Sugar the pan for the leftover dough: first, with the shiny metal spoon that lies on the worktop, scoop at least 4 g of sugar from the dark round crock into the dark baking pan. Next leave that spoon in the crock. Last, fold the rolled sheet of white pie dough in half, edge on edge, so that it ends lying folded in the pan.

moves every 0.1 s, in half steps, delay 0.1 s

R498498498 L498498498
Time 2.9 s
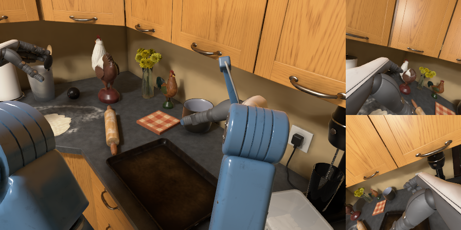C529 R529580394454550574586504551136t521485675i530648677m506649678r482650673l460647646e507648284 L371592506575556535519532407136t521515675i530352677m506351678r482350673l460353646e285650394

Ri499500500m500497500
Ri497500500m500473498r500485502l500497502
R497496496i494500500m501438479r501441491l502469509
Ri493500499m502424446r502417458l509424494
Rm503446440r503431425l510415454
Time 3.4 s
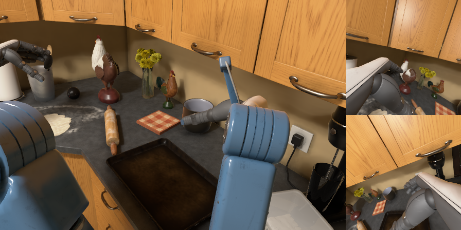C529 R529580394454550574586504551126t521485675i527648677m506615673r482624674l461637651e507648284 L371592507575556535519532407136t521515675i530352677m506351678r482350673l460353646e285650394

Rm502478458r502470436l506447436
Rm501496484l501488453
Rm500499491r501500492l500502479
Ri500501500m500500494r501500497l501501493
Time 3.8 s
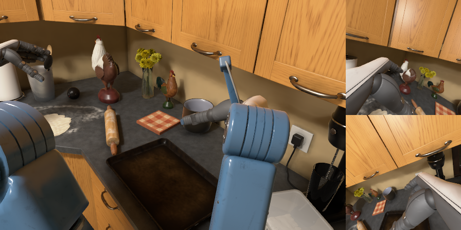C529 R529580394454550574586504551097t521484675i522643678m509562612r485557597l469554593e507648283 L371592506575556535519532407136t521515675i530352677m506351678r482350673l460353646e285650394

R505502503498500498500t500503501i500498500l501500495
R518508513495502497500t500507501i500494500
R525518529491506493500t500510501i500491500
R518530540484508490500t500510501i500491500
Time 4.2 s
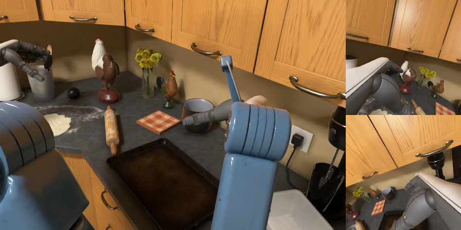C529 R531581395455551573586504550092t522488676i522640678m509562606r486557594l470555585e509647284 L371592506575556535519532407136t521515675i530352677m506351678r482350673l460353646e285650394

R514544552480512487500t500510500i500491500
R516552562475514484500t500510500i500490500
R523558569473516482500t499511500i499490500
R529560572471516480500t499510500i499490500
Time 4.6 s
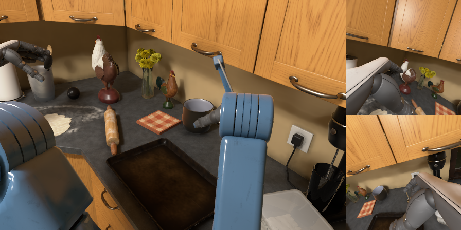C529 R536591406464564568590504544072t522502677i522627678m509562606r486557594l470555584e516641284 L371592506575556535519532407136t521515675i530352677m506351678r482350673l460353646e285650394

R534560574471516480500t500511500i500490500
R534558574471516480500t500510500i500489494e581424538
R534560574471516482500t500509499i500489487e580418548
R532560576473516480500t500509494i501490483e578412561
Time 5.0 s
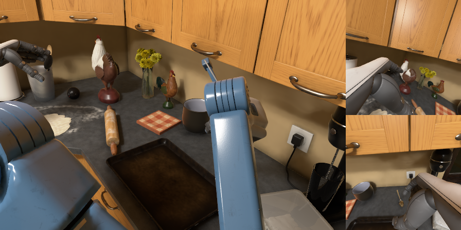C529 R544605421479581555594501534051t521515677i521613677m509562606r486557594l470555584e531628289 L371592507575556535519532407136t521515675i530352677m506351678r482350673l460353646e285650394

R531556572475514482500t501510487i502492485e570414570
R528550564477514483500t501509483i502492491e561418569
R525546557477512485500t500503492i502491497e552422573
R521538547482510487500t501503491i501494499e543422566
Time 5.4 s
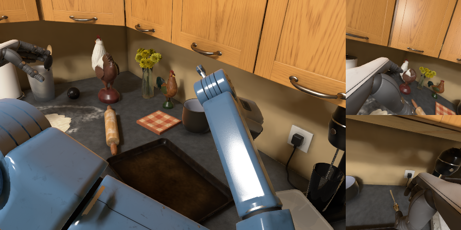C529 R552619436494592539597496525031t522528664i523599657m509562606r486557594l470555584e546611302 L371592507575556535519532407136t521515675i530352677m506351678r482350673l460353646e285650394

R521532541484508488500t501505494i500495500e530442562
R520528535486508488500t502509495i500496500e510482565
R518530538486508490500t501510498e486532577
R518534548486508488500t500499501i500499500e464570593
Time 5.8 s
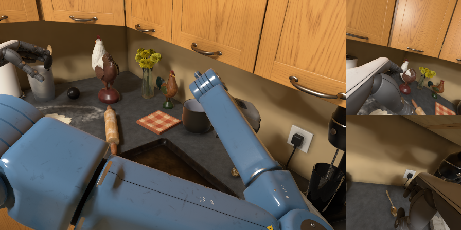C529 R558627445504596527598491519021t523534655i524593657m509562606r486557594l470555584e552600315 L371592506575556535519532407136t521515675i530352677m506351678r482350673l460353646e285650394

R519542556482510489500t500501498i501494498m500500498r500501498l500500499e447586605
R522548561480510487500t500500499i500499500m500501500r499500500l501500500e442576612
R525552569477512483500t501506499m500500501
R527556571477512481500t500503500i500499500m500500501r499500500 L497498496
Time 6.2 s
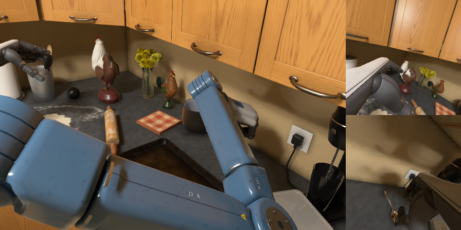C529 R563637455512598513598487515016t524538654i525589656m509562604r486557593l470555584e543614335 L371592507575556535519532407136t521515675i530352677m506351678r482350673l460353646e285650394

R525550567479512483500t500502501i500501500r500500501
R521542555481510485500t500501500i500499499r501500500
R514528538488506488500t500501500i500501500
R507514521495504491500
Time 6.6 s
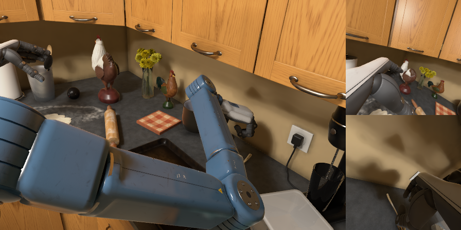C529 R570648468521597494597479510013t524541655i525590656m509561605r486557594l470555584e535617356 L371592507575556535519532407136t521515675i530352677m506351678r482350673l460353646e285650394

R503504508t500501500
Rr499500500
hold
L496498499
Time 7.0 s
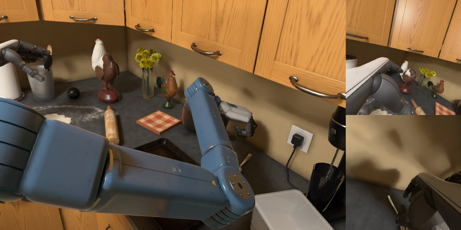C529 R572651470525596491597476508012t524542654i525590656m509561605r486557594l470555584e532618361 L371592506575556535519532407136t521515675i530352677m506351678r482350673l460353646e285650394

hold
hold
R495494497
R495492495
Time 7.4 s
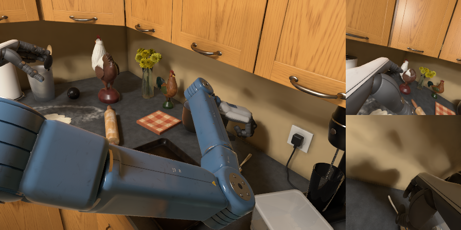C529 R572651471525596491597476508012t524543654i525590656m509561605r486557594l470555584e532618361 L371592506575556535519532407136t521515675i530352677m506351678r482350673l460353646e285650394

hold
hold
hold
R500500500500504502500
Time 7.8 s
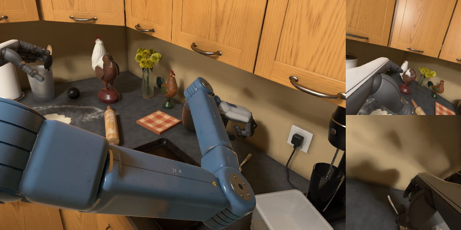C529 R571650470525596491597476508012t524543654i525590656m509561605r486557594l470555584e533618360 L371592506575556535519532407136t521515675i530352677m506351678r482350673l460353646e285650394

R504504499500508502500
R512512502501516504500
R521518503501522506500
R525524506501530508500
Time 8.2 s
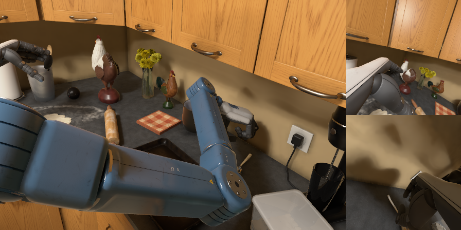C529 R573653471522597490598478500012t524543654i525590656m509561605r486557594l470555584e531618363 L371591506575556535519532407136t521515675i530352677m506351678r482350673l460353646e285650394

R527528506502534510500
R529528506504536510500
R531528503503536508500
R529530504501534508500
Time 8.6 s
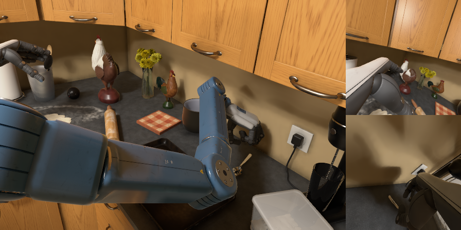C529 R579660472511599487596486476012t524543654i525590656m509561605r486557594l470555584e525618374 L371592507575556535519532407136t521515675i530352677m506351678r482350673l460353646e285650394

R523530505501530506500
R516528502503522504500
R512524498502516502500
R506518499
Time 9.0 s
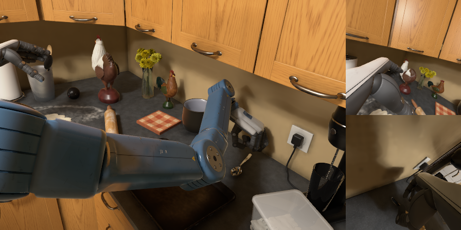C529 R584667473502599486590492458012t524543654i525590656m509561605r486557594l470555584e519614384 L371592507575556535519532407136t521515675i530352677m506351678r482350673l460353646e285650394

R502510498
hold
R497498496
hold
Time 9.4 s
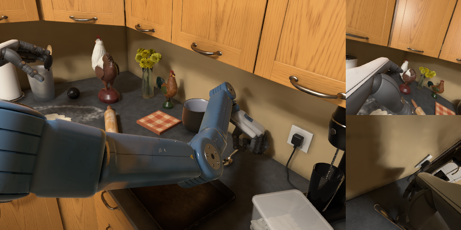C529 R584670473502599487589492456012t524543654i525590656m509561605r486557594l470555584e518613386 L371592506575556535519532407136t521515675i530352677m506351678r482350673l460353646e285650394

hold
R495494505
R490494514500498498500
R484494525501496496500
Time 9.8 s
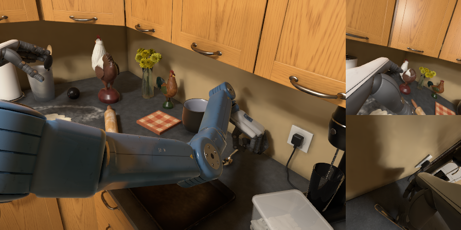C529 R584670474502599487589492456012t524543654i525590656m509561605r486557594l470555584e518613387 L371592506575556535519532407136t521515675i530352677m506351678r482350673l460353646e285650394

R479494534501494496500
R476494542501492496500
R476496544501494496500
R480502538501496496500
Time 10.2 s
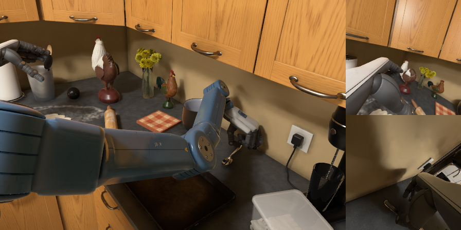C529 R581670482505599487591490460012t524543654i525590656m509561605r486557594l470555584e514611392 L371592506575556535519532407136t521515675i530352677m506351678r482350673l460353646e285650394

R484504527
R489502518502498498500
R493500509
hold
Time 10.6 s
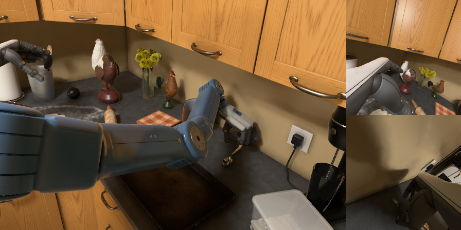C529 R578671488507599487591488461012t524543654i525590656m509561605r486557594l470555584e509608398 L371592507575556535519532407136t521515675i530352677m506351678r482350673l460353646e285650394

hold
R495496497
hold
hold
hold
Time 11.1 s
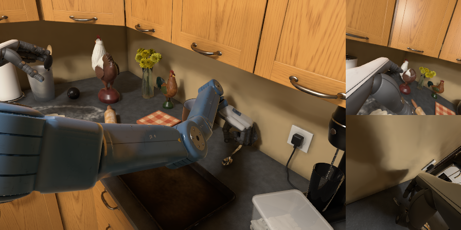C529 R578671488507599488591488461012t524543654i525590656m509561605r486557594l470555584e508608399 L371592506575556535519532407136t521515675i530352677m506351678r482350673l460353646e285650394

hold
R497496494
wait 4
R495500497
R495504497
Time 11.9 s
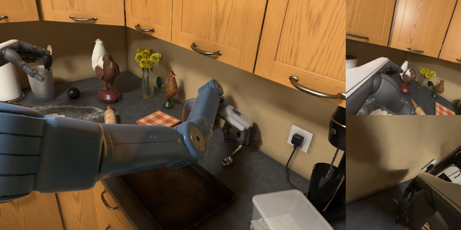C529 R578671488507599488591488461012t524543654i525590656m509561605r486557594l470555584e509608398 L371592506575556535519532407136t521515675i530352677m506351678r482350673l460353646e285650394

R495506497
R497506496
R497506496
R497506496
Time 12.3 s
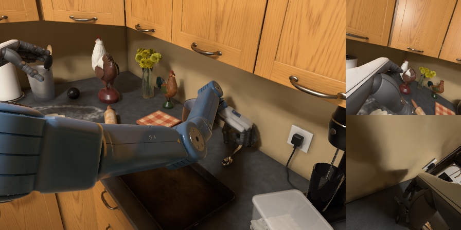C529 R578673488507599488591488461012t524543654i525590656m509561605r486557594l470555584e508609399 L371592506575556535519532407136t521515675i530352677m506351678r482350673l460353646e285650394

R497506496
R497506496
R497506496
R497504496
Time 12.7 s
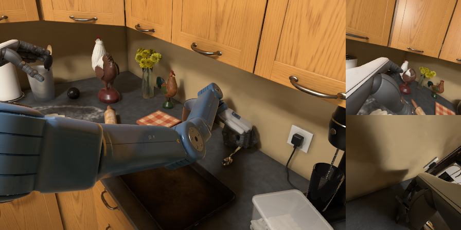C529 R578675488507599488591489461012t524543654i525590656m509561605r486557594l470555584e507609399 L371592506575556535519532407136t521515675i530352677m506351678r482350673l460353646e285650394

R497504496
R497508496
R497496496t501499501
Rt501499502
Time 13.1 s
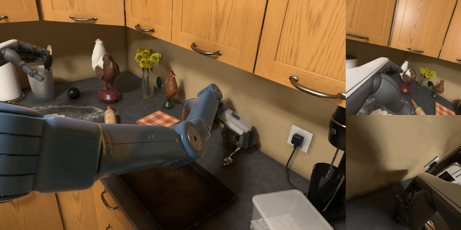C529 R577676488507599488592489461011t524544653i525590656m509561605r486557594l470555584e507609399 L371591506575556535519532407136t521515675i530352677m506351678r482350673l460353646e285650394

Rt501498502
Rt500499501
hold
hold
Rt500502500i500498500
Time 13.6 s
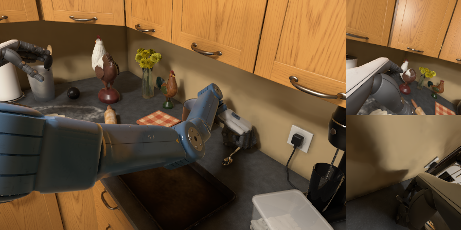C529 R578676488507599488591489461012t524543654i525590656m509561605r486557594l470555584e507609399 L371592506575556535519532407136t521515675i530352677m506351678r482350673l460353646e285650394

R497500494t500505500i500495500
R497502494
Ri500495500
Ri501495500
Rt500501501i501495500
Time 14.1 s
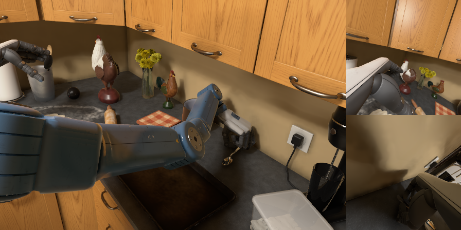C529 R577676488507599488591489461005t524548654i525586657m509561605r486557594l470555584e507609399 L371592506575556535519532407136t521515675i530352677m506351678r482350673l460353646e285650394

R499500496t500502501i501495500
Rt500503501i500495500
Rt500503501i500495500
Rt500503501i500495500
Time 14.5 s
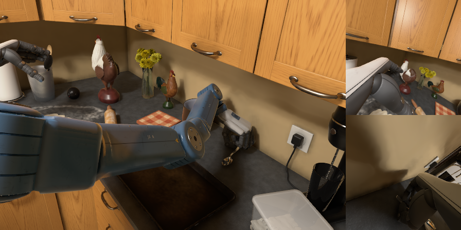C529 R577676488507599488591489461000t524550654i526580657m509561605r486557594l470555584e507609399 L371592506575556535519532407136t521515675i530352677m506351678r482350673l460353646e285650394

Rt500503501i500495500
Rt500499500i500499499
R499502494500502500500t501503498i501496497m500501499r500501498l500500499
R497500494t501507496i501492495m500500496r500500496l500500496
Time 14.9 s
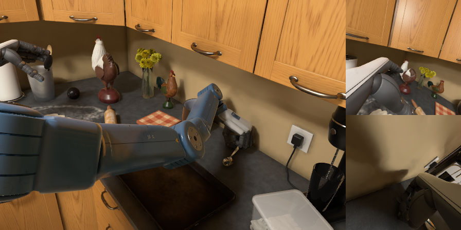C529 R578676488507599488591489461000t524552655i526577658m509561605r486557594l470555584e507609399 L371592506575556535519532407136t521515675i530352677m506351678r482350673l460353646e285650394

R497496494t502510496i502490495m500500495r500500496l501500496
R497494496m500500495r500500496l501501496
R497488496i502489494m500500495r500500496l501501496
R495480495m500500496r500501496
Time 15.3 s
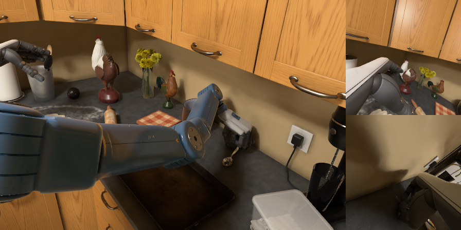C529 R578676488507599488591489460000t524552654i526577657m509562600r486557589l470556580e507609399 L371592506575556535519532407136t521515675i530352677m506351678r482350673l460353646e285650394

R491470495m500500496r500501496l501501497
R487462496m500500496r500501496l500501497
R484454498500496500500m500500496r500501496l500501497
R478452501498490500500t500510495m500500496r500501497l500501497
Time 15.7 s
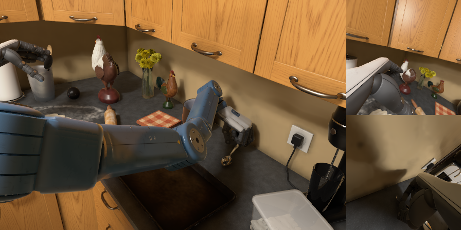C529 R577671488507599488591489460000t525552655i526577657m509562594r486558584l470557576e508609398 L371591506575556535519532407136t521515675i530352677m506351678r482350673l460353646e285650394

R474454504498484498500
R473460508498478498500m500502498r499502498l500501498
R471464511498470498500
R468468513496466499500
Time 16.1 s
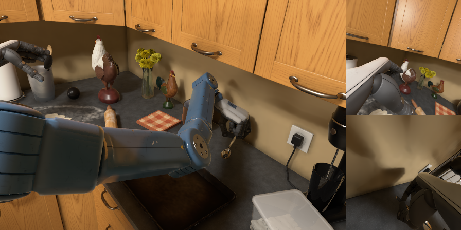C529 R572662489510599488595487471000t525552655i526577657m509562590r486559581l469558573e511612394 L371592506575556535519532407136t521515675i530352677m506351678r482350673l460353646e285650394

R466470513495464497500m500501499r500502499
R468470513498462498500
R468470513498462498500
R468470513498462498500e521500479
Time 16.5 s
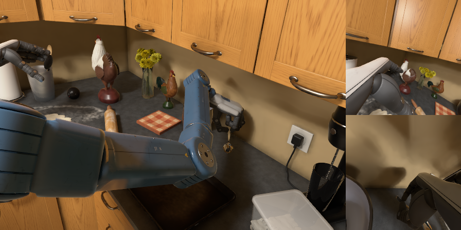C529 R566656493515598489599484497000t525552655i526577657m509564589r486561580l469559572e515615387 L371592506575556535519532407136t521515675i530352677m506351678r482350673l460353646e285650394

R466470515498462498500
R468468513498462498500
R468470513498462498500
R468470513498462498500
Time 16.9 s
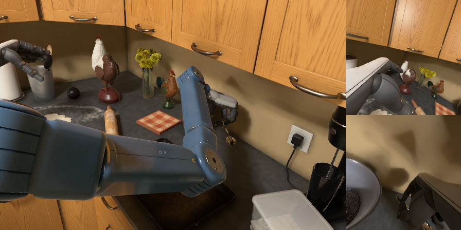C529 R560650496520598492595482524000t525552655i526577657m509564589r486561579l469559572e520616382 L371592506575556535519532407136t521515675i530352677m506351678r482350673l460353646e285650394

R470468513498462498500
R470468513498462498500
R470470513498462498500
R472472512498466498500
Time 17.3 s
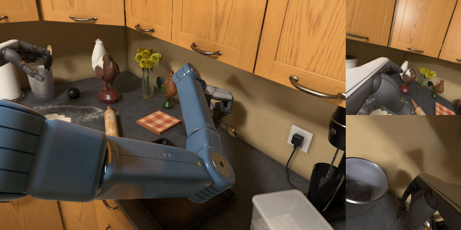C529 R554644500525597495584481550000t525552655i526577657m509564589r486561579l469559572e524615377 L371592506575556535519532407136t521515675i530352677m506351678r482350673l460353646e285650394

R477476510498472498500
R483480507500480500500
R488488502500486502500e508492497
R494492499
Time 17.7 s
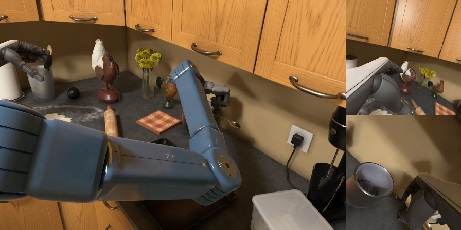C529 R549640503527596499572481567000t525552655i526577657m509564589r486561579l469559572e527614374 L371592506575556535519532407136t521515675i530352677m506351678r482350673l460353646e285650394

hold
hold
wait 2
R498496498
hold
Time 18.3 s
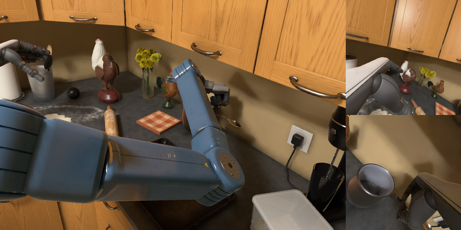C529 R549639503526597500570481569000t525552655i526577657m509564589r486561579l469559572e528613373 L371592506575556535519532407136t521515675i530352677m506351678r482350673l460353646e285650394

hold
R491496507500498498500
R480496517500496498500
R464498530500492498500
R454498542500488498500
R440498556500486498500
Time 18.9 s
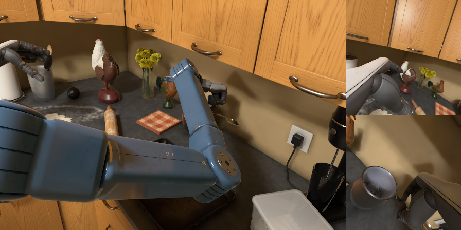C529 R546640507527596500568481571000t525552655i526577657m509564589r486561579l469559572e526613376 L371592506575556535519532407136t521515675i530352677m506351678r482350673l460353646e285650394

R431498563500484498500
R426498568500482498500
R426496568500482498500e453486560
R426496570500482498500
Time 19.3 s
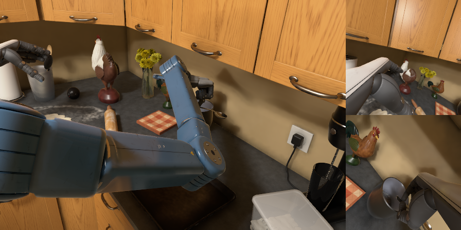C529 R533640520527596502559482578000t525552655i526577657m509564589r486561579l469559572e518613387 L371592507575556535519532407136t521515675i530352677m506351678r482350673l460353646e285650394

R428498568500482498500
R429498566502482500500
R435496563504482501500
R449494550507486505500
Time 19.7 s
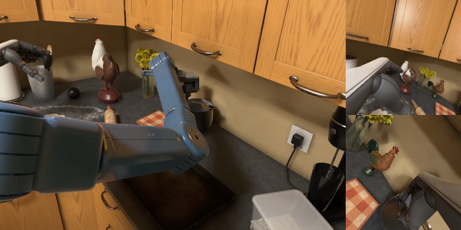C529 R518641535528596504549483586000t525552655i526577657m509564589r486561579l469559572e508609398 L371592506575556535519532407136t521515675i530352677m506351678r482350673l460353646e285650394

R465492538510492511500
R487490520515498518500t499510495
R503486508520502525500
R516486500523506529500
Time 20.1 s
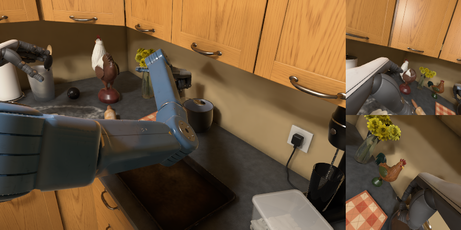C529 R510640545520597511545481588000t525552655i526577657m509564589r486561579l469559572e503608403 L371592507575556535519532407136t521515675i530352677m506351678r482350673l460353646e285650394

R520486497523508531500
R518486497523508529500e516518475
R518486497523508529500
R519486495523508529500
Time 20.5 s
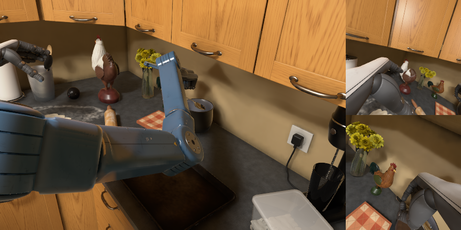C529 R512638546501597526553478582000t525552655i526577657m509564589r486561579l469559572e507613397 L371592506575556535519532407136t521515675i530352677m506351678r482350673l460353646e285650394

R519486493523506529500
R521488493521504529500
R521488493521504531500
R519490491521504531500
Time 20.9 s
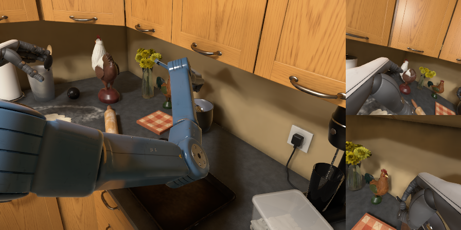C529 R516635546483590541561478576000t525552655i526577657m509564589r486561579l469559572e510618390 L371592506575556535519532407136t521515675i530352677m506351678r482350673l460353646e285650394

R519492491521502529500
R517494491521500529500
R515500492521498531500
R513504492521496531500
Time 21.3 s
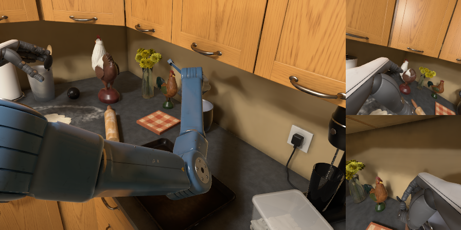C529 R519633545465577553567481572000t525552655i526577657m509564589r486561579l469559572e512623383 L371592506575556535519532407136t521515675i530352677m506351678r482350673l460353646e285650394

R511506492519494529500
R509506493518494526500
R507504493516496522500
R505502493511498517500
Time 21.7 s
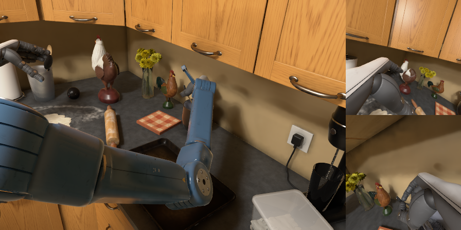C529 R521633545448560561568485572000t525552655i526577657m509564589r486561579l469559572e512627379 L371592506575556535519532407136t521515675i530352677m506351678r482350673l460353646e285650394

R503498495508498511500
hold
R497498496500500502500
hold
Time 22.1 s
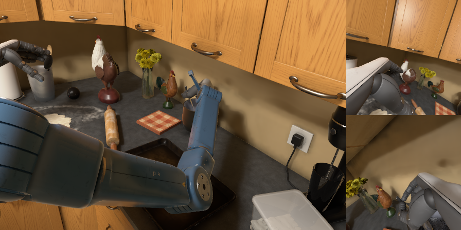C529 R522634544443551564568487572000t525552655i526577657m509564589r486561579l469559572e512629377 L371592506575556535519532407136t521515675i530352677m506351678r482350673l460353646e285650394

hold
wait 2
R496496499
R494496499
hold
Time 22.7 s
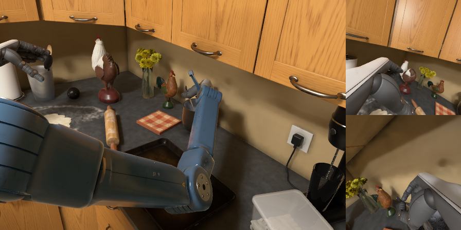C529 R522634544442551564568487572000t525552655i526577657m509564589r486561579l469559572e512629377 L371592506575556535519532407136t521515675i530352677m506351678r482350673l460353646e285650394

hold
hold
R499500496
R501506494502500502500
R503514491
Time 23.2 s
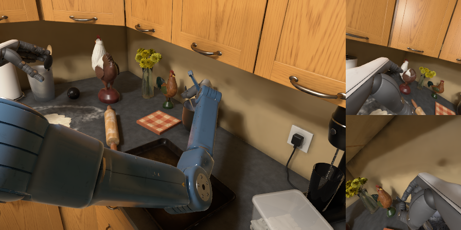C529 R522634544442551564568487572000t525552655i526577657m509564589r486561579l469559572e512629377 L371592506575556535519532407136t521515675i530352677m506351678r482350673l460353646e285650394

R504518489
R504520489497500496500e504494501
R505518491493500493500t498510495
R505516491488500488500
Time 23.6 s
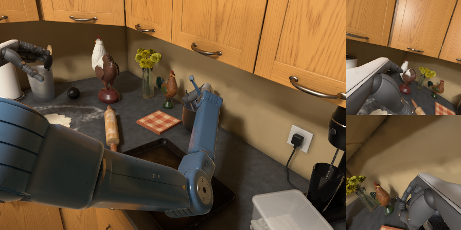C529 R523639543443552564568487572000t525552655i526577657m509564589r486561579l469559572e512630375 L371592506575556535519532407136t521515675i530352677m506351678r482350673l460353646e285650394

R504514489484500486500
R506510489481500485500
R506508489481500483500
R501504494483500480500
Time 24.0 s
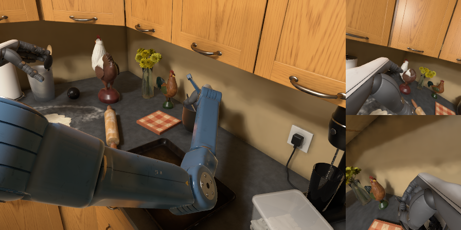C529 R525643541448564557567489573000t524552654i526577657m509564589r486561579l469559572e515627376 L371592506575556535519532407136t521515675i530352677m506351678r482350673l460353646e285650394

R494498501483502480500
R487492506482504478500t498507497i502491495m500499501l500500501
R481488511482506474500t499504498i501494496m500499503r500499502l501500502
R478486512484506472500t499503498i501495497m500499505r500498504l501499504
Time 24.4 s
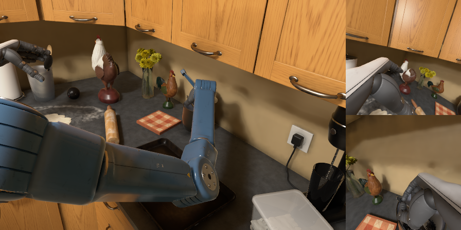C529 R525644541459577549567489574000t524552655i526577657m509564589r486561580l469559572e516623379 L371592506575556535519532407136t521515675i530352677m506351678r482350673l460353646e285650394

R478482512486504472500m500499506r500498505l501498504
R475484510484502472500
R474484512484500474500m500499504r500499503l501499503
R471484511484498474500t500504499i501496498
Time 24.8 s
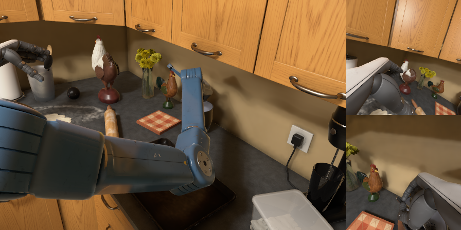C529 R522642543476589539566485574000t523552654i526577657m509562596r486559585l469557577e513619386 L371592506575556535519532407136t521515675i530352677m506351678r482350673l460353646e285650394

R473484508484496474500
R475486506482492476500
R474490504480490477500
R474494502480490477500
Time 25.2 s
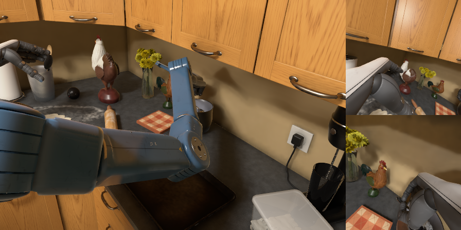C529 R518641544490596527560484578000t524552655i526577657m509562598r486558587l470557578e510614393 L371592506575556535519532407136t521515675i530352677m506351678r482350673l460353646e285650394

R474498502480492477500
R476502502480492477500
R476502502480492475500
R482502499482492474500
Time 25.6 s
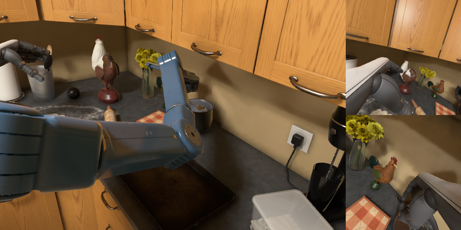C529 R514642545505599513552486584000t524552655i527577657m509562598r486558587l470557578e506608400 L371592506575556535519532407136t521515675i530352677m506351678r482350673l460353646e285650394

R484500498482494474500
R488500498482494474500
R488500498482496476500
R491500497487498482500
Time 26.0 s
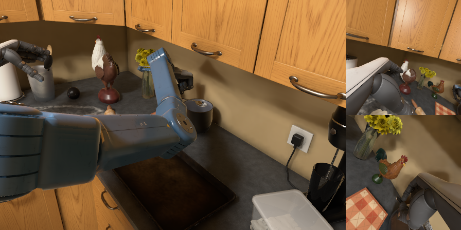C529 R512643544523597501546488588000t524552655i527577657m509562598r486558587l470557578e501604406 L371592506575556535519532407136t521515675i530352677m506351678r482350673l460353646e285650394

R493498497492498487500
hold
hold
hold
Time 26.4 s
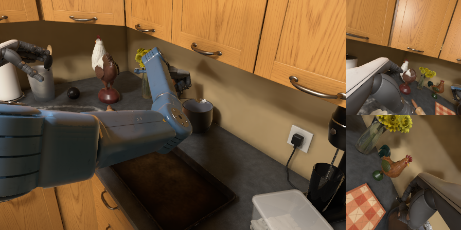C529 R511643544531595496544490589000t524552655i527577657m509562598r486558587l470557578e498602409 L371592507575556535519532407136t521515675i530352677m506351678r482350673l460353646e285650394

hold
hold
R499500496
hold
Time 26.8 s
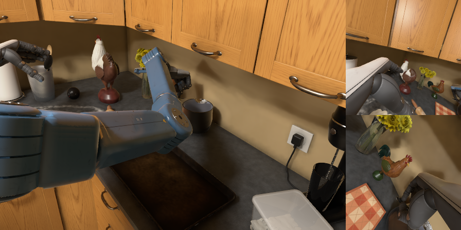C529 R511643544530595496544490589000t524552655i527577657m509562598r486558587l470557578e498602409 L371592506575556535519532407136t521515675i530352677m506351678r482350673l460353646e285650394

hold
R500496498
hold
R497496496
R493496491500502500500
R485496482500506500500e495498505
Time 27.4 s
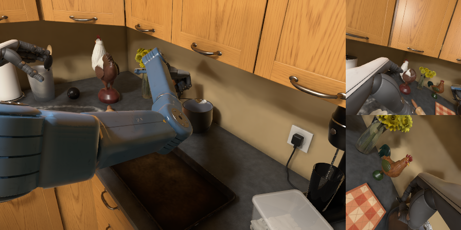C529 R511644544530595496544490589000t524552655i527577657m509562598r486558587l470557578e498602409 L371592506575556535519532407136t521515675i530352677m506351678r482350673l460353646e285650394

R473494468498512500500t500504497r500500501
R463492455498518500500
R453490443498524500500
R449492435498528500500
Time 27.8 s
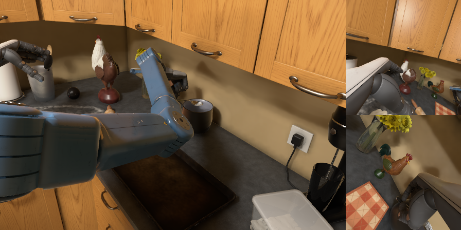C529 R506643538529595494551490585000t524552655i527577657m509562598r486558587l470557579e499604407 L371592506575556535519532407136t521515675i530352677m506351678r482350673l460353646e285650394

R454492428498530502500
R462490425499530506500
R476492423499532508500e496518490
R486492423504532510500
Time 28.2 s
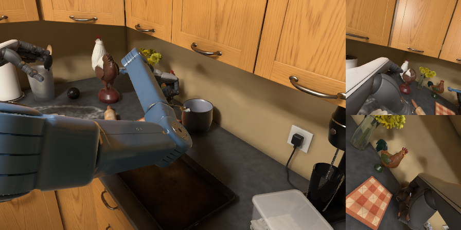C529 R497642524525596490567490573000t524551655i527576657m509562598r486558587l470557579e499611404 L371592506575556535519532407136t521515675i530352677m506351678r482350673l460353646e285650394

R497494430508530513500
R500498435512526514500
R505502443517522516500
R508504448523520515500
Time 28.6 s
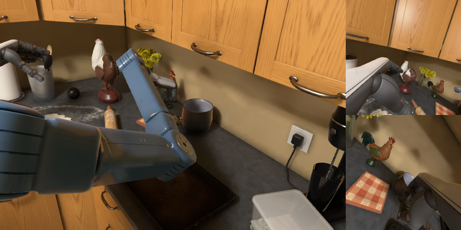C529 R494641510515599494581491557000t524551655i527576657m509562598r486558587l470557579e502618396 L371592506575556535519532407136t521515675i530352677m506351678r482350673l460353646e285650394

R511506454526518514500
R511508456526516514500e521540442
R511508456527516516500
R511506456529516516500
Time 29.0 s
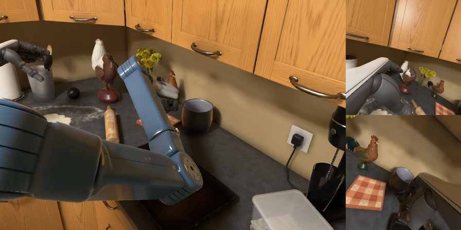C529 R496642501505599512589490545000t524551655i527576657m509562598r486558587l470557579e507628384 L371592506575556535519532407136t521515675i530352677m506351678r482350673l460353646e285650394

R509506456528516514500
R509508456528514514500
R507506454530512512500
R509502454532512509500t501505498i500497499
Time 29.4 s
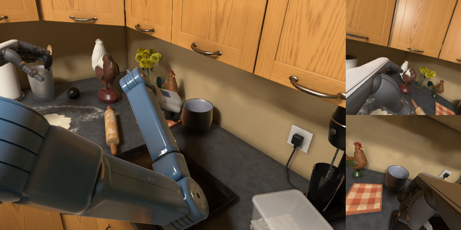C529 R497644493497595533594492532000t524551654i527576657m509562598r486558587l470557579e510637369 L371592506575556535519532407136t521515675i530352677m506351678r482350673l460353646e285650394

R505496453532508509500e512532419
R505490451533506507500e513526415
R504488449535504505500e510524409
R502488449535504503500e506524408
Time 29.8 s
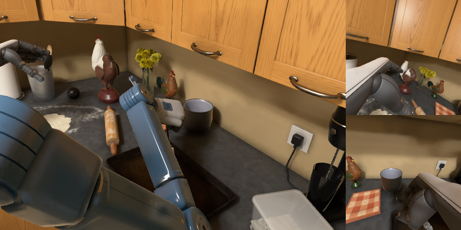C529 R499643485494584554597491524000t524552655i526577657m510562598r486558587l470557579e512644350 L371592506575556535519532407136t521515675i530352677m506351678r482350673l460353646e285650394

R504486449537504502500e502522407
R503486451537504504500e497520405
R503488451537504504500e492520406
R503486451537504502500
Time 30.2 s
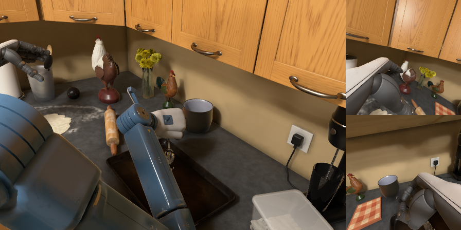C529 R500639476494567574597488519000t524552655i526577657m510562598r486558587l470557579e514648329 L371592506575556535519532407136t521515675i530352677m506351678r482350673l460353646e285650394

R503486451537504502500
R503488453537504502500
R503490453537504504500
R501488453537504502500e451520421
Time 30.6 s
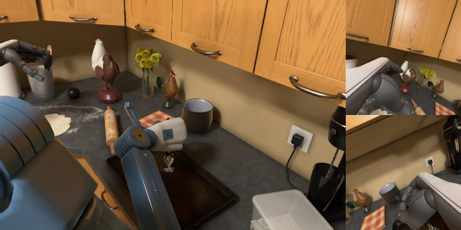C529 R501635467494545589598486513000t524552655i526577658m510562598r486558587l470557579e510652310 L371592506575556535519532407136t521515675i530352677m506351678r482350673l460353646e285650394

R500490460533504503500e453518434
R501490467527504502500
R500488484
R500482500
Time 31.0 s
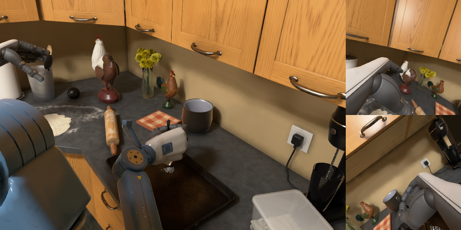C529 R501632459496525597599485508000t524552655i526577658m510562598r486558587l470557579e501655295 L371592506575556535519532407136t521515675i530352677m506351678r482350673l460353646e285650394

R500474514494502501500
R499472518486502500500e531492554
R497474519486500498500
R498480512490500498500
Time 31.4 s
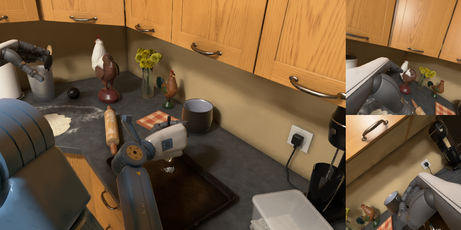C529 R501628461497527596599486507000t524552655i526577658m510562598r486558587l470557579e503655300 L371592507575556535519532407136t521515675i530352677m506351678r482350673l460353646e285650394

R497490505494500499500
R498494500
hold
hold
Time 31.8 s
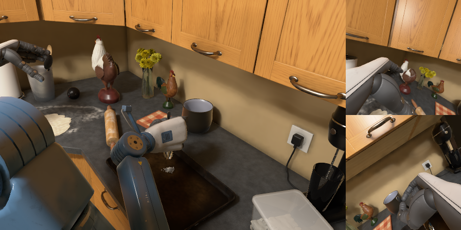C529 R501626463497532595599486508000t524552655i526577658m510562598r486558587l470557579e505654304 L371592506575556535519532407136t521515675i530352677m506351678r482350673l460353646e285650394

R498498502496498501500
R498498510492496499500
R495496523483496497500
R493496535477494493500e537480569
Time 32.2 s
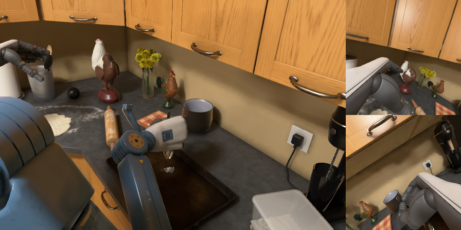C529 R501626464496534594599486510000t524552655i526577658m510562598r486558587l470557579e507653306 L371592506575556535519532407136t521515675i530352677m506351678r482350673l460353646e285650394

R491496546470492490500e544472588
R490498554466490491500e540468599
R488496556464490491500e531468607
R490496556464490489500e525466609
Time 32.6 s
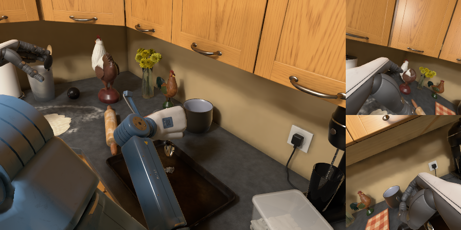C529 R499627473494552585597483517000t524552655i526577658m510562598r486558587l470557579e514649322 L371592507575556535519532407136t521515675i530352677m506351678r482350673l460353646e285650394

R488496554462490490500e517466609
R488496556462490490500e507464610
R488496556464490491500e500462607
R488498556464490491500
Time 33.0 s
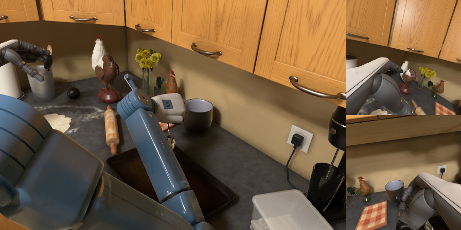C529 R498629484493573568594483528000t524552655i526577658m510562598r486558587l470557579e518642344 L371591506575556535519532407136t521515675i530352677m506351678r482350673l460353646e285650394

R488498556464488489500
R489498558466488489500
R489500558468488487500
R488504556471486484500
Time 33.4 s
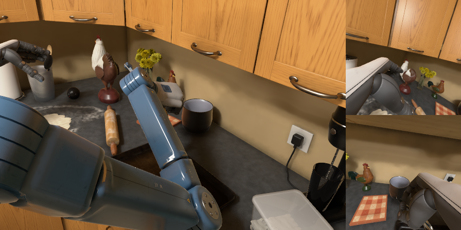C529 R496630496494588547591485540000t524552655i526577658m510562598r486558587l470557579e516634365 L371592507575556535519532407136t521515675i530352677m506351678r482350673l460353646e285650394

R490508554473484482500e485456575
R492510554475482480500e486456567
R494512556477482479500e482460564
R494514556479482479500e475464561
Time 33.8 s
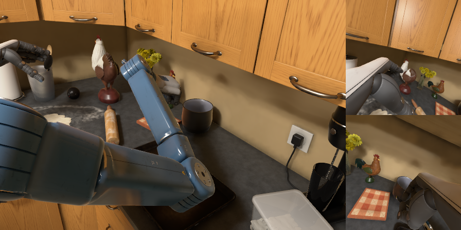C529 R494633507502596526583484553000t524552655i526577658m510562598r486558587l470557579e513625381 L371592506575556535519532407136t521515675i530352677m506351678r482350673l460353646e285650394

R492514556479480479500e472464557
R494512556481480479500e472462555
R501512559483478480500
R510514565487474482500
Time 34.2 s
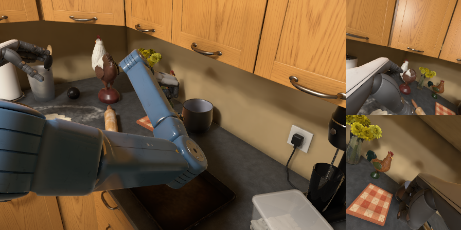C529 R494637518513599510572483567000t524552655i526577658m510562598r486558587l470557579e508616393 L371592507575556535519532407136t521515675i530352677m506351678r482350673l460353646e285650394

R521512572491470483500
R530510574496470486500
R537506569501474494500
R536504561506480501500
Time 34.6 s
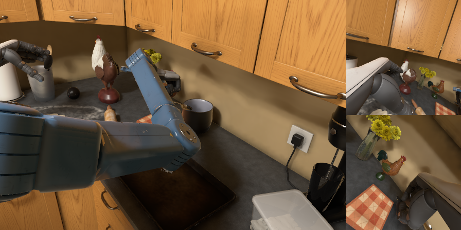C529 R499639533524597503556483581000t524552655i526577658m510562598r486558587l470557579e504609402 L371592507575556535519532407136t521515675i530352677m506351678r482350673l460353646e285650394

R533498545513490508500
R529494530519502515500
R527490516523512521500
R526488510524518523500e507508491
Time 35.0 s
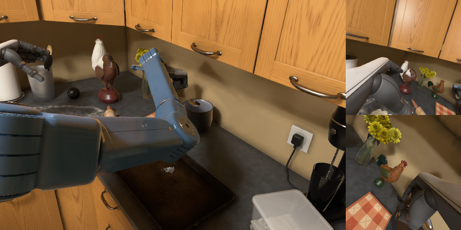C529 R505640544519598510550482585000t524552655i526577658m510562598r486558587l470557579e503606404 L371592507575556535519532407136t521515675i530352677m506351678r482350673l460353646e285650394

R528488508524520523500
R528488508524522523500
R530488508524522523500
R529486506525520520500
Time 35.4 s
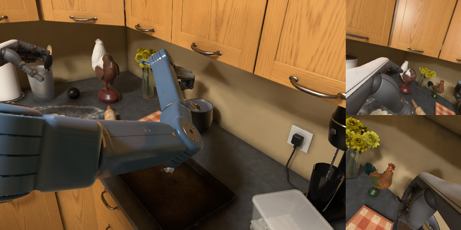C529 R511637547504597524565479573000t524552655i526577658m510562598r486558587l470557579e506608401 L371592506575556535519532407136t521515675i530352677m506351678r482350673l460353646e285650394

R531486503525520518500
R528488500525520520500
R530490495525518520500
R530490495527516520500
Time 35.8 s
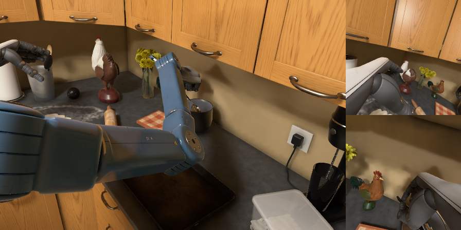C529 R517635550495591541578478559000t524552655i526577658m510562598r486558587l470557579e507613397 L371592506575556535519532407136t521515675i530352677m506351678r482350673l460353646e285650394

R527492494527516520500
R527492494527516520500
R525496494527514520500
R523498492527512520500
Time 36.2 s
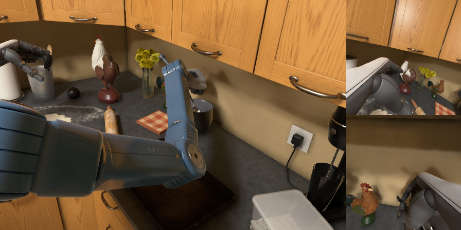C529 R523633550487580558587481545000t524552655i526577658m510562598r486558587l470557579e508620391 L371592506575556535519532407136t521515675i530352677m506351678r482350673l460353646e285650394

R519504491530508522500
R517506491531506519500
R515506492529504518500e492532475
R511506492524502514500e491524481
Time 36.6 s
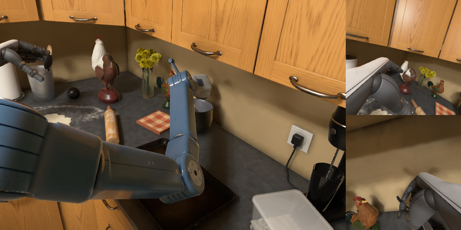C529 R527633549481564574592486536000t524552655i526577658m510562598r486558587l470557579e507627384 L371592506575556535519532407136t521515675i530352677m506351678r482350673l460353646e285650394

R507502495518502511500e488518490
R503502495511502506500e486512498
R499498496507502503500
hold
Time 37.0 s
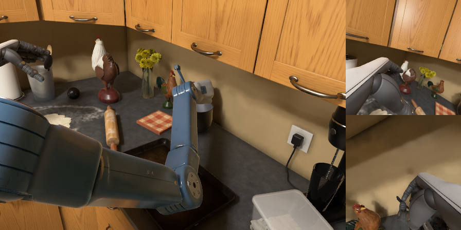C529 R529634549477552582594489533000t524552655i526577658m510562598r486558587l470557579e506632380 L371592506575556535519532407136t521515675i530352677m506351678r482350673l460353646e285650394

hold
hold
hold
hold
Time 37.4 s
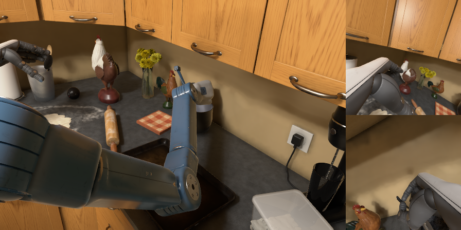C529 R529634549477550583594490533000t524552655i526577658m510562598r486558587l470557579e505633379 L371592506575556535519532407136t521515675i530352677m506351678r482350673l460353646e285650394

R498494498
hold
hold
Rt501504498i501496497
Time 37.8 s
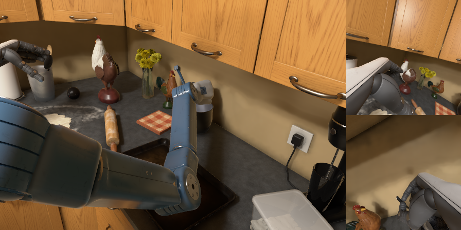C529 R529633549477551583594490533000t524552655i526577658m510562598r486558587l470557579e505633379 L371592506575556535519532407136t521515675i530352677m506351678r482350673l460353646e285650394

hold
hold
R499500496
R499504492502500498500
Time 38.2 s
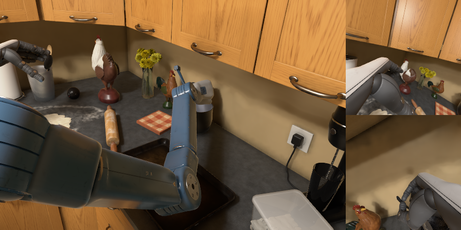C529 R529633549477551583594490533000t524552655i526577657m509562598r486558587l470557579e505633379 L371592506575556535519532407136t521515675i530352677m506351678r482350673l460353646e285650394

R500512488
R500518486502500498500
R500518486498500498500
R500520486493500497500
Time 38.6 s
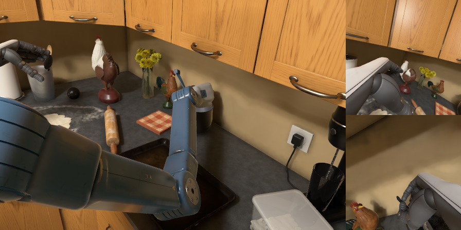C529 R529637547478550583594488533000t524552655i526577657m509562598r486558587l470557579e505634377 L371592506575556535519532407136t521515675i530352677m506351678r482350673l460353646e285650394

R500516488487500494500
R500516490481500493500
R500510488479500495500e517472518
R500510486477500495500e517472518
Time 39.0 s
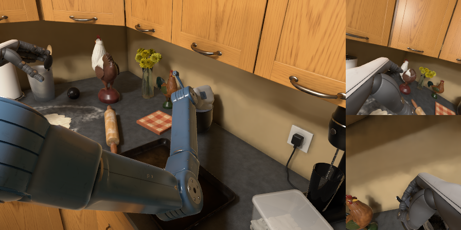C529 R530641545480559578593488534000t525552654i526577657m509562598r486558587l470557579e507634377 L371592506575556535519532407136t521515675i530352677m506351678r482350673l460353646e285650394

R502504490477500493500
R499502496476500492500
R497496505476502490500
R492492511474502488500
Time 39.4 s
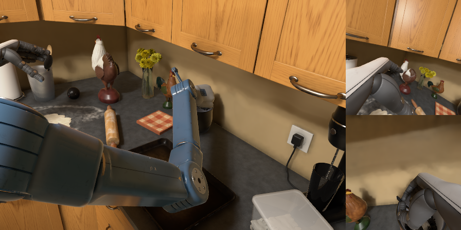C529 R531644543483572567593489535000t525552655i526577657m509562598r486558587l470557579e510629380 L371592506575556535519532407136t521515675i530352677m506351678r482350673l460353646e285650394

R486488516474502486500
R482486517473502484500
R480484515475498482500
R476484514477494483500
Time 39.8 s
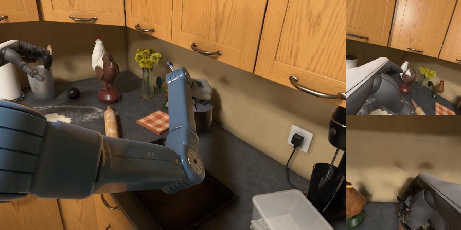C529 R529643545491584553592487536000t525552654i526577657m509562598r486558587l470557579e507621389 L371592506575556535519532407136t521515675i530352677m506351678r482350673l460353646e285650394

R473482510477490483500
R471484509479488485500
R471486507480484487500
R470490503480482489500
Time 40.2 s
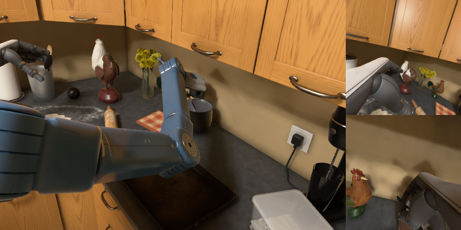C529 R524641547497592539587483546000t525552655i526577657m509562598r486558587l470557579e504615398 L371592506575556535519532407136t521515675i530352677m506351678r482350673l460353646e285650394

R470490501482480489500
R467494499482480489500
R469496497482480489500
R469496497482480489500e492472524
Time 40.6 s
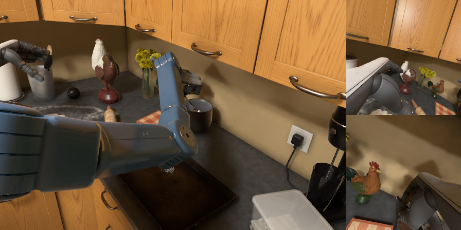C529 R518641547501597525578484560000t525552655i526577657m509562598r486558587l470557579e502610402 L371592506575556535519532407136t521515675i530352677m506351678r482350673l460353646e285650394

R471500494482480487500
R473500494481480485500
R472502492479480485500
R472502492479482483500
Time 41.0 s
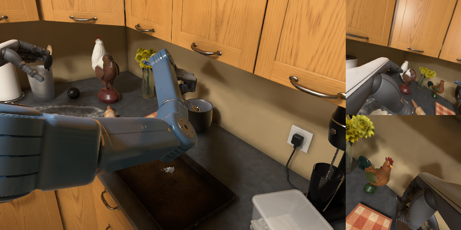C529 R513642546508599513567485573000t525552655i526577657m509562598r486558587l470557579e502606405 L371592506575556535519532407136t521515675i530352677m506351678r482350673l460353646e285650394

R474500492481484481500
R478500491481486481500
R484502490481488481500
R487500492483488482500t499504498
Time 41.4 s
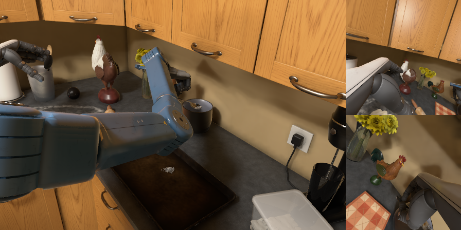C529 R508643544521598500556488582000t525552655i526577657m509562598r486558587l470557579e499603408 L371592506575556535519532407136t521515675i530352677m506351678r482350673l460353646e285650394

R489500494486492486500
R491498495491494491500
hold
R501498496500500498500
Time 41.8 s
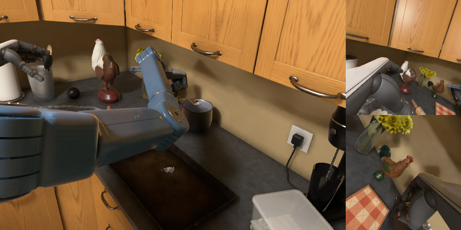C529 R507643543530595493550491586000t525552654i526577657m509562598r486558587l470557579e496601411 L371592507575556535519532407136t521515675i530352677m506351678r482350673l460353646e285650394

R501498496
hold
hold
hold
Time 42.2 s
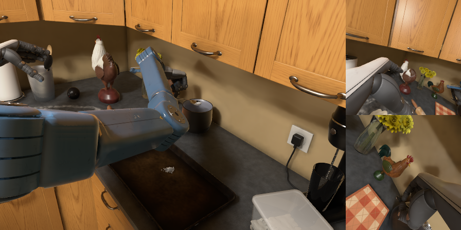C529 R507644543530595493551490586000t525552655i526577657m509562598r486558587l470557579e496601411 L371592506575556535519532407136t521515675i530352677m506351678r482350673l460353646e285650394

hold
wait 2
R494496489500502500500
R486496478500506500500
R472494464500510500500
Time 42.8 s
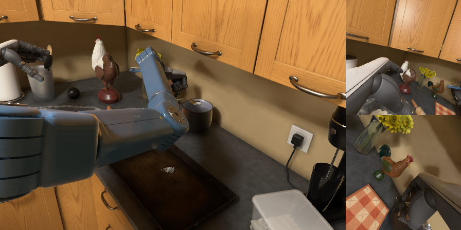C529 R507643543530595493551490585000t525552654i526577657m509562598r486558587l470557579e496601411 L371592507575556535519532407136t521515675i530352677m506351678r482350673l460353646e285650394

R462494449498514500500
R452494437498518500500
R451492429498522502500
R456492422499528506500e495520491
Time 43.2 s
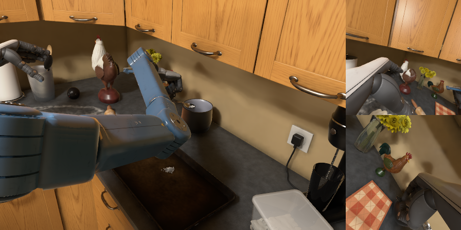C529 R500643533529595491559490580000t525552654i526577657m509562598r486558587l470557579e497606407 L371592506575556535519532407136t521515675i530352677m506351678r482350673l460353646e285650394

R465492420499530508500
R476492421504532510500
R486494421506532513500
R493498426512528514500
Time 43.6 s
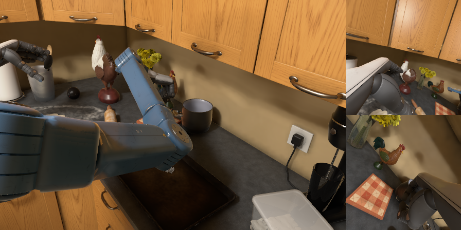C529 R492641517522597490574491566000t525552654i526577657m509562598r486558587l470557579e499613402 L371592506575556535519532407136t521515675i530352677m506351678r482350673l460353646e285650394

R498502432517524516500
R498506436523520515500e520544448
R501506439525518516500e525546439
R501508439527516516500e520548434
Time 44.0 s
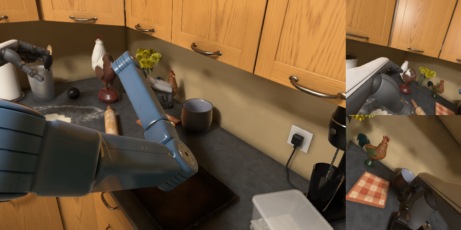C529 R490641504510599501586491551000t525552654i526577657m509562598r486558587l470557579e504623391 L371592506575556535519532407136t521515675i530352677m506351678r482350673l460353646e285650394

R503508439529516516500e518550430
R501510439529516516500e513548427
R501510441529516516500e511548425
R499508441530516514500e508546422
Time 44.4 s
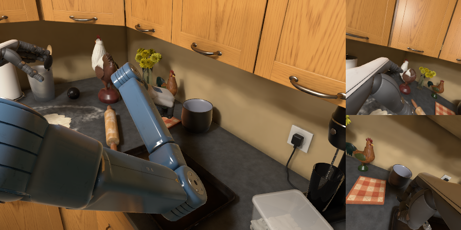C529 R490643493501597522592491539000t525552654i526577657m509562598r486558587l470557579e509633375 L371592506575556535519532407136t521515675i530352677m506351678r482350673l460353646e285650394

R501506441530514514500
R501500443532512511500
R503496443534508509500
R504490445535506507500
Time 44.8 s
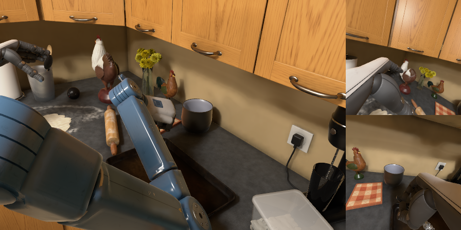C529 R490644482495589545596492527000t525552654i526577657m509562598r486558587l470557579e511643357 L371592506575556535519532407136t521515675i530352677m506351678r482350673l460353646e285650394

R504488445537504504500e515520403
R502486447537504504500e513514401
R502486447537504502500e507514400
R502486449539504502500e501514401
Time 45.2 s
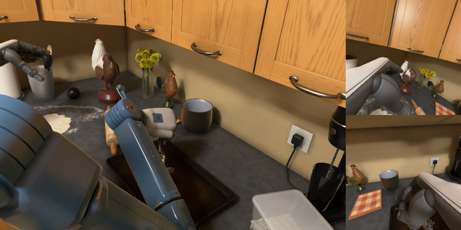C529 R491641472494574567597489521000t525552654i526577657m509562598r486558587l470557579e514647335 L371592506575556535519532407136t521515675i530352677m506351678r482350673l460353646e285650394

R504488449539504504500e497512399
R504486449539504504500e489510401
R502486449539504504500e481510404
R500488449539504504500e473512407
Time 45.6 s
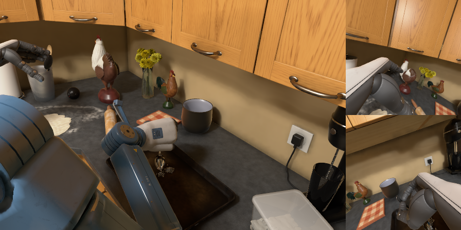C529 R492636463494553584598487515000t525552654i526577657m509562598r486558587l470557579e514649314 L371591506575556535519532407136t521515675i530352677m506351678r482350673l460353646e285650394

R503488451539504504500e466512414
R501490455535504503500e462512425
R500490464529504502500e463512443
R499486480518504501500e474510474
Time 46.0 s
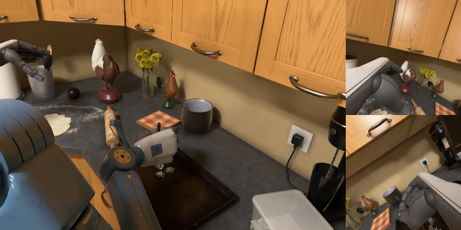C529 R493633454495530595598486510000t525552654i526577657m509562598r486558587l470557579e509651295 L371592506575556535519532407136t521515675i530352677m506351678r482350673l460353646e285650394

R499482496e490508504
R500474512496502501500
R499472518486500500500
R499474518486500498500
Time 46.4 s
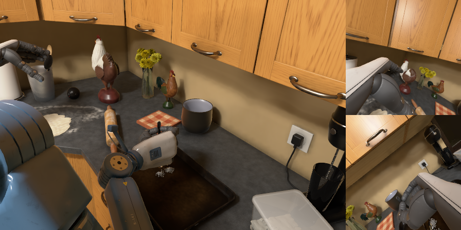C529 R493629452496523597599486507000t525552654i526577657m509562598r486558587l470557579e506652293 L371592506575556535519532407136t521515675i530352677m506351678r482350673l460353646e285650394

R498480512488500498500
R497488507
hold
hold
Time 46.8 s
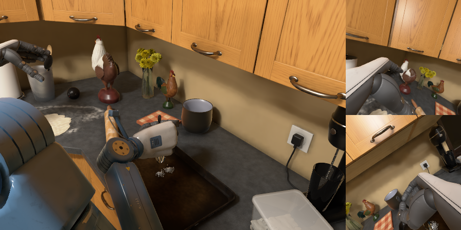C529 R493626456497532595599486508000t525552654i526577657m509562598r486558587l470557579e509652301 L371592507575556535519532407136t521515675i530352677m506351678r482350673l460353646e285650394

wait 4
R498498498
hold
hold
hold
R499496504496498499500e513494518
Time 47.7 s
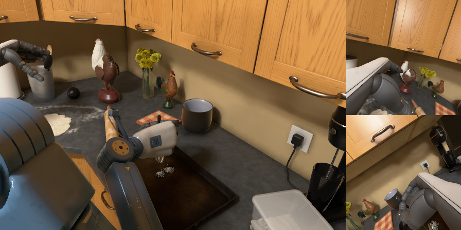C529 R492626456497532595599486508000t525552654i526577657m509562598r486558587l470557579e508652301 L371592506575556535519532407136t521515675i530352677m506351678r482350673l460353646e285650394

R500496512491498497500e519490531
R500498528483496497500e526488551
R502498540477494493500e529484570
R502496552470492490500e536478590
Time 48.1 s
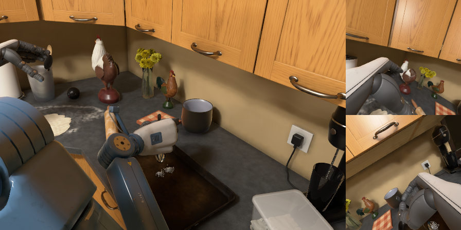C529 R492626459496537593598485511000t525552654i526577657m509562598r486558587l470557579e512650306 L371591506575556535519532407136t521515675i530352677m506351678r482350673l460353646e285650394

R501498561466490491500e534474602
R502496564464490491500e529470609
R502496564462490490500e523468612
R502496564462488490500e515468611
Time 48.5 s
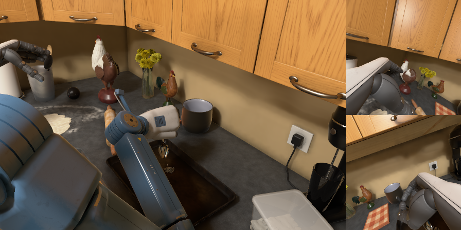C529 R493628471493557582596483520000t525552654i526577657m509562598r486558587l470557579e518645325 L371592507575556535519532407136t521515675i530352677m506351678r482350673l460353646e285650394

R502498564464488489500e507468610
R502496564464490489500e501466609
R500498565464490489500e492462608
R500498565464490489500e488460605
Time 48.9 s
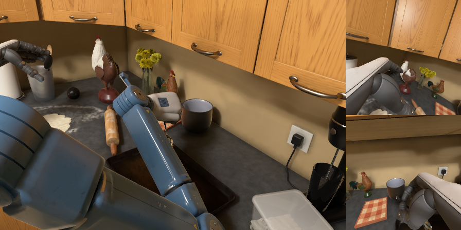C529 R494629484493577563593482532000t525552654i526577657m509562598r486558587l470557579e520639348 L371592506575556535519532407136t521515675i530352677m506351678r482350673l460353646e285650394

R500500565466490489500e485460601
R498500563468488487500e482460594
R495504561471486484500e479460586
R495508559473484482500e479460576
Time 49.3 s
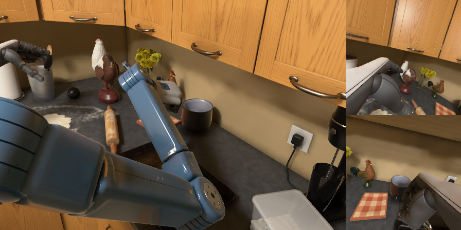C529 R494631497495591541589485543000t525552654i526577657m509562598r486558587l470557579e518630368 L371592507575556535519532407136t521515675i530352677m506351678r482350673l460353646e285650394

R495512557475482480500
R494512556476480477500
R492514554478480477500
R492516556481480479500
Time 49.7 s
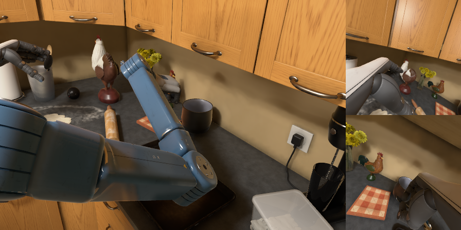C529 R494634509505598522580483558000t525552654i526577657m509562598r486558587l470557579e514622383 L371592506575556535519532407136t521515675i530352677m506351678r482350673l460353646e285650394

R495516557481480479500
R504514562483478480500
R516512566485476482500e479460546
R532512574490472485500e488458538
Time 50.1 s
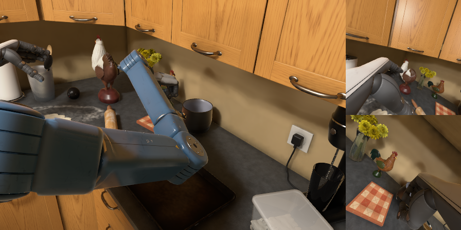C529 R495638521517598507568483572000t525552654i526577657m509562598r486558587l470557579e508614395 L371592507575556535519532407136t521515675i530352677m506351678r482350673l460353646e285650394

R542510578496468488500
R548506574503472493500
R546502564508478501500
R539498545514490510500
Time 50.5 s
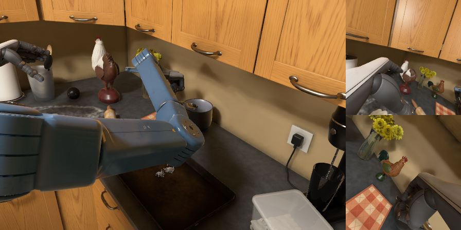C529 R503640536524597504550484585000t525552654i526577657m509562598r486558588l470557579e506606402 L371592507575556535519532407136t521515675i530352677m506351678r482350673l460353646e285650394

R535494527519500517500
R528490512524508523500
R527488504526512524500
R524488500526514526500
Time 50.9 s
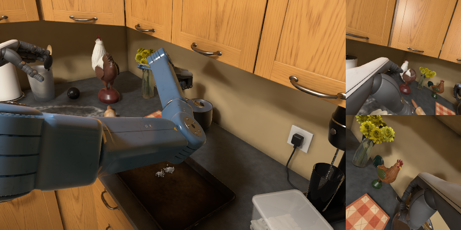C529 R510639544513598514550482584000t525552654i526577657m509562598r486558588l470557579e508605401 L371592506575556535519532407136t521515675i530352677m506351678r482350673l460353646e285650394

R524490500524514527500
R524490498524514527500
R524492496524512527500
R527494490525510529500e515526467
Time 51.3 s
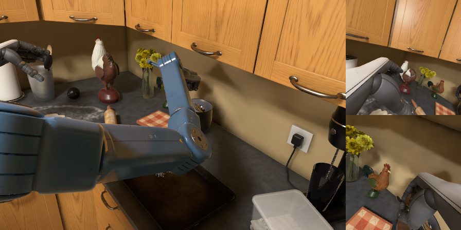C529 R514637546497595530562479575000t525552654i526577657m509562598r486558588l470557579e511610395 L371592506575556535519532407136t521515675i530352677m506351678r482350673l460353646e285650394

R528498488523508529500e517524465
R528502486523506529500
R526508486521504531500
R526512484517500532500
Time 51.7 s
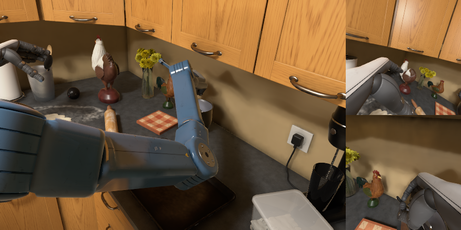C529 R519636545480587546571480568000t525552654i526577657m509562598r486558588l470557579e515616386 L371592506575556535519532407136t521515675i530352677m506351678r482350673l460353646e285650394

R522516482515496530500
R518518483514494524500
R514520484511494519500
R508518487508496513500
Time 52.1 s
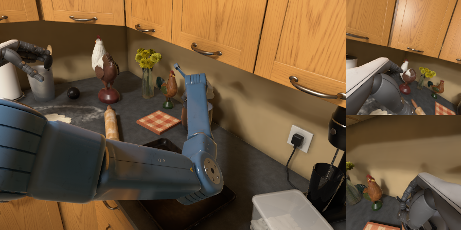C529 R524639542462575555573488567000t525552654i526577657m509562598r486558588l470557579e518621379 L371592506575556535519532407136t521515675i530352677m506351678r482350673l460353646e285650394

R503514491505498509500
R499510494
R499504496502500502500
hold
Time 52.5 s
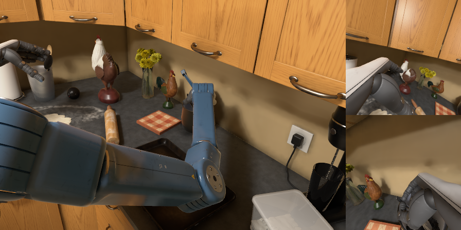C529 R525643541456569557573491568000t525552654i526577657m509562598r486558588l470557579e519623375 L371592506575556535519532407136t521515675i530352677m506351678r482350673l460353646e285650394

hold
hold
hold
hold
R495496497
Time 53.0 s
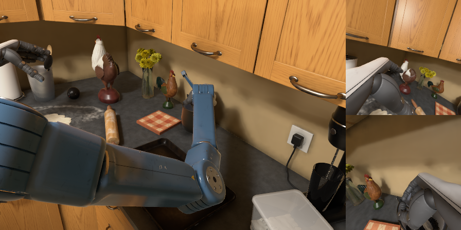C529 R525643541456569557573490568000t525552654i526577657m509562598r486558588l470557579e519623375 L371592506575556535519532407136t521515675i530352677m506351678r482350673l460353646e285650394

hold
hold
R498496498
hold
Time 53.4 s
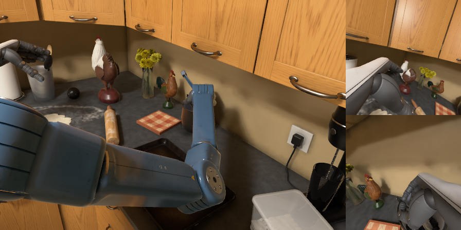C529 R525643541456569557573490568000t525552654i526577657m509562598r486558588l470557579e519624375 L371592506575556535519532407136t521515675i530352677m506351678r482350673l460353646e285650394

hold
hold
Ri500497499
Rt500501499i500499499
Rt500499500i500501500
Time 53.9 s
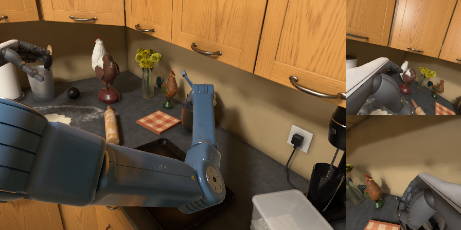C529 R525643541456569557573490568000t524552654i526577657m509562598r486558588l470557579e519623375 L371592506575556535519532407136t521515675i530352677m506351678r482350673l460353646e285650394

hold
Rt500499500i500501500
Rt500498500i500502500
Rt500496500i500503500
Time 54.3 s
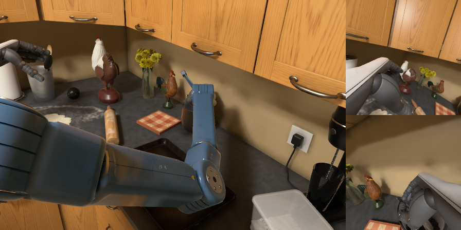C529 R525643541456569557573490568000t524551654i526578657m509562598r486558588l470557579e519623375 L371592506575556535519532407136t521515675i530352677m506351678r482350673l460353646e285650394

Rt500492501i499507500m500500502r500500501l500500501
Rt500490502i499508500m500500503r500500503l500500502
Rt500490502m500499504r500499504l501499503
Rt499493501m499500503r500499504l501499504
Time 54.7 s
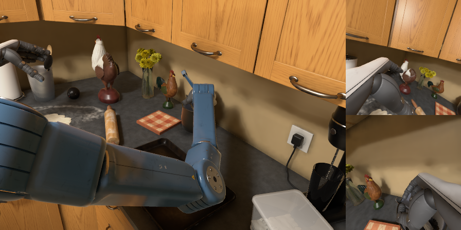C529 R525643541455569557573491568008t525545655i525586657m510562600r486558589l469556580e519623375 L371592506575556535519532407136t521515675i530352677m506351678r482350673l460353646e285650394

Rt499495500m499500503
Rm500500503r500500502l500500502
Rt499498500m500500503
Rm500501502l500500501
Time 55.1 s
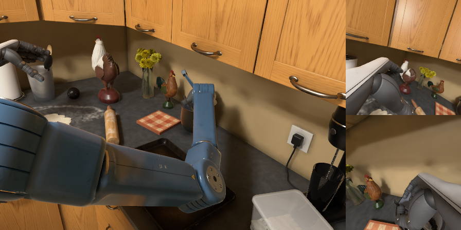C529 R525642541455569557573491568012t525541655i525588657m509561604r486557593l470555584e519623375 L371592506575556535519532407136t521515675i530352677m506351678r482350673l460353646e285650394

Rt498499500
Rt498499500
Rt498500500
hold
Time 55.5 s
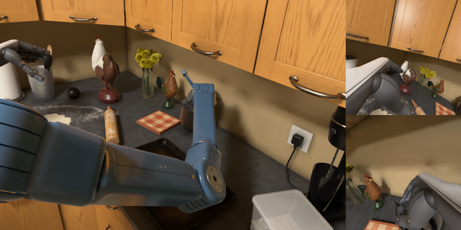C529 R525642541455569557573491568012t525541654i525588657m509562605r486557594l470555584e519623375 L371592506575556535519532407136t521515675i530352677m506351678r482350673l460353646e285650394

Rt498501501
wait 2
Rt499501500
hold
R496500499
hold
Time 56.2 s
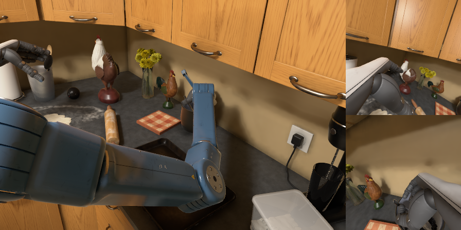C529 R525642541455569557573491568010t524543655i525588657m509562605r486557594l470555584e519623375 L371592506575556535519532407136t521515675i530352677m506351678r482350673l460353646e285650394

hold
hold
Rt499501500
hold
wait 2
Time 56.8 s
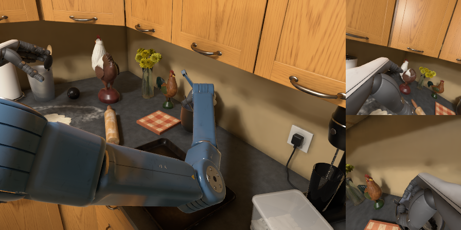C529 R525643541455569557573491568009t524545655i525588657m509562605r486557594l470555584e519623375 L371592506575556535519532407136t521515675i530352677m506351678r482350673l460353646e285650394

Rt499499500
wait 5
Rt500498500
hold
hold
hold
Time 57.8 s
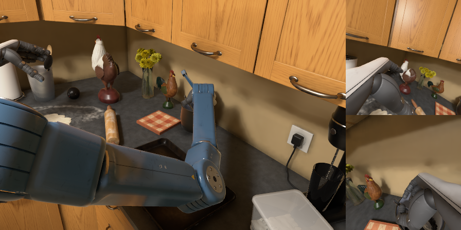C529 R525643541455569557573491568009t524544654i525588657m509562605r486557594l470555584e519623375 L371592506575556535519532407136t521515675i530352677m506351678r482350673l460353646e285650394

hold
hold
hold
hold
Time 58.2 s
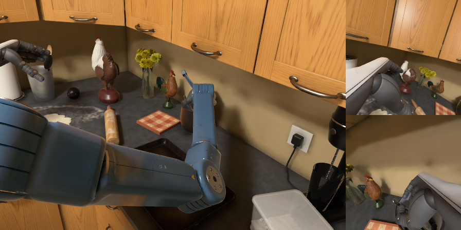C529 R525643541455569557573491568010t524543654i525588657m509562605r486557594l470555584e519623375 L371592506575556535519532407136t521515675i530352677m506351678r482350673l460353646e285650394

hold
hold
hold
hold
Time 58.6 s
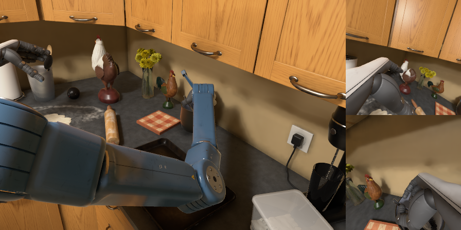C529 R525643541455569557573491568010t524543654i525588657m509562605r486557594l470555584e519623375 L371592506575556535519532407136t521515675i530352677m506351678r482350673l460353646e285650394

Rt499499501
hold
hold
hold
Rt499500500
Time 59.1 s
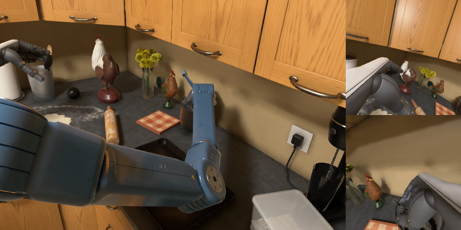C529 R525643541455569557573491568010t524543655i525588657m509562605r486557594l470555584e519623375 L371592506575556535519532407136t521515675i530352677m506351678r482350673l460353646e285650394

hold
hold
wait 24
Rt500501500
hold
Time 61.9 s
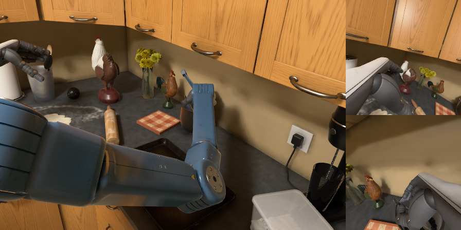C529 R525643541455569557573491568010t524543655i525588657m509562605r486557594l470555584e519623375 L371592506575556535519532407136t521515675i530352677m506351678r482350673l460353646e285650394

hold
hold
Rt500499500
hold
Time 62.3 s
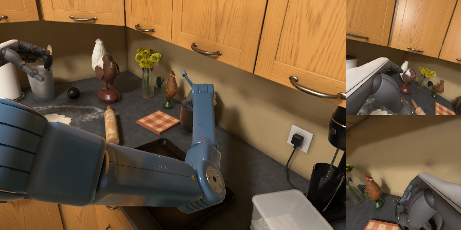C529 R525643541455569557573491568009t524545655i525588657m509562605r486557594l470555584e519623375 L371592506575556535519532407136t521515675i530352677m506351678r482350673l460353646e285650394

hold
hold
hold
hold
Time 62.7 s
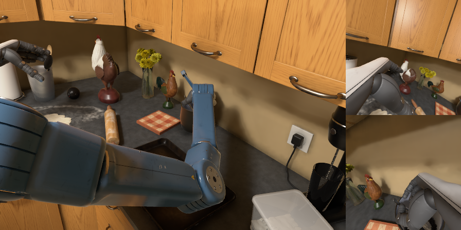C529 R525643541455569557573491568009t525544655i525588657m509562605r486557594l470555584e519623375 L371592506575556535519532407136t521515675i530352677m506351678r482350673l460353646e285650394

hold
hold
hold
hold
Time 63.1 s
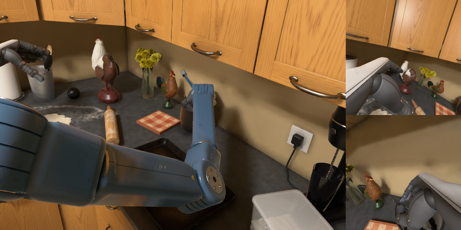C529 R525643541456569557573490568010t525544655i525588657m509562605r486557594l470555584e519623375 L371592506575556535519532407136t521515675i530352677m506351678r482350673l460353646e285650394

hold
Rt499500500
hold
hold
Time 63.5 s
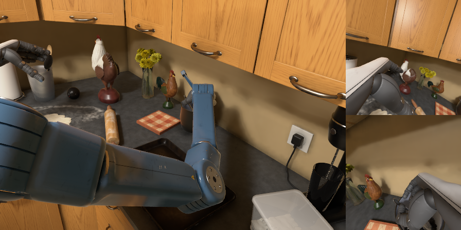C529 R525643541456569557573490568010t524544655i525588657m509562605r486557594l470555584e519623375 L371592506575556535519532407136t521515675i530352677m506351678r482350673l460353646e285650394

hold
hold
hold
hold
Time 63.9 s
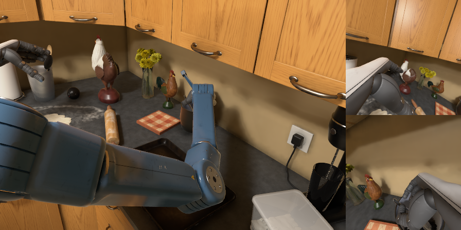C529 R525643541456569557573490568009t524544655i525588657m509562605r486557594l470555584e519623375 L371592506575556535519532407136t521515675i530352677m506351678r482350673l460353646e285650394

Rt501500501 Li499500500m500505500r500501500
Li496500500m500533496r500522502l501507503
Rt501500500 Li494500500m501572470r501561488l503538509
Li493500499m502572443r503586448l509581487
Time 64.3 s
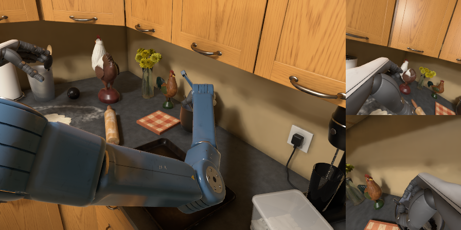C529 R525643541456569557573490568009t525544655i525588657m509562605r486557594l470555584e519623375 L371592506575556535519532407131t521515675i527352677m506375676r482366674l461359649e285650394

Lm503544440r503564426l509581447
Lm502515465r502526440l505546435
Lm501504488r501502473l501508459
Rt500501500 Lm500502493l501499487
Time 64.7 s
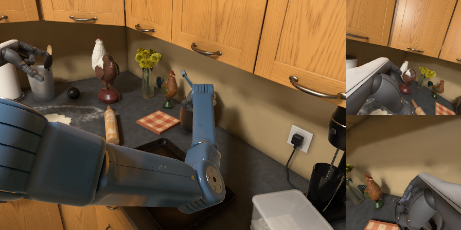C529 R525643541456569557573490568009t525544655i525588657m509562605r486557594l470555584e519623375 L371592506575556535519532407098t521516675i522357678m509437612r485444598l469447594e285650394

Rt500502500 Lr500500498l501500497
Lr500500498l501500497
Lt500499500i500499500l500498496
R497494496 L496502501500502502500t500496501i500502500
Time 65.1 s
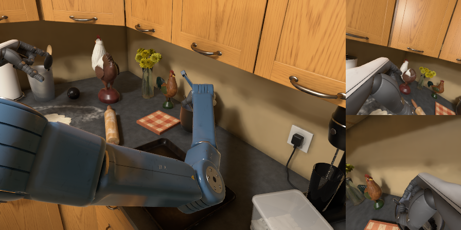C529 R525643541456569557573490568008t525546655i525588657m509562605r486557594l470555584e519624375 L371592506575556535519532407097t521516675i522357678m508438606r486443594l470446587e285650394

R499490496 L497508505499504506500t500493501i500506500
R501482494 L498522510498508512500t500491501i500509500
R501474492 L497534519498514516500t500490501i500509500
R502464490 L494546527497518523500t500490500i500510500
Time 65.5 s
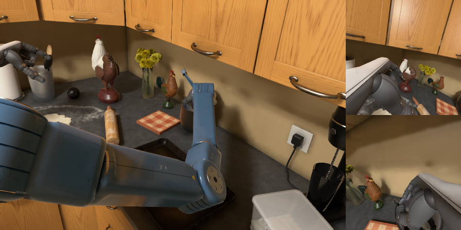C529 R525641540456569557573490568008t525546655i525588657m509562605r486557594l470555584e519623375 L371595508573561531513532406084t522506677i522365678m508438606r486443594l469444585e282649395

R504456487 L495552531496520527500t500490500i500510500
R510448484e518478501 L495556533496522529500t500489500i500510500
R511444480 L497558533497522531500t500489500i500510500
R517446469500502500500 L497558533497522531500t500489500i500511500
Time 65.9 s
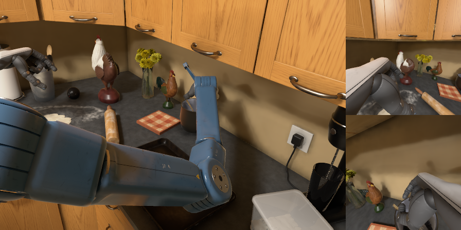C529 R527632538456569558573490568008t525546655i525588657m509562605r486557594l470555585e522621373 L371608514564575519492531405064t522493677i522378678m508438606r486443594l469444585e275641402

R524454456 L499558533497522531500t500490500i500511493
R535472438500504500500 L499560533497522531500t500491498i500511487
R545488424500508500500 L499560533497522531500t500491492i501509482
R549504413500508502500 L501560530497522531500t500490484i500503491
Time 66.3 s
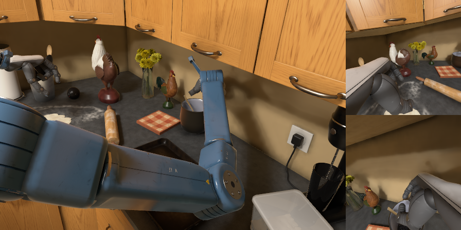C529 R533624528458569559575489565008t525546655i525588657m509562605r486557594l470555585e529619366 L370622521547588507470523407042t522480676i522394668m508438606r486443594l469444585e272632410

R553508409500508502500 L501560530497522531500i501503492
R554512405500508500500 L501562530497522531500i501503496
R554512405498510500500 L501560532499522531500t501496492
R554514405498510502500e531488414 L501562532499522531500t500497498i500501501m500500499l501500499
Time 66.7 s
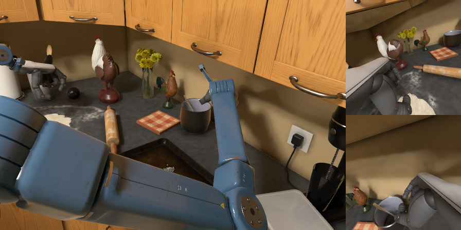C529 R544626509463569563580489559008t525546655i525588657m509562605r486557594l470555585e536620348 L369635528527596498451512413031t522471660i523399657m508438606r486443594l469444585e275624419

R554512407500510502500 L503562532499522531500t500501500i500500499
R554512407500508500500 L503562530496522529500t501499498i500500499
R552512407498508500500 L502562528498520529500t500498499i500502499
R549510413498508500500 L504564526500516524500t500499498i500500501
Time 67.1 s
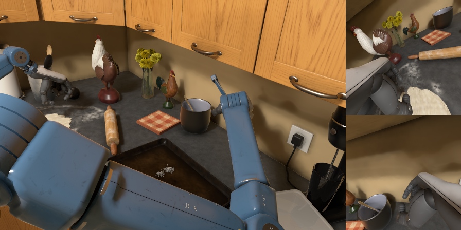C529 R556629491467568565584489553008t525546655i525588657m509562605r486557594l470555585e542618327 L369649534505600492436497423029t523469657i523400656m508438605r486443593l470444584e284617427

R541510425498508500500 L507564521501512518500t500500499i500499500
R530508443498506500500 L507560517502508510500t501499498i500499500
R518504461 L508552513
R511500478500502500500 L505542507502500502500
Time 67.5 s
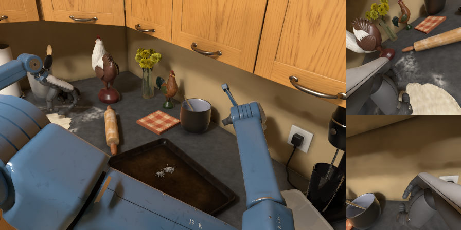C529 R564630477471569567587490549008t525546655i525588657m509562605r486557594l470555585e544616312 L370662539493599491431489429027t523467655i523399656m508438605r486443593l470444584e293615432

L505528503
L502512502
hold
hold
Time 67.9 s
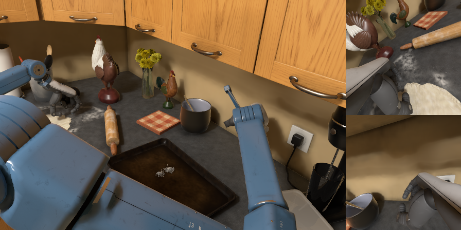C529 R565631476471568567587490548008t525546655i525588657m509562605r486557594l470555585e544616310 L371668540493599492431489429027t524467655i523400656m508438605r486443593l470444584e296616432

hold
hold
L498498498
R498498498 L495496497
hold
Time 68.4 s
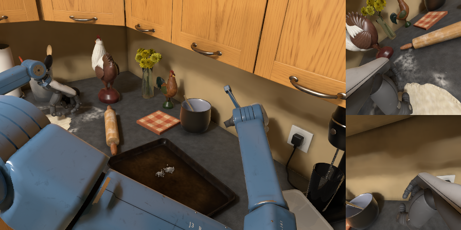C529 R565631475471569567587490548008t525546655i525588657m509562605r486557594l470555585e544616310 L371668540493599492431489428027t524467655i523400656m508438605r486443593l470444584e296616431

R497496496 L495494497
hold
hold
hold
L498500498
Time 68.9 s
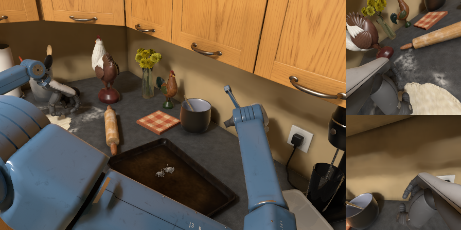C529 R565631475471569567587490548008t525546655i525588657m509562605r486557594l470555585e544616310 L371667540493599492431489428027t524467655i523400656m508438605r486443593l470444584e295616431

L498504498
L498508498
L500510500
L500510500
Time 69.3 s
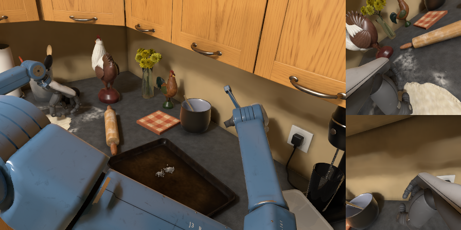C529 R565631475471569567587490548008t525546655i525588657m509562605r486557594l470555585e544616310 L371669540493599492431489428027t524467655i523400656m508438605r486443593l470444584e295617431

L500508500
L498508500
L500508500
L500510498
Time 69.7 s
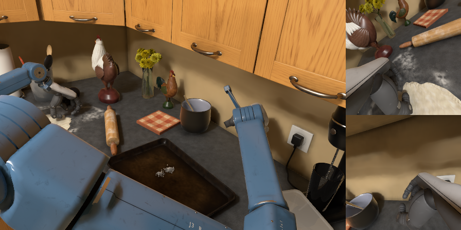C529 R565631475471569567587490548008t525546655i525588657m509562605r486557594l470555585e544616310 L371671541493599492431489428027t524467655i523400656m508438605r486443593l470444584e296617431

L500510498
L498510498
L498508498
L498508498
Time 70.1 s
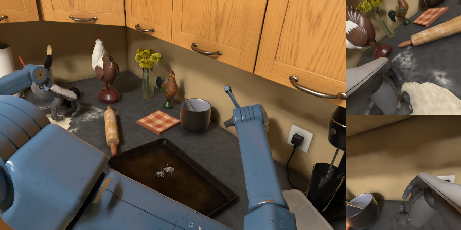C529 R565631475471569567587490548008t525546655i525588657m509562605r486557594l470555585e544616310 L372673541493599492431489428027t524467655i524400656m508438605r486443593l470444584e297618431

L498498498
hold
hold
hold
L497498496
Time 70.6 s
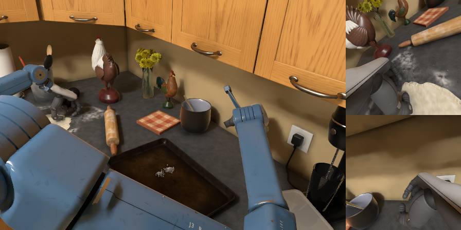C529 R565631475471569567587490548008t525546655i525588657m509562605r486557594l470555585e544616310 L372673541493599492431490428027t524467655i524400656m508438605r486443593l470444584e297618431

hold
Lt500499500
L495498491i500500501
L489500479t500498500
L489500479t500496500i500504500
L492502489500500500500t500497499i500502499
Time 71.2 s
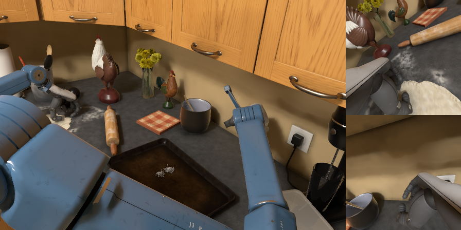C529 R565631475471569567587490548008t525546655i525588657m509562605r486557594l470555585e544616310 L371673539493599493431490428025t523466655i524400657m508438605r486443593l470444584e295619430

L495502497t501494498i501506498m500500497r500499497l500500497
Lt501491497i501508497m501500495r500500496l501500496
L498498498t501492498r500500496l501499496
Lt501494499i501505499m500500495r500500496l501499496
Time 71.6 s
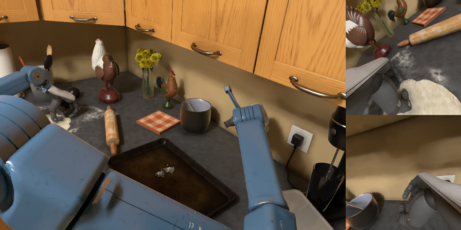C529 R565631475471569567587490548008t525546655i525588657m509562605r486557594l470555585e544616310 L370674538493599493431490428013t524457652i525408654m509438601r486443590l470444581e294619429

Lt499507503i499497503m500500499r500500499l501500500
Lt499505503i499498503m500500506r500500505l500501505
L497498496i499498502m500500507r500500503l500501502
Lt501498500r500500504l500500504
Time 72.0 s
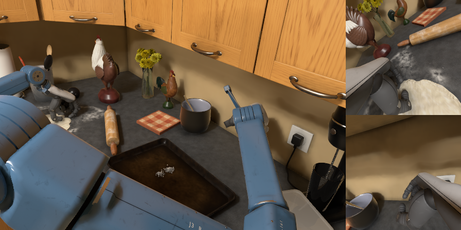C529 R565631475471569567587490548008t525546655i525588657m509562605r486557594l470555585e544616310 L370673538493599493431490428016t524460655i524408656m509439603r486443591l470444582e294619429

L495500497509500493500t501497500l500500502
L495500497520500483500t500495499i500503499m500500499r500500501l500500501
L493498495527500476500t500492497i501507497m500500496r500499497l500500497
L493496493528500471500t501487495i502513495m500500495r500500496l501499496
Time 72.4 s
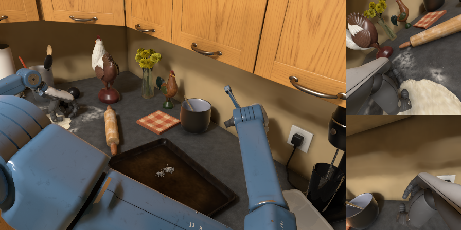C529 R565631476471569567587490548008t525546655i525588657m509562605r486557594l470555585e544616310 L370673539500600501431501428012t524456654i524409656m509438604r486443593l470444584e290623426

L495498495528500471500t502485494i503514494m500500495r500500496l501499496
L495498497528500471500t501489496i502511496m500500495r500500496l501499496
L497498496521500479500t499511505i499494505m500500499r500500499l501500500
L495500497t499509505i499495505m500500507r500500505l500501505
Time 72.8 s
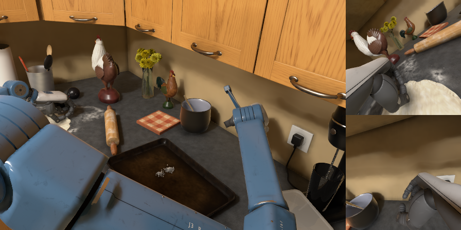C529 R565631475471569567587490548008t525546655i525588657m509562605r486557594l470555585e544616310 L371672539519596520433528431000t526443649i527421651m509438597r486443588l470443579e282632414

Lt500502502i500503501m500500504r499500503l500501503
Lt500494499i501510497m500499497r499499497l500499497
Lt500496499i501506498m500500495r500500496l501499496
Lt500499501i500502501m500500496r500499496l501499497
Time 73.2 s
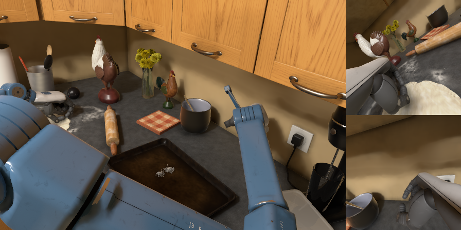C529 R565631475471569567587490548008t525546655i525588657m509562605r486557594l470555585e544616310 L371672539521595522434530431000t525445652i527423654m509438599r486443588l470443580e281634412

Lm500500497r500500497l500500498
L495498495498500502500t499502501i499498501m500500498l500500498
L491492491491500507500t499501501i499498501m500500503r500500503l501501502
L493492493486500512500t499505502i499493502r500502505l500500504
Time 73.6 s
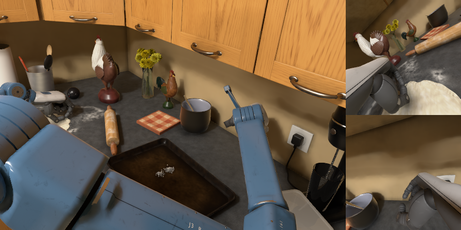C529 R565631475471569567587490548008t525546655i525588657m509562605r486557594l470555585e544616310 L370672539520596521434528431000t525445653i526422655m509438596r486443585l469443577e280634412

L500494502482500517500t500502502i500497502l500500505
L507500505481500519500t500505501i499495500m499500503r500500503l500500504
L509500509479500519500t500507500i499492499m499500503r500499502
L507504505481500519500t500510500i498488499m500500503r500499502
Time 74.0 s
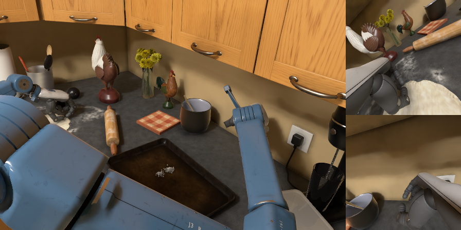C529 R565631475471569567587490548008t525546655i525588657m509562605r486557594l470555585e544616310 L370672539508599508431511428001t525450655i526416657m509438600r486444591l469444583e284628419

L503504504484500517500t499511502i498488500m500500503r500499502l501501501
L500506500486500514500t499511500i499491500m500500503
L500504500488500512500t500502500i500503501m500500503
L497504496491500509500t500501499i500503500
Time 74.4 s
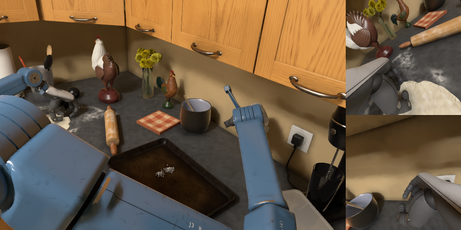C529 R565631475471569567587490548008t525546655i525588657m509562605r486557594l470555585e544616310 L370674539496600496431494428020t524462655i524403656m509439604r486443593l470444584e292622427

L493504491498500502500t501497500i500500501
L488506490i500500501
L488508488504500497500t500498500i500502500
L490506489511500490500t500494498i501507498m500500497r500500498l500500498
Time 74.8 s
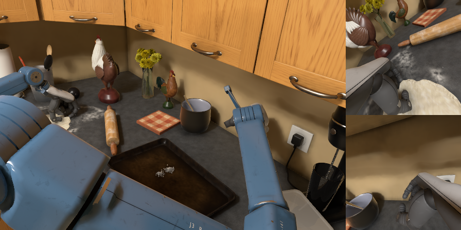C529 R565631475471569567587490548008t525546655i525588657m509562605r486557594l470555585e544616310 L370674538495600494431492428016t524460655i524406656m509439606r486443593l470444584e293621428

L490504489518500483500t501489496i502511496m500501495r500500496l500500496
L489500492521500479500t502484494i503515494r500500496l501500496
L493498493523500478500m500500495r500500496l501499496
L493498493525500476500t501491498i501508498m500500495r500500496l501499496
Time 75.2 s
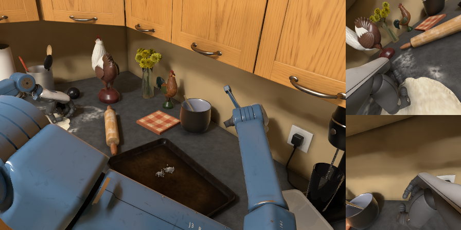C529 R565631475471569567587490548008t525546655i525588657m509562605r486557594l470555585e544616310 L369674537506600506431508428000t526446649i527420651m509440601r486443589l470444580e286627421

L493496493525500476500t500494500i500506500m500500495r500499496
L493500495518500483500t501493499i501508499m500500496r499499496l500499497
L496506499509500491500t501492498i502509498m500500496r499499496l500499497
L500508500496500503500t501491498m500499496r499499496l500499497
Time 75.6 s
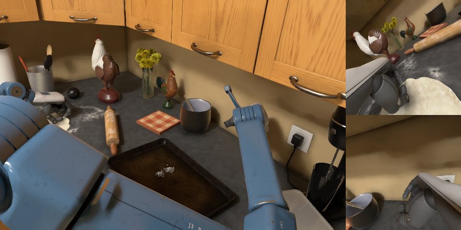C529 R565631475471569567587490548008t525546655i525588657m509562605r486557594l470555585e544616310 L369673537518596519433526430000t525444651i527422653m509439594r486443584l470443576e279634412

L502510502482500515500t500492498i501508497m500499497l500499497
L502510502475500524500t500493498i500508497m500498498r500498498l500499498
L502508502474500526500m500498498
L500504500472500527500t501488495i502513494r500498499
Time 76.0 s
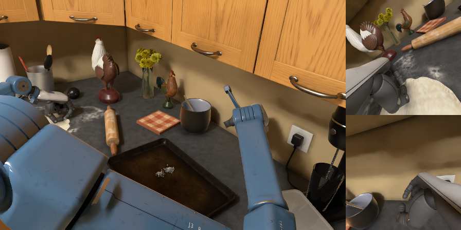C529 R565631475471569567587490548008t525546655i525588657m509562605r486557594l470555585e544616310 L369674537506600507431509428000t525443652i526421654m509437590r486441581l469441573e283629418

L500504500472500527500r499498499
L500502498481500519500t502487495
L497502496
Li503513494r500499499
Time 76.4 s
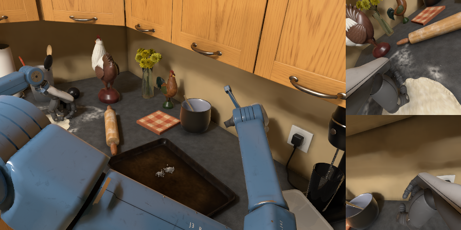C529 R565631476471569567587490548008t525546655i525588657m509562605r486557594l470555585e544616310 L368674537491599490432487428000t525443652i526422654m509436589r485439580l469441573e293620428

hold
L495504497i502514493
Lt501487494
hold
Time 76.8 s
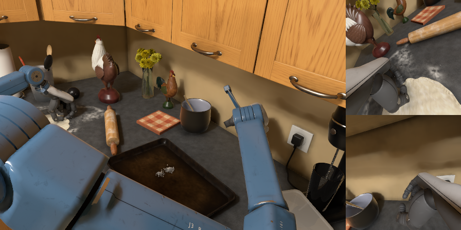C529 R565631475471569567587490548008t525546655i525588657m509562605r486557594l470555585e544616310 L368674536491599490432487428000t525443653i526422655m509436589r486439579l469441572e293620429

L498504498
L498502498
L497498496
L495490497498500502500
L495480495496500503500
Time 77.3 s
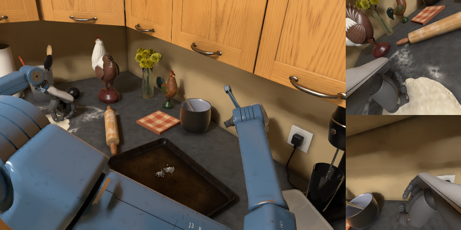C529 R565631475471569567587490548008t525546655i525588657m509562605r486557594l470555585e544616310 L368674536491599490432487428000t525443653i526422655m509436589r486439579l469441572e293620429

L495460495493500505500
L493446493489502510500t502486493
L493434493484502515500
L493428491481500519500
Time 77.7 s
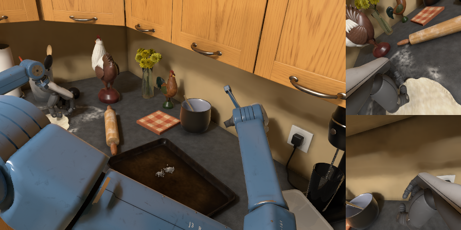C529 R565631475471569567587490548008t525546655i525588657m509562605r486557594l470555585e544616310 L367667535487598486432480429000t525443653i526422655m509436589r486439579l469441572e294616432

L490418487481500519500i503514493
L485412482484502515500e522436535
L478404477491502507500
L469398472i502515492
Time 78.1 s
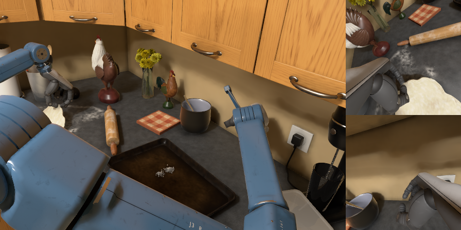C529 R565631476471569567587490548008t525546655i525588657m509562605r486557594l470555585e544616310 L364652532475593474435464433000t525443653i527422655m509436589r486439579l469441572e298604438

L467396467
L467394467500500498500
L468392466501500496500
L468394466503500495500
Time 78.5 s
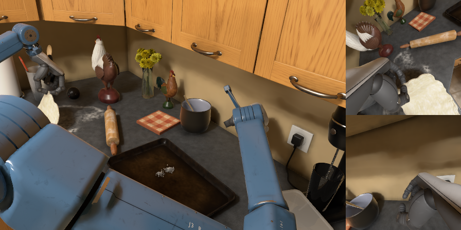C529 R565631475471569567587490548008t525546655i525588657m509562605r486557594l470555585e544616310 L358632526474593474435463433000t526443653i531423655m509436589r486439579l469441572e290599439

L467394467503500495500
L466394465503500493500
L464392465505500491500i498514492e466466501
L464392465507500491500e458456500
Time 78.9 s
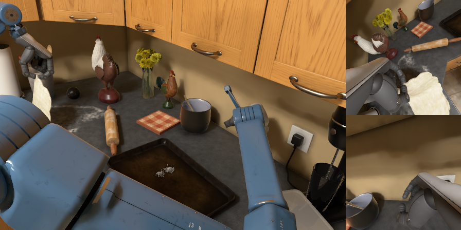C529 R565631475471569567587490548008t525546655i525588657m509562605r486557594l470555585e544616310 L352611519477595478434469432000t526443653i531423655m509436589r486439579l469441572e282595438

L464390465507500491500e451442499
L466392465505500491500e451436497
L474396464505500491500t501485493e453436495
L484400462505500491500e461438496
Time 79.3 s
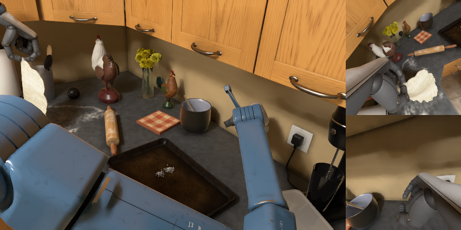C529 R565631475471569567587490548008t525546655i525588657m509562605r486557594l470555585e544616310 L345590513483597484433476430000t526443653i531423656m509436589r486439579l469441572e270585437

L506408461505500493500e476436502
L530420457e497446509
L558432455499500496500i499515491e513440516
L574442454e525444520
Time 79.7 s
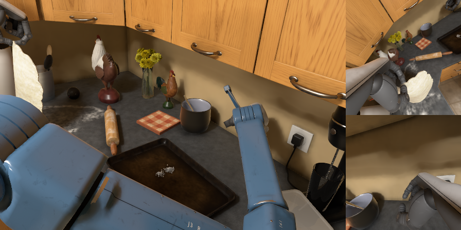C529 R565631475471569567587490548008t525546655i525588657m509562605r486557594l470555585e544616310 L347572505487598488432482429000t526442654i531423656m509436589r486439579l469441572e264572436

L583450451
L587460448e540456522
L589474448e540458520
L587484448500498498500
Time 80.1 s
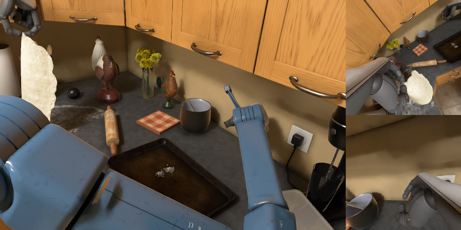C529 R565631476471569567587490548008t525546655i525588657m509562605r486557594l470555585e544616310 L364563495487598487432482429000t525442654i529423656m509436589r486439579l469441572e270562441

L591494445
L593500447500498498500
L595504445500498498500e560484521
L593504445500498498500e553464516
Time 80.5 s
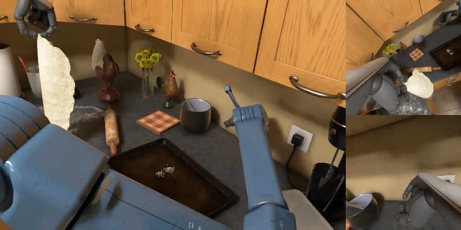C529 R565631475471569567587490548008t525546655i525588657m509562605r486557594l470555585e544616310 L383561485488598487433482428000t525442654i529423656m509436589r486439579l469441572e281558445

L591500445500498498500e557466515
L593498445500498498500
L593502445500498498500
L593502445500498498500
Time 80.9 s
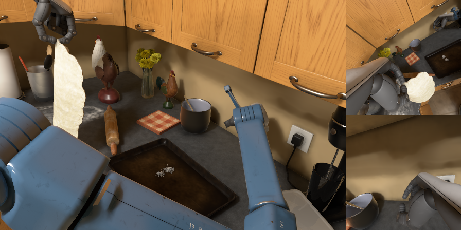C529 R565631475471569567587490548008t525546655i525588657m509562605r486557594l470555585e544616310 L403563474487598487434482427000t525442654i529423656m509436589r486439579l469441572e293552448

L593504445500496498500
L593504445
L593502445502498498500e580474504
L593500445e566436498
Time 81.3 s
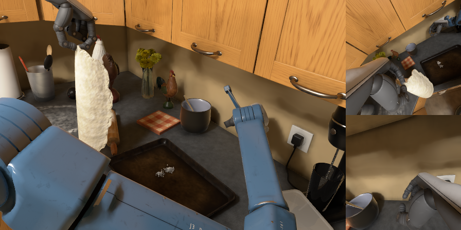C529 R565631475471569567587490548008t525546655i525588657m509562605r486557594l470555585e544616310 L423564463488598486436482426000t525442654i529423656m509436589r486439579l469441572e310550451

L591500445502498498500e562422492
L591500445e580450492
L591502445500496498500e588476490
L593502447
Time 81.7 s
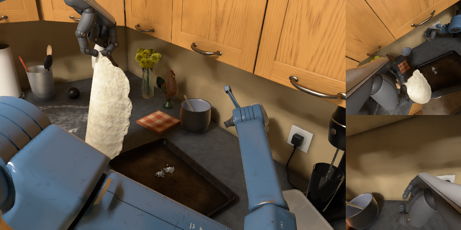C529 R565631475471569567587490548008t525546655i525588657m509562605r486557594l470555585e544616310 L443566452487598487437482425000t525442654i529423656m509436589r486439579l469441572e324538450

L593502447
L593502445501498496500e592482480
L583500449e575448472
L570498457502498498500e560430468
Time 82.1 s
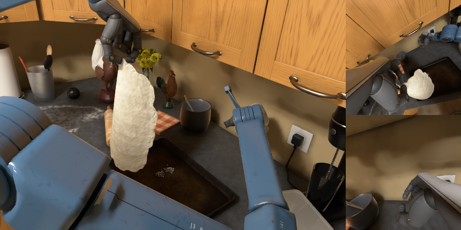C529 R565631476471569567587490548008t525546655i525588657m509562605r486557594l470555585e544616310 L464567441488598486438481424000t525442654i529423656m509436589r486439579l469441572e344534446

L550496468e544444473
L531496479e529460479
L511496492499498496500
L500494498
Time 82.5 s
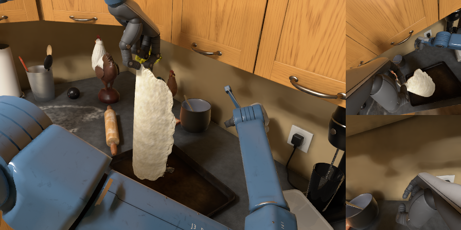C529 R566631475471569567587490548008t525546655i525588657m509562605r486557594l470555585e544616310 L476568433487598486439481423000t525442654i529423656m509436589r486439579l469441572e353522440

hold
hold
hold
hold
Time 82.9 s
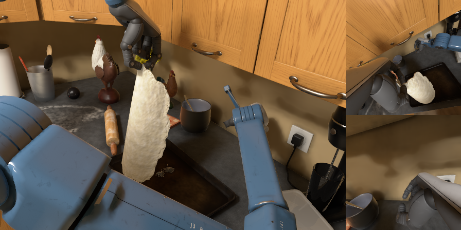C529 R565631476471569567587490548008t525546655i525588657m509562605r486557594l470555585e544616310 L476568434489598486439482423000t525442654i529423656m509436589r486439579l469441572e353521440

hold
hold
hold
L496502499502500500500e506496497
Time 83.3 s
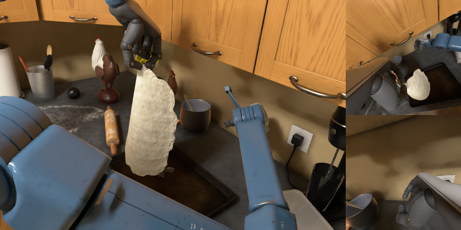C529 R565631475471569567587490548008t525546655i525588657m509562605r486557594l470555585e544616310 L477568433489598486439482423000t525442654i529423656m509436589r486439579l469441572e353521440

L498512498504500497500e501488496
L500526498e497482494
L500536500505498495500e497482494
L507546505507498495500e504500499
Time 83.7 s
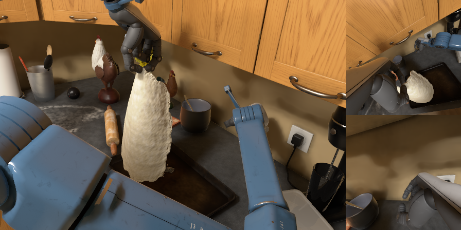C529 R565631475471569567587490548008t525546655i525588657m509562605r486557594l470555585e544616310 L477572434490599487439484423000t525442654i529423656m509436589r486439579l469441572e352518440

L513554508507500493500e513522504
L524556514505500493500e523534505
L535552517505502495500e533538501
L547544519505504495500e544536495
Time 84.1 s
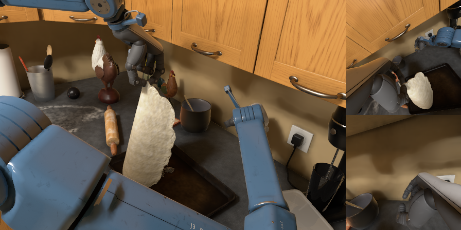C529 R565631475471569567587490548008t525546655i525588657m509562605r486557594l470555585e544616310 L480583436493599491439489422000t525442653i529423656m509436589r486439579l469441572e353520440

L556540520505506495500e549536492
L564534520507508493500e555538489
L568530520507510493500e556534485
L566532518509512491500
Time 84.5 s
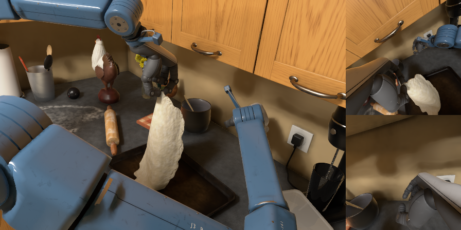C529 R566631475471569567587490548008t525546655i525588657m509562605r486557594l470555585e544616310 L492592441495600495435493424000t525442653i529423656m509436589r486439579l469441572e362527439

L564532518510516488500
L558534519514518484500
L551534518515520481500e517578505
L543530514513520482500e509578507
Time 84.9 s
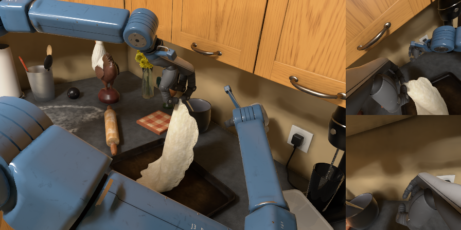C529 R565631475471569567587490548008t525546655i525588657m509562605r486557594l470555585e544616310 L507600446500600501427501432000t525442653i529423656m509436589r486439579l469441572e370534437

L532528511511516482500
L522518509510512486500
L512508502507508491500
L506500499503504493500
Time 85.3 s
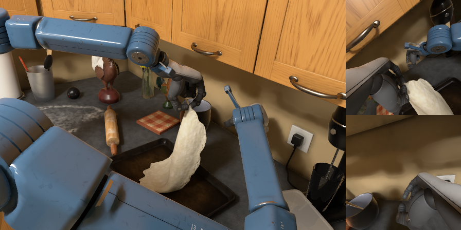C529 R565631476471569567587490548008t525546655i525588657m509562605r486557594l470555585e544616310 L515607449510599508420513442000t525442653i529423656m509436589r486439579l469441572e371545438

hold
hold
hold
hold
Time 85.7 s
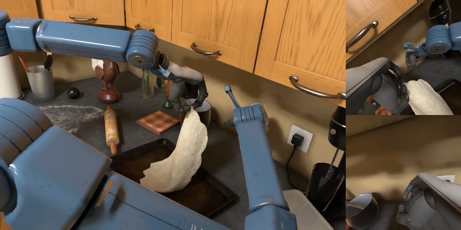C529 R565631475471569567587490548008t525546655i525588657m509562605r486557594l470555585e544616310 L517607449513599509419516444000t525442653i529423656m509436589r486439579l469441572e370546438

hold
hold
hold
hold
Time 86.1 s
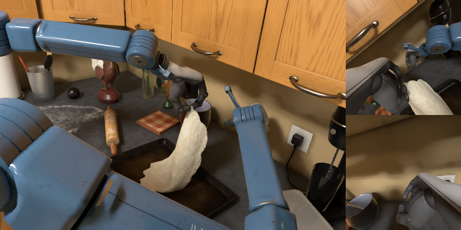C529 R565631475471569567587490548008t525546655i525588657m509562605r486557594l470555585e544616310 L517607450513599509419516444000t525442653i529423656m509436589r486439579l469441572e370546438

hold
hold
hold
hold
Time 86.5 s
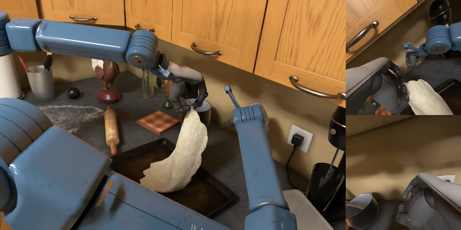C529 R565631475471569567587490548008t525546655i525588657m509562605r486557594l470555585e544616310 L517607450513599509419516444000t525442653i529423656m509436589r486439579l469441572e370546438

hold
hold
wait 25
R501496492 L491488493502502498500
R505496483500502500500 L482480491503504495500
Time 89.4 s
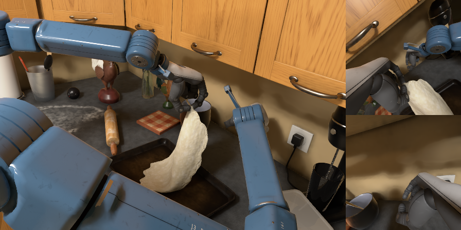C529 R565631475471569567587490548008t525546655i525588657m509562605r486557594l470555585e544616310 L517607450513599509419516444000t525442653i529423656m509436589r486439579l469441572e370546438

R514496470500506500500 L469466485505508493500
R520496460500508500500 L456454478506512489500
R527496449500510500500 L445442472508514487500
R530496445500510500500 L439438469508516485500e427486525
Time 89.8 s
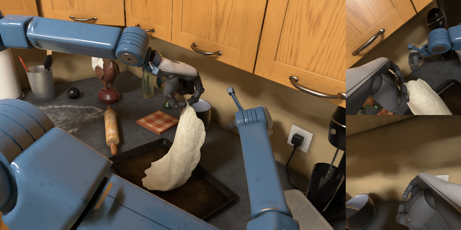C529 R569631470473569568589490545008t525546655i525588657m509562605r486557594l470555585e543617306 L512602447519597512417522449000t525442653i529423656m509436589r486439579l469441572e362545442

R528498447500510500500 L440436467506518485500e428484521
R526498456500508500500 L444436466506520485500
R519500467500506500500 L456444466504524489500
R513496480500504500500 L472450466503528491500
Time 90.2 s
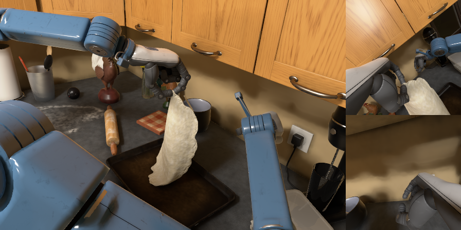C529 R575631460478568570592490539008t525546655i525588657m509562605r486557594l470555585e541618297 L501589441532594515415535461000t525442653i529423656m509436589r486439579l469441572e345542447

R504498489 L494460464501532494500
L509466464499534496500
L520470462500536498500e513470494
L524470462498538498500
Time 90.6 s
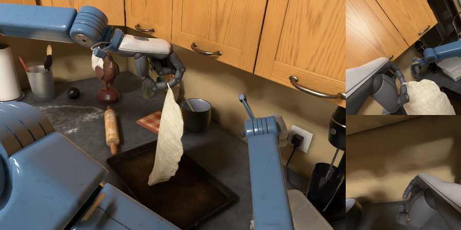C529 R577631457479568570592490537008t525546655i525588657m509562605r486557594l470555585e540619295 L499581434538592509410540481000t525442653i529423656m509436589r486439579l469441572e339539448

L524470462498540498500
L525472466500538498500
L527470465499538496500
L527474463498538498500e552550494
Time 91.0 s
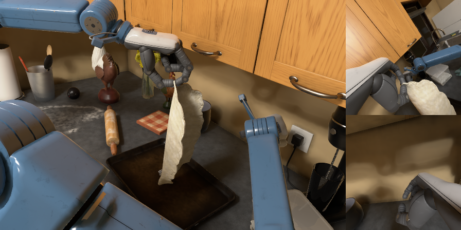C529 R577631457479568570592490537008t525546655i525588657m509562605r486557594l470555585e540619295 L505576426539592499408539506000t525442653i529423656m509436589r486439579l469441572e343535447

L525474464497536496500e555544491
L525476464497532496500e555534487
L523482468497522492500e547524489
L524490472496512490500e533510489
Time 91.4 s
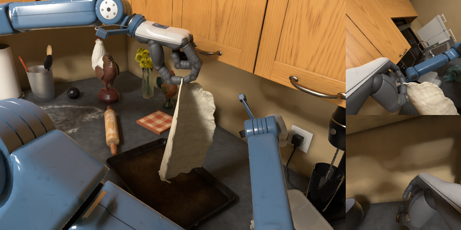C529 R577631458479568570592490537008t525546655i525588657m509562605r486557594l470555585e540618295 L511571418539591488413541529000t525442653i529423656m509436589r486439579l469441572e353542445

Re505494505 L523494478496500484500e516500496
L520504485495492483500e508504499
L513508490494490485500
L505518495496492488500
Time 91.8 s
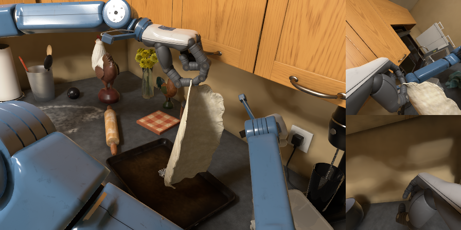C529 R577630457479568570592490537008t525546655i525588657m509562605r486557594l470555585e540618295 L517571414546587484418549530000t525442653i529423656m509436589r486439579l469441572e355541444

L493526507499500492500
L476536518500510500500
Re503498508 L460546530504520510500e502572502
Re503498506 L451550536506528513500e506540499
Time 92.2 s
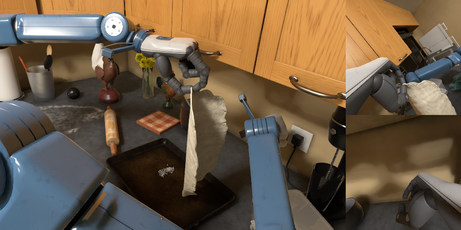C529 R577631457479568570592490537008t525546655i525588657m509562605r486557594l470555585e540618295 L517577415550585483421553530000t525442653i529423656m509436589r486439579l469441572e353550446

L447548539506528513500e508522499
L448546542506524513500e512522498
L447542549506518513500e508524499
L446540555504514514500e504518499
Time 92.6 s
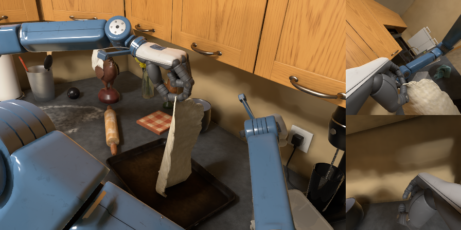C529 R577631458479568570592490537008t525546655i525588657m509562605r486557594l470555585e540618295 L506588423540589479423545546000t525442653i529423656m509436589r486439579l469441572e351556446

L447534561504508512500
L447532563505506509500
L447530563505504509500
L447532563505504509500
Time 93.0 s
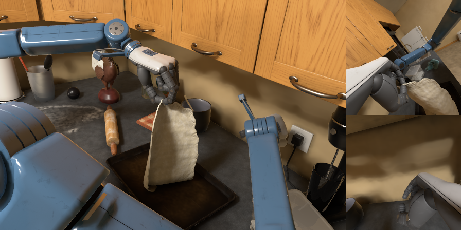C529 R577631457479568570592490537008t525546655i525588657m509562605r486557594l470555585e541618295 L496596436532592479424538553000t525442653i529423656m509436589r486439579l469441572e348560447

L451534560505504509500e500504500
L455538560505502509500e502516498
L457540561505502509500e503520495
L459548561505500509500e512522496
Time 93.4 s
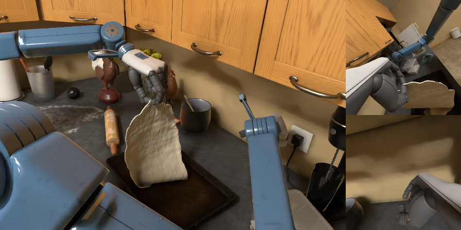C529 R577631457479568570592490537008t525546655i525588657m509562605r486557594l470555585e540618295 L486604450527595482423532555000t525442653i529423656m509436589r486439579l469441572e344563448

L463548560505500509500e511512494
L464550558507500507500e516512496
L464550558507498507500e516514496
L464550556505498507500e517504495
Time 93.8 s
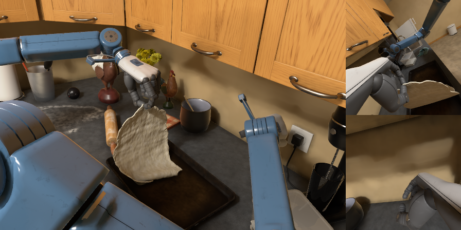C529 R577631457479568570592490537008t525546655i525588657m509562605r486557594l470555585e540618295 L478615463522596485422526557000t525442653i529423656m509436589r486439579l469441572e344567448

L468544552505498507500e526500496
L474536544505500507500e529502491
L480524529505500505500
L487514518
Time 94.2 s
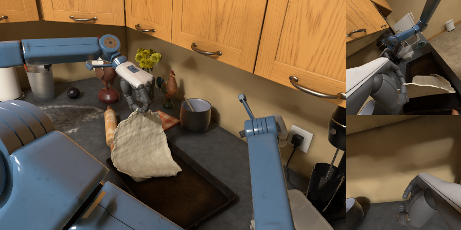C529 R577631457479568570592490537008t525546655i525588657m509562605r486557594l470555585e540618295 L472625475517598488420521557000t525442653i529423656m509436589r486439579l469441572e345568447

L493504507
hold
L497496496502500502500
hold
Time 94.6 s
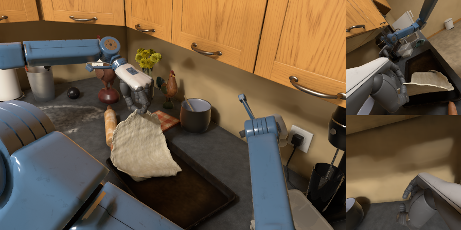C529 R577631457479568570592490537008t525546655i525588657m509562605r486557594l470555585e540618295 L471628478516598489420520557000t525442653i529423656m509436589r486439579l469441572e346569447

hold
hold
hold
hold
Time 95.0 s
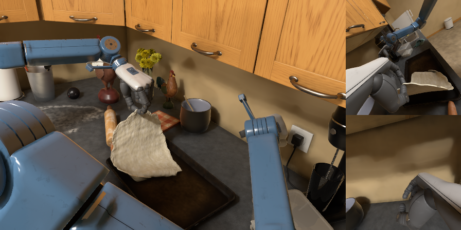C529 R577631457479568570592490537008t525546655i525588657m509562605r486557594l470555585e540618295 L471628478515598489420519557000t525442653i529423656m509436589r486439579l469441572e346568447

hold
hold
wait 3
L498500490500502500500
L503506481500504500500
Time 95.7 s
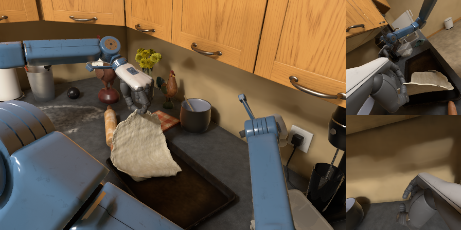C529 R577631457479568570592490537008t525546655i525588657m509562605r486557594l470555585e540618295 L471628478515598489420519557000t525442653i529423656m509436589r486439579l469441572e346568447

L511514468500508498500
L518520457497512496500
L524528444495514495500
L529532439495512495500e538532484
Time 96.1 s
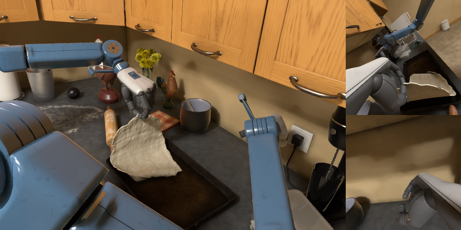C529 R577631457479568570592490537008t525546655i525588657m509562605r486557594l470555585e540618295 L473631472516598488423520561000t525442653i529423656m509436589r486439579l469441572e348571446

L530536435493510493500e536536482
L531536437493508491500e529540481
L527540441493506491500e529544481
L528542445493506493500
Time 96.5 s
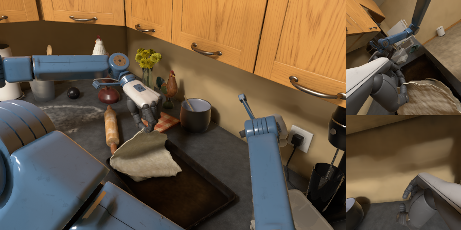C529 R577631457479568570592490537008t525546655i525588657m509562605r486557594l470555585e540618295 L480639459520596482430527566000t525442653i529423656m509436589r486439579l469441572e352578443

L526542447495504495500
L525544450497502496500
L523544454497502496500
L521542454
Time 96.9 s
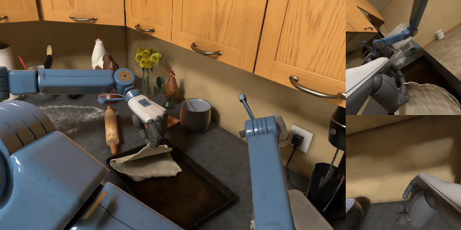C529 R577631457479568570592490537008t525546655i525588657m509562605r486557594l470555585e540618295 L486648448522595478433531567000t525442653i529423656m509436589r486439579l469441572e356587440

L520540456500502498500e531522481
L518538459500502498500
L517534463
L515532467
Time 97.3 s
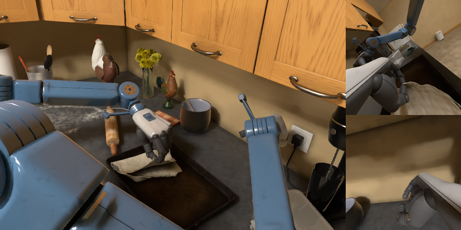C529 R577631457479568570592490537008t525546655i525588657m509562605r486557594l470555585e540618295 L491658439523594476434533568000t525442653i529423656m509436589r486439579l469441572e360592437

L514528472
L510520474
L507514479
L502508488
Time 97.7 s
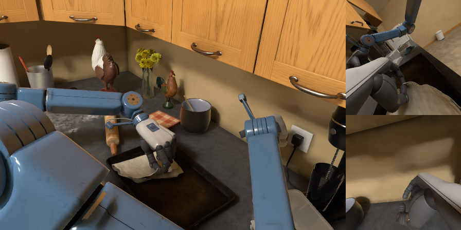C529 R577631457479568570592490537008t525546655i525588657m509562605r486557594l470555585e540618295 L495664434523594476434534568000t525442653i529423656m509436589r486439579l469441572e363597434

L499502494
hold
hold
hold
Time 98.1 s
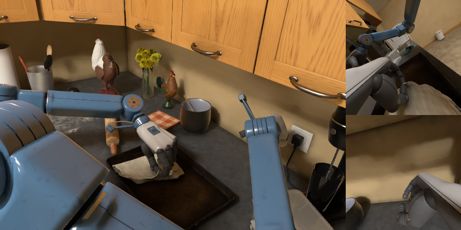C529 R577631457479568570592490537008t525546655i525588657m509562605r486557594l470555585e540618295 L496665432523594476434534568000t525442653i529423656m509436589r486439579l469441572e363598433

hold
hold
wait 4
Lt501491495i499510494m500500503r500501502l501501502
Lt500504499i498498498m500502509r500505505l502504504
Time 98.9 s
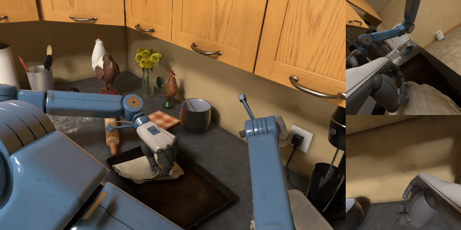C529 R577631457479568570592490537008t525546655i525588657m509562605r486557594l470555585e540618295 L496665432523594476434534568000t525442653i529423656m509436589r486439579l469441572e363598433

Lt500513501i497488500m500500511r500503511l501502507
Lt501514502i497486501m500500509r500502507l500501506
Lt500512502m499500508r500500504l500501504
Lt500505501i499496501m499500503r500500503l500500502
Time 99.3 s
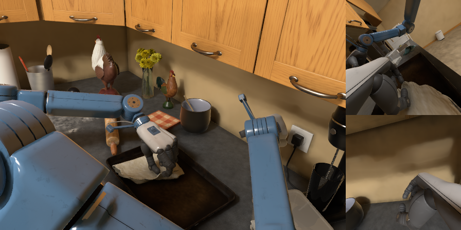C529 R577631457479568570592490537008t525546655i525588657m509562605r486557594l470555585e540618295 L496665432523594476434534568010t524455654i525411656m509437601r486443589l469444580e363598433

Lt500501500m500500502l501500502
Li500501500m500500501r500500503l501500503
Lr500500503
Lr500500502l500500502
Lm500500501
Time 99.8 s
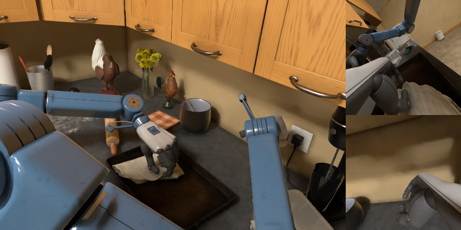C529 R577631457479568570592490537008t525546655i525588657m509562605r486557594l470555585e540618295 L496665432523594476434534568013t524458655i525409657m509438605r486443594l470445584e363598433

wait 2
L497490496
L497482496502498500500
L499468496502496502500
L497456496502492502500e494472515
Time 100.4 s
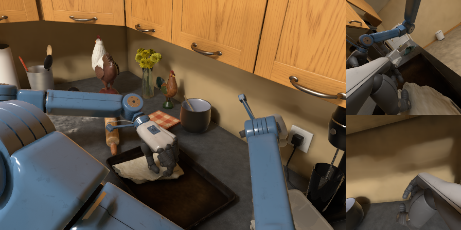C529 R577631457479568570592490537008t525546655i525588657m509562605r486557594l470555585e540618295 L496664432524594477434533567013t524458655i525409657m509438605r486443594l469445584e362597434

L494440499500488502500e477462522
L483428509500484502500e462456528
L472416518500478500500e447452535
L464410528500474500500e437444536
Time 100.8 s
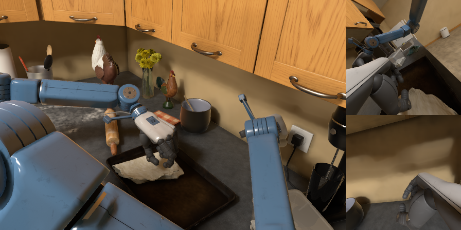C529 R577631457479568570592490537008t525546655i525588657m509562605r486557594l470555585e540618295 L495653433523595480428531562013t524458655i525409657m509438605r486443594l469445584e356589439

L459408533500472498500e428440533
L457408535500472498500e432436529
L460416532498474498500e439438522
L466426528498478500500e454442515
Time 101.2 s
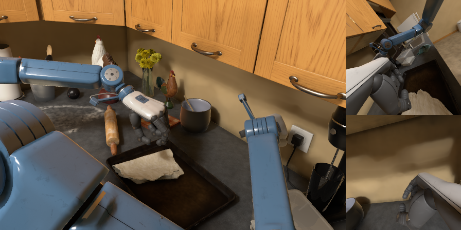C529 R577630457479568570592490537008t525546655i525588657m509562605r486557594l470555585e540618295 L487635440527595486417531547013t524458655i525409657m509438605r486443594l469445584e340575447

L476448518500484500500
L485466510500490500500
L490484504
hold
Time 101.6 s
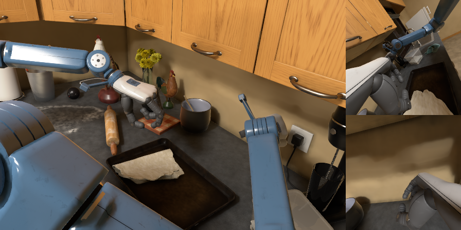C529 R577631457479568570592490537008t525546655i525588657m509562605r486557594l470555585e540618295 L482624445529595489412531535013t524458655i525409657m509438605r486443594l469445584e331564450

L498498498500500500500
hold
hold
hold
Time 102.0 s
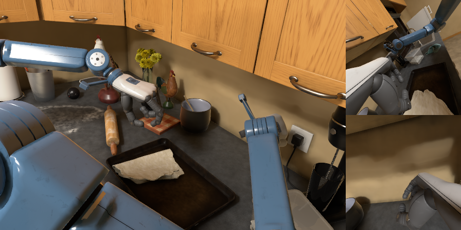C529 R577631458479568570592490537008t525546655i525588657m509562605r486557594l470555585e540618295 L482623445529595489411531535013t524458655i525409657m509438605r486443594l469445584e331564450

hold
hold
hold
hold
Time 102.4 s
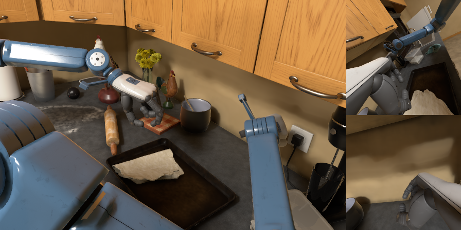C529 R577631457479568570592490537008t525546655i525588657m509562605r486557594l470555585e540618295 L482623445529595489411531535013t524458655i525409657m509438605r486443594l469445584e331564450

done
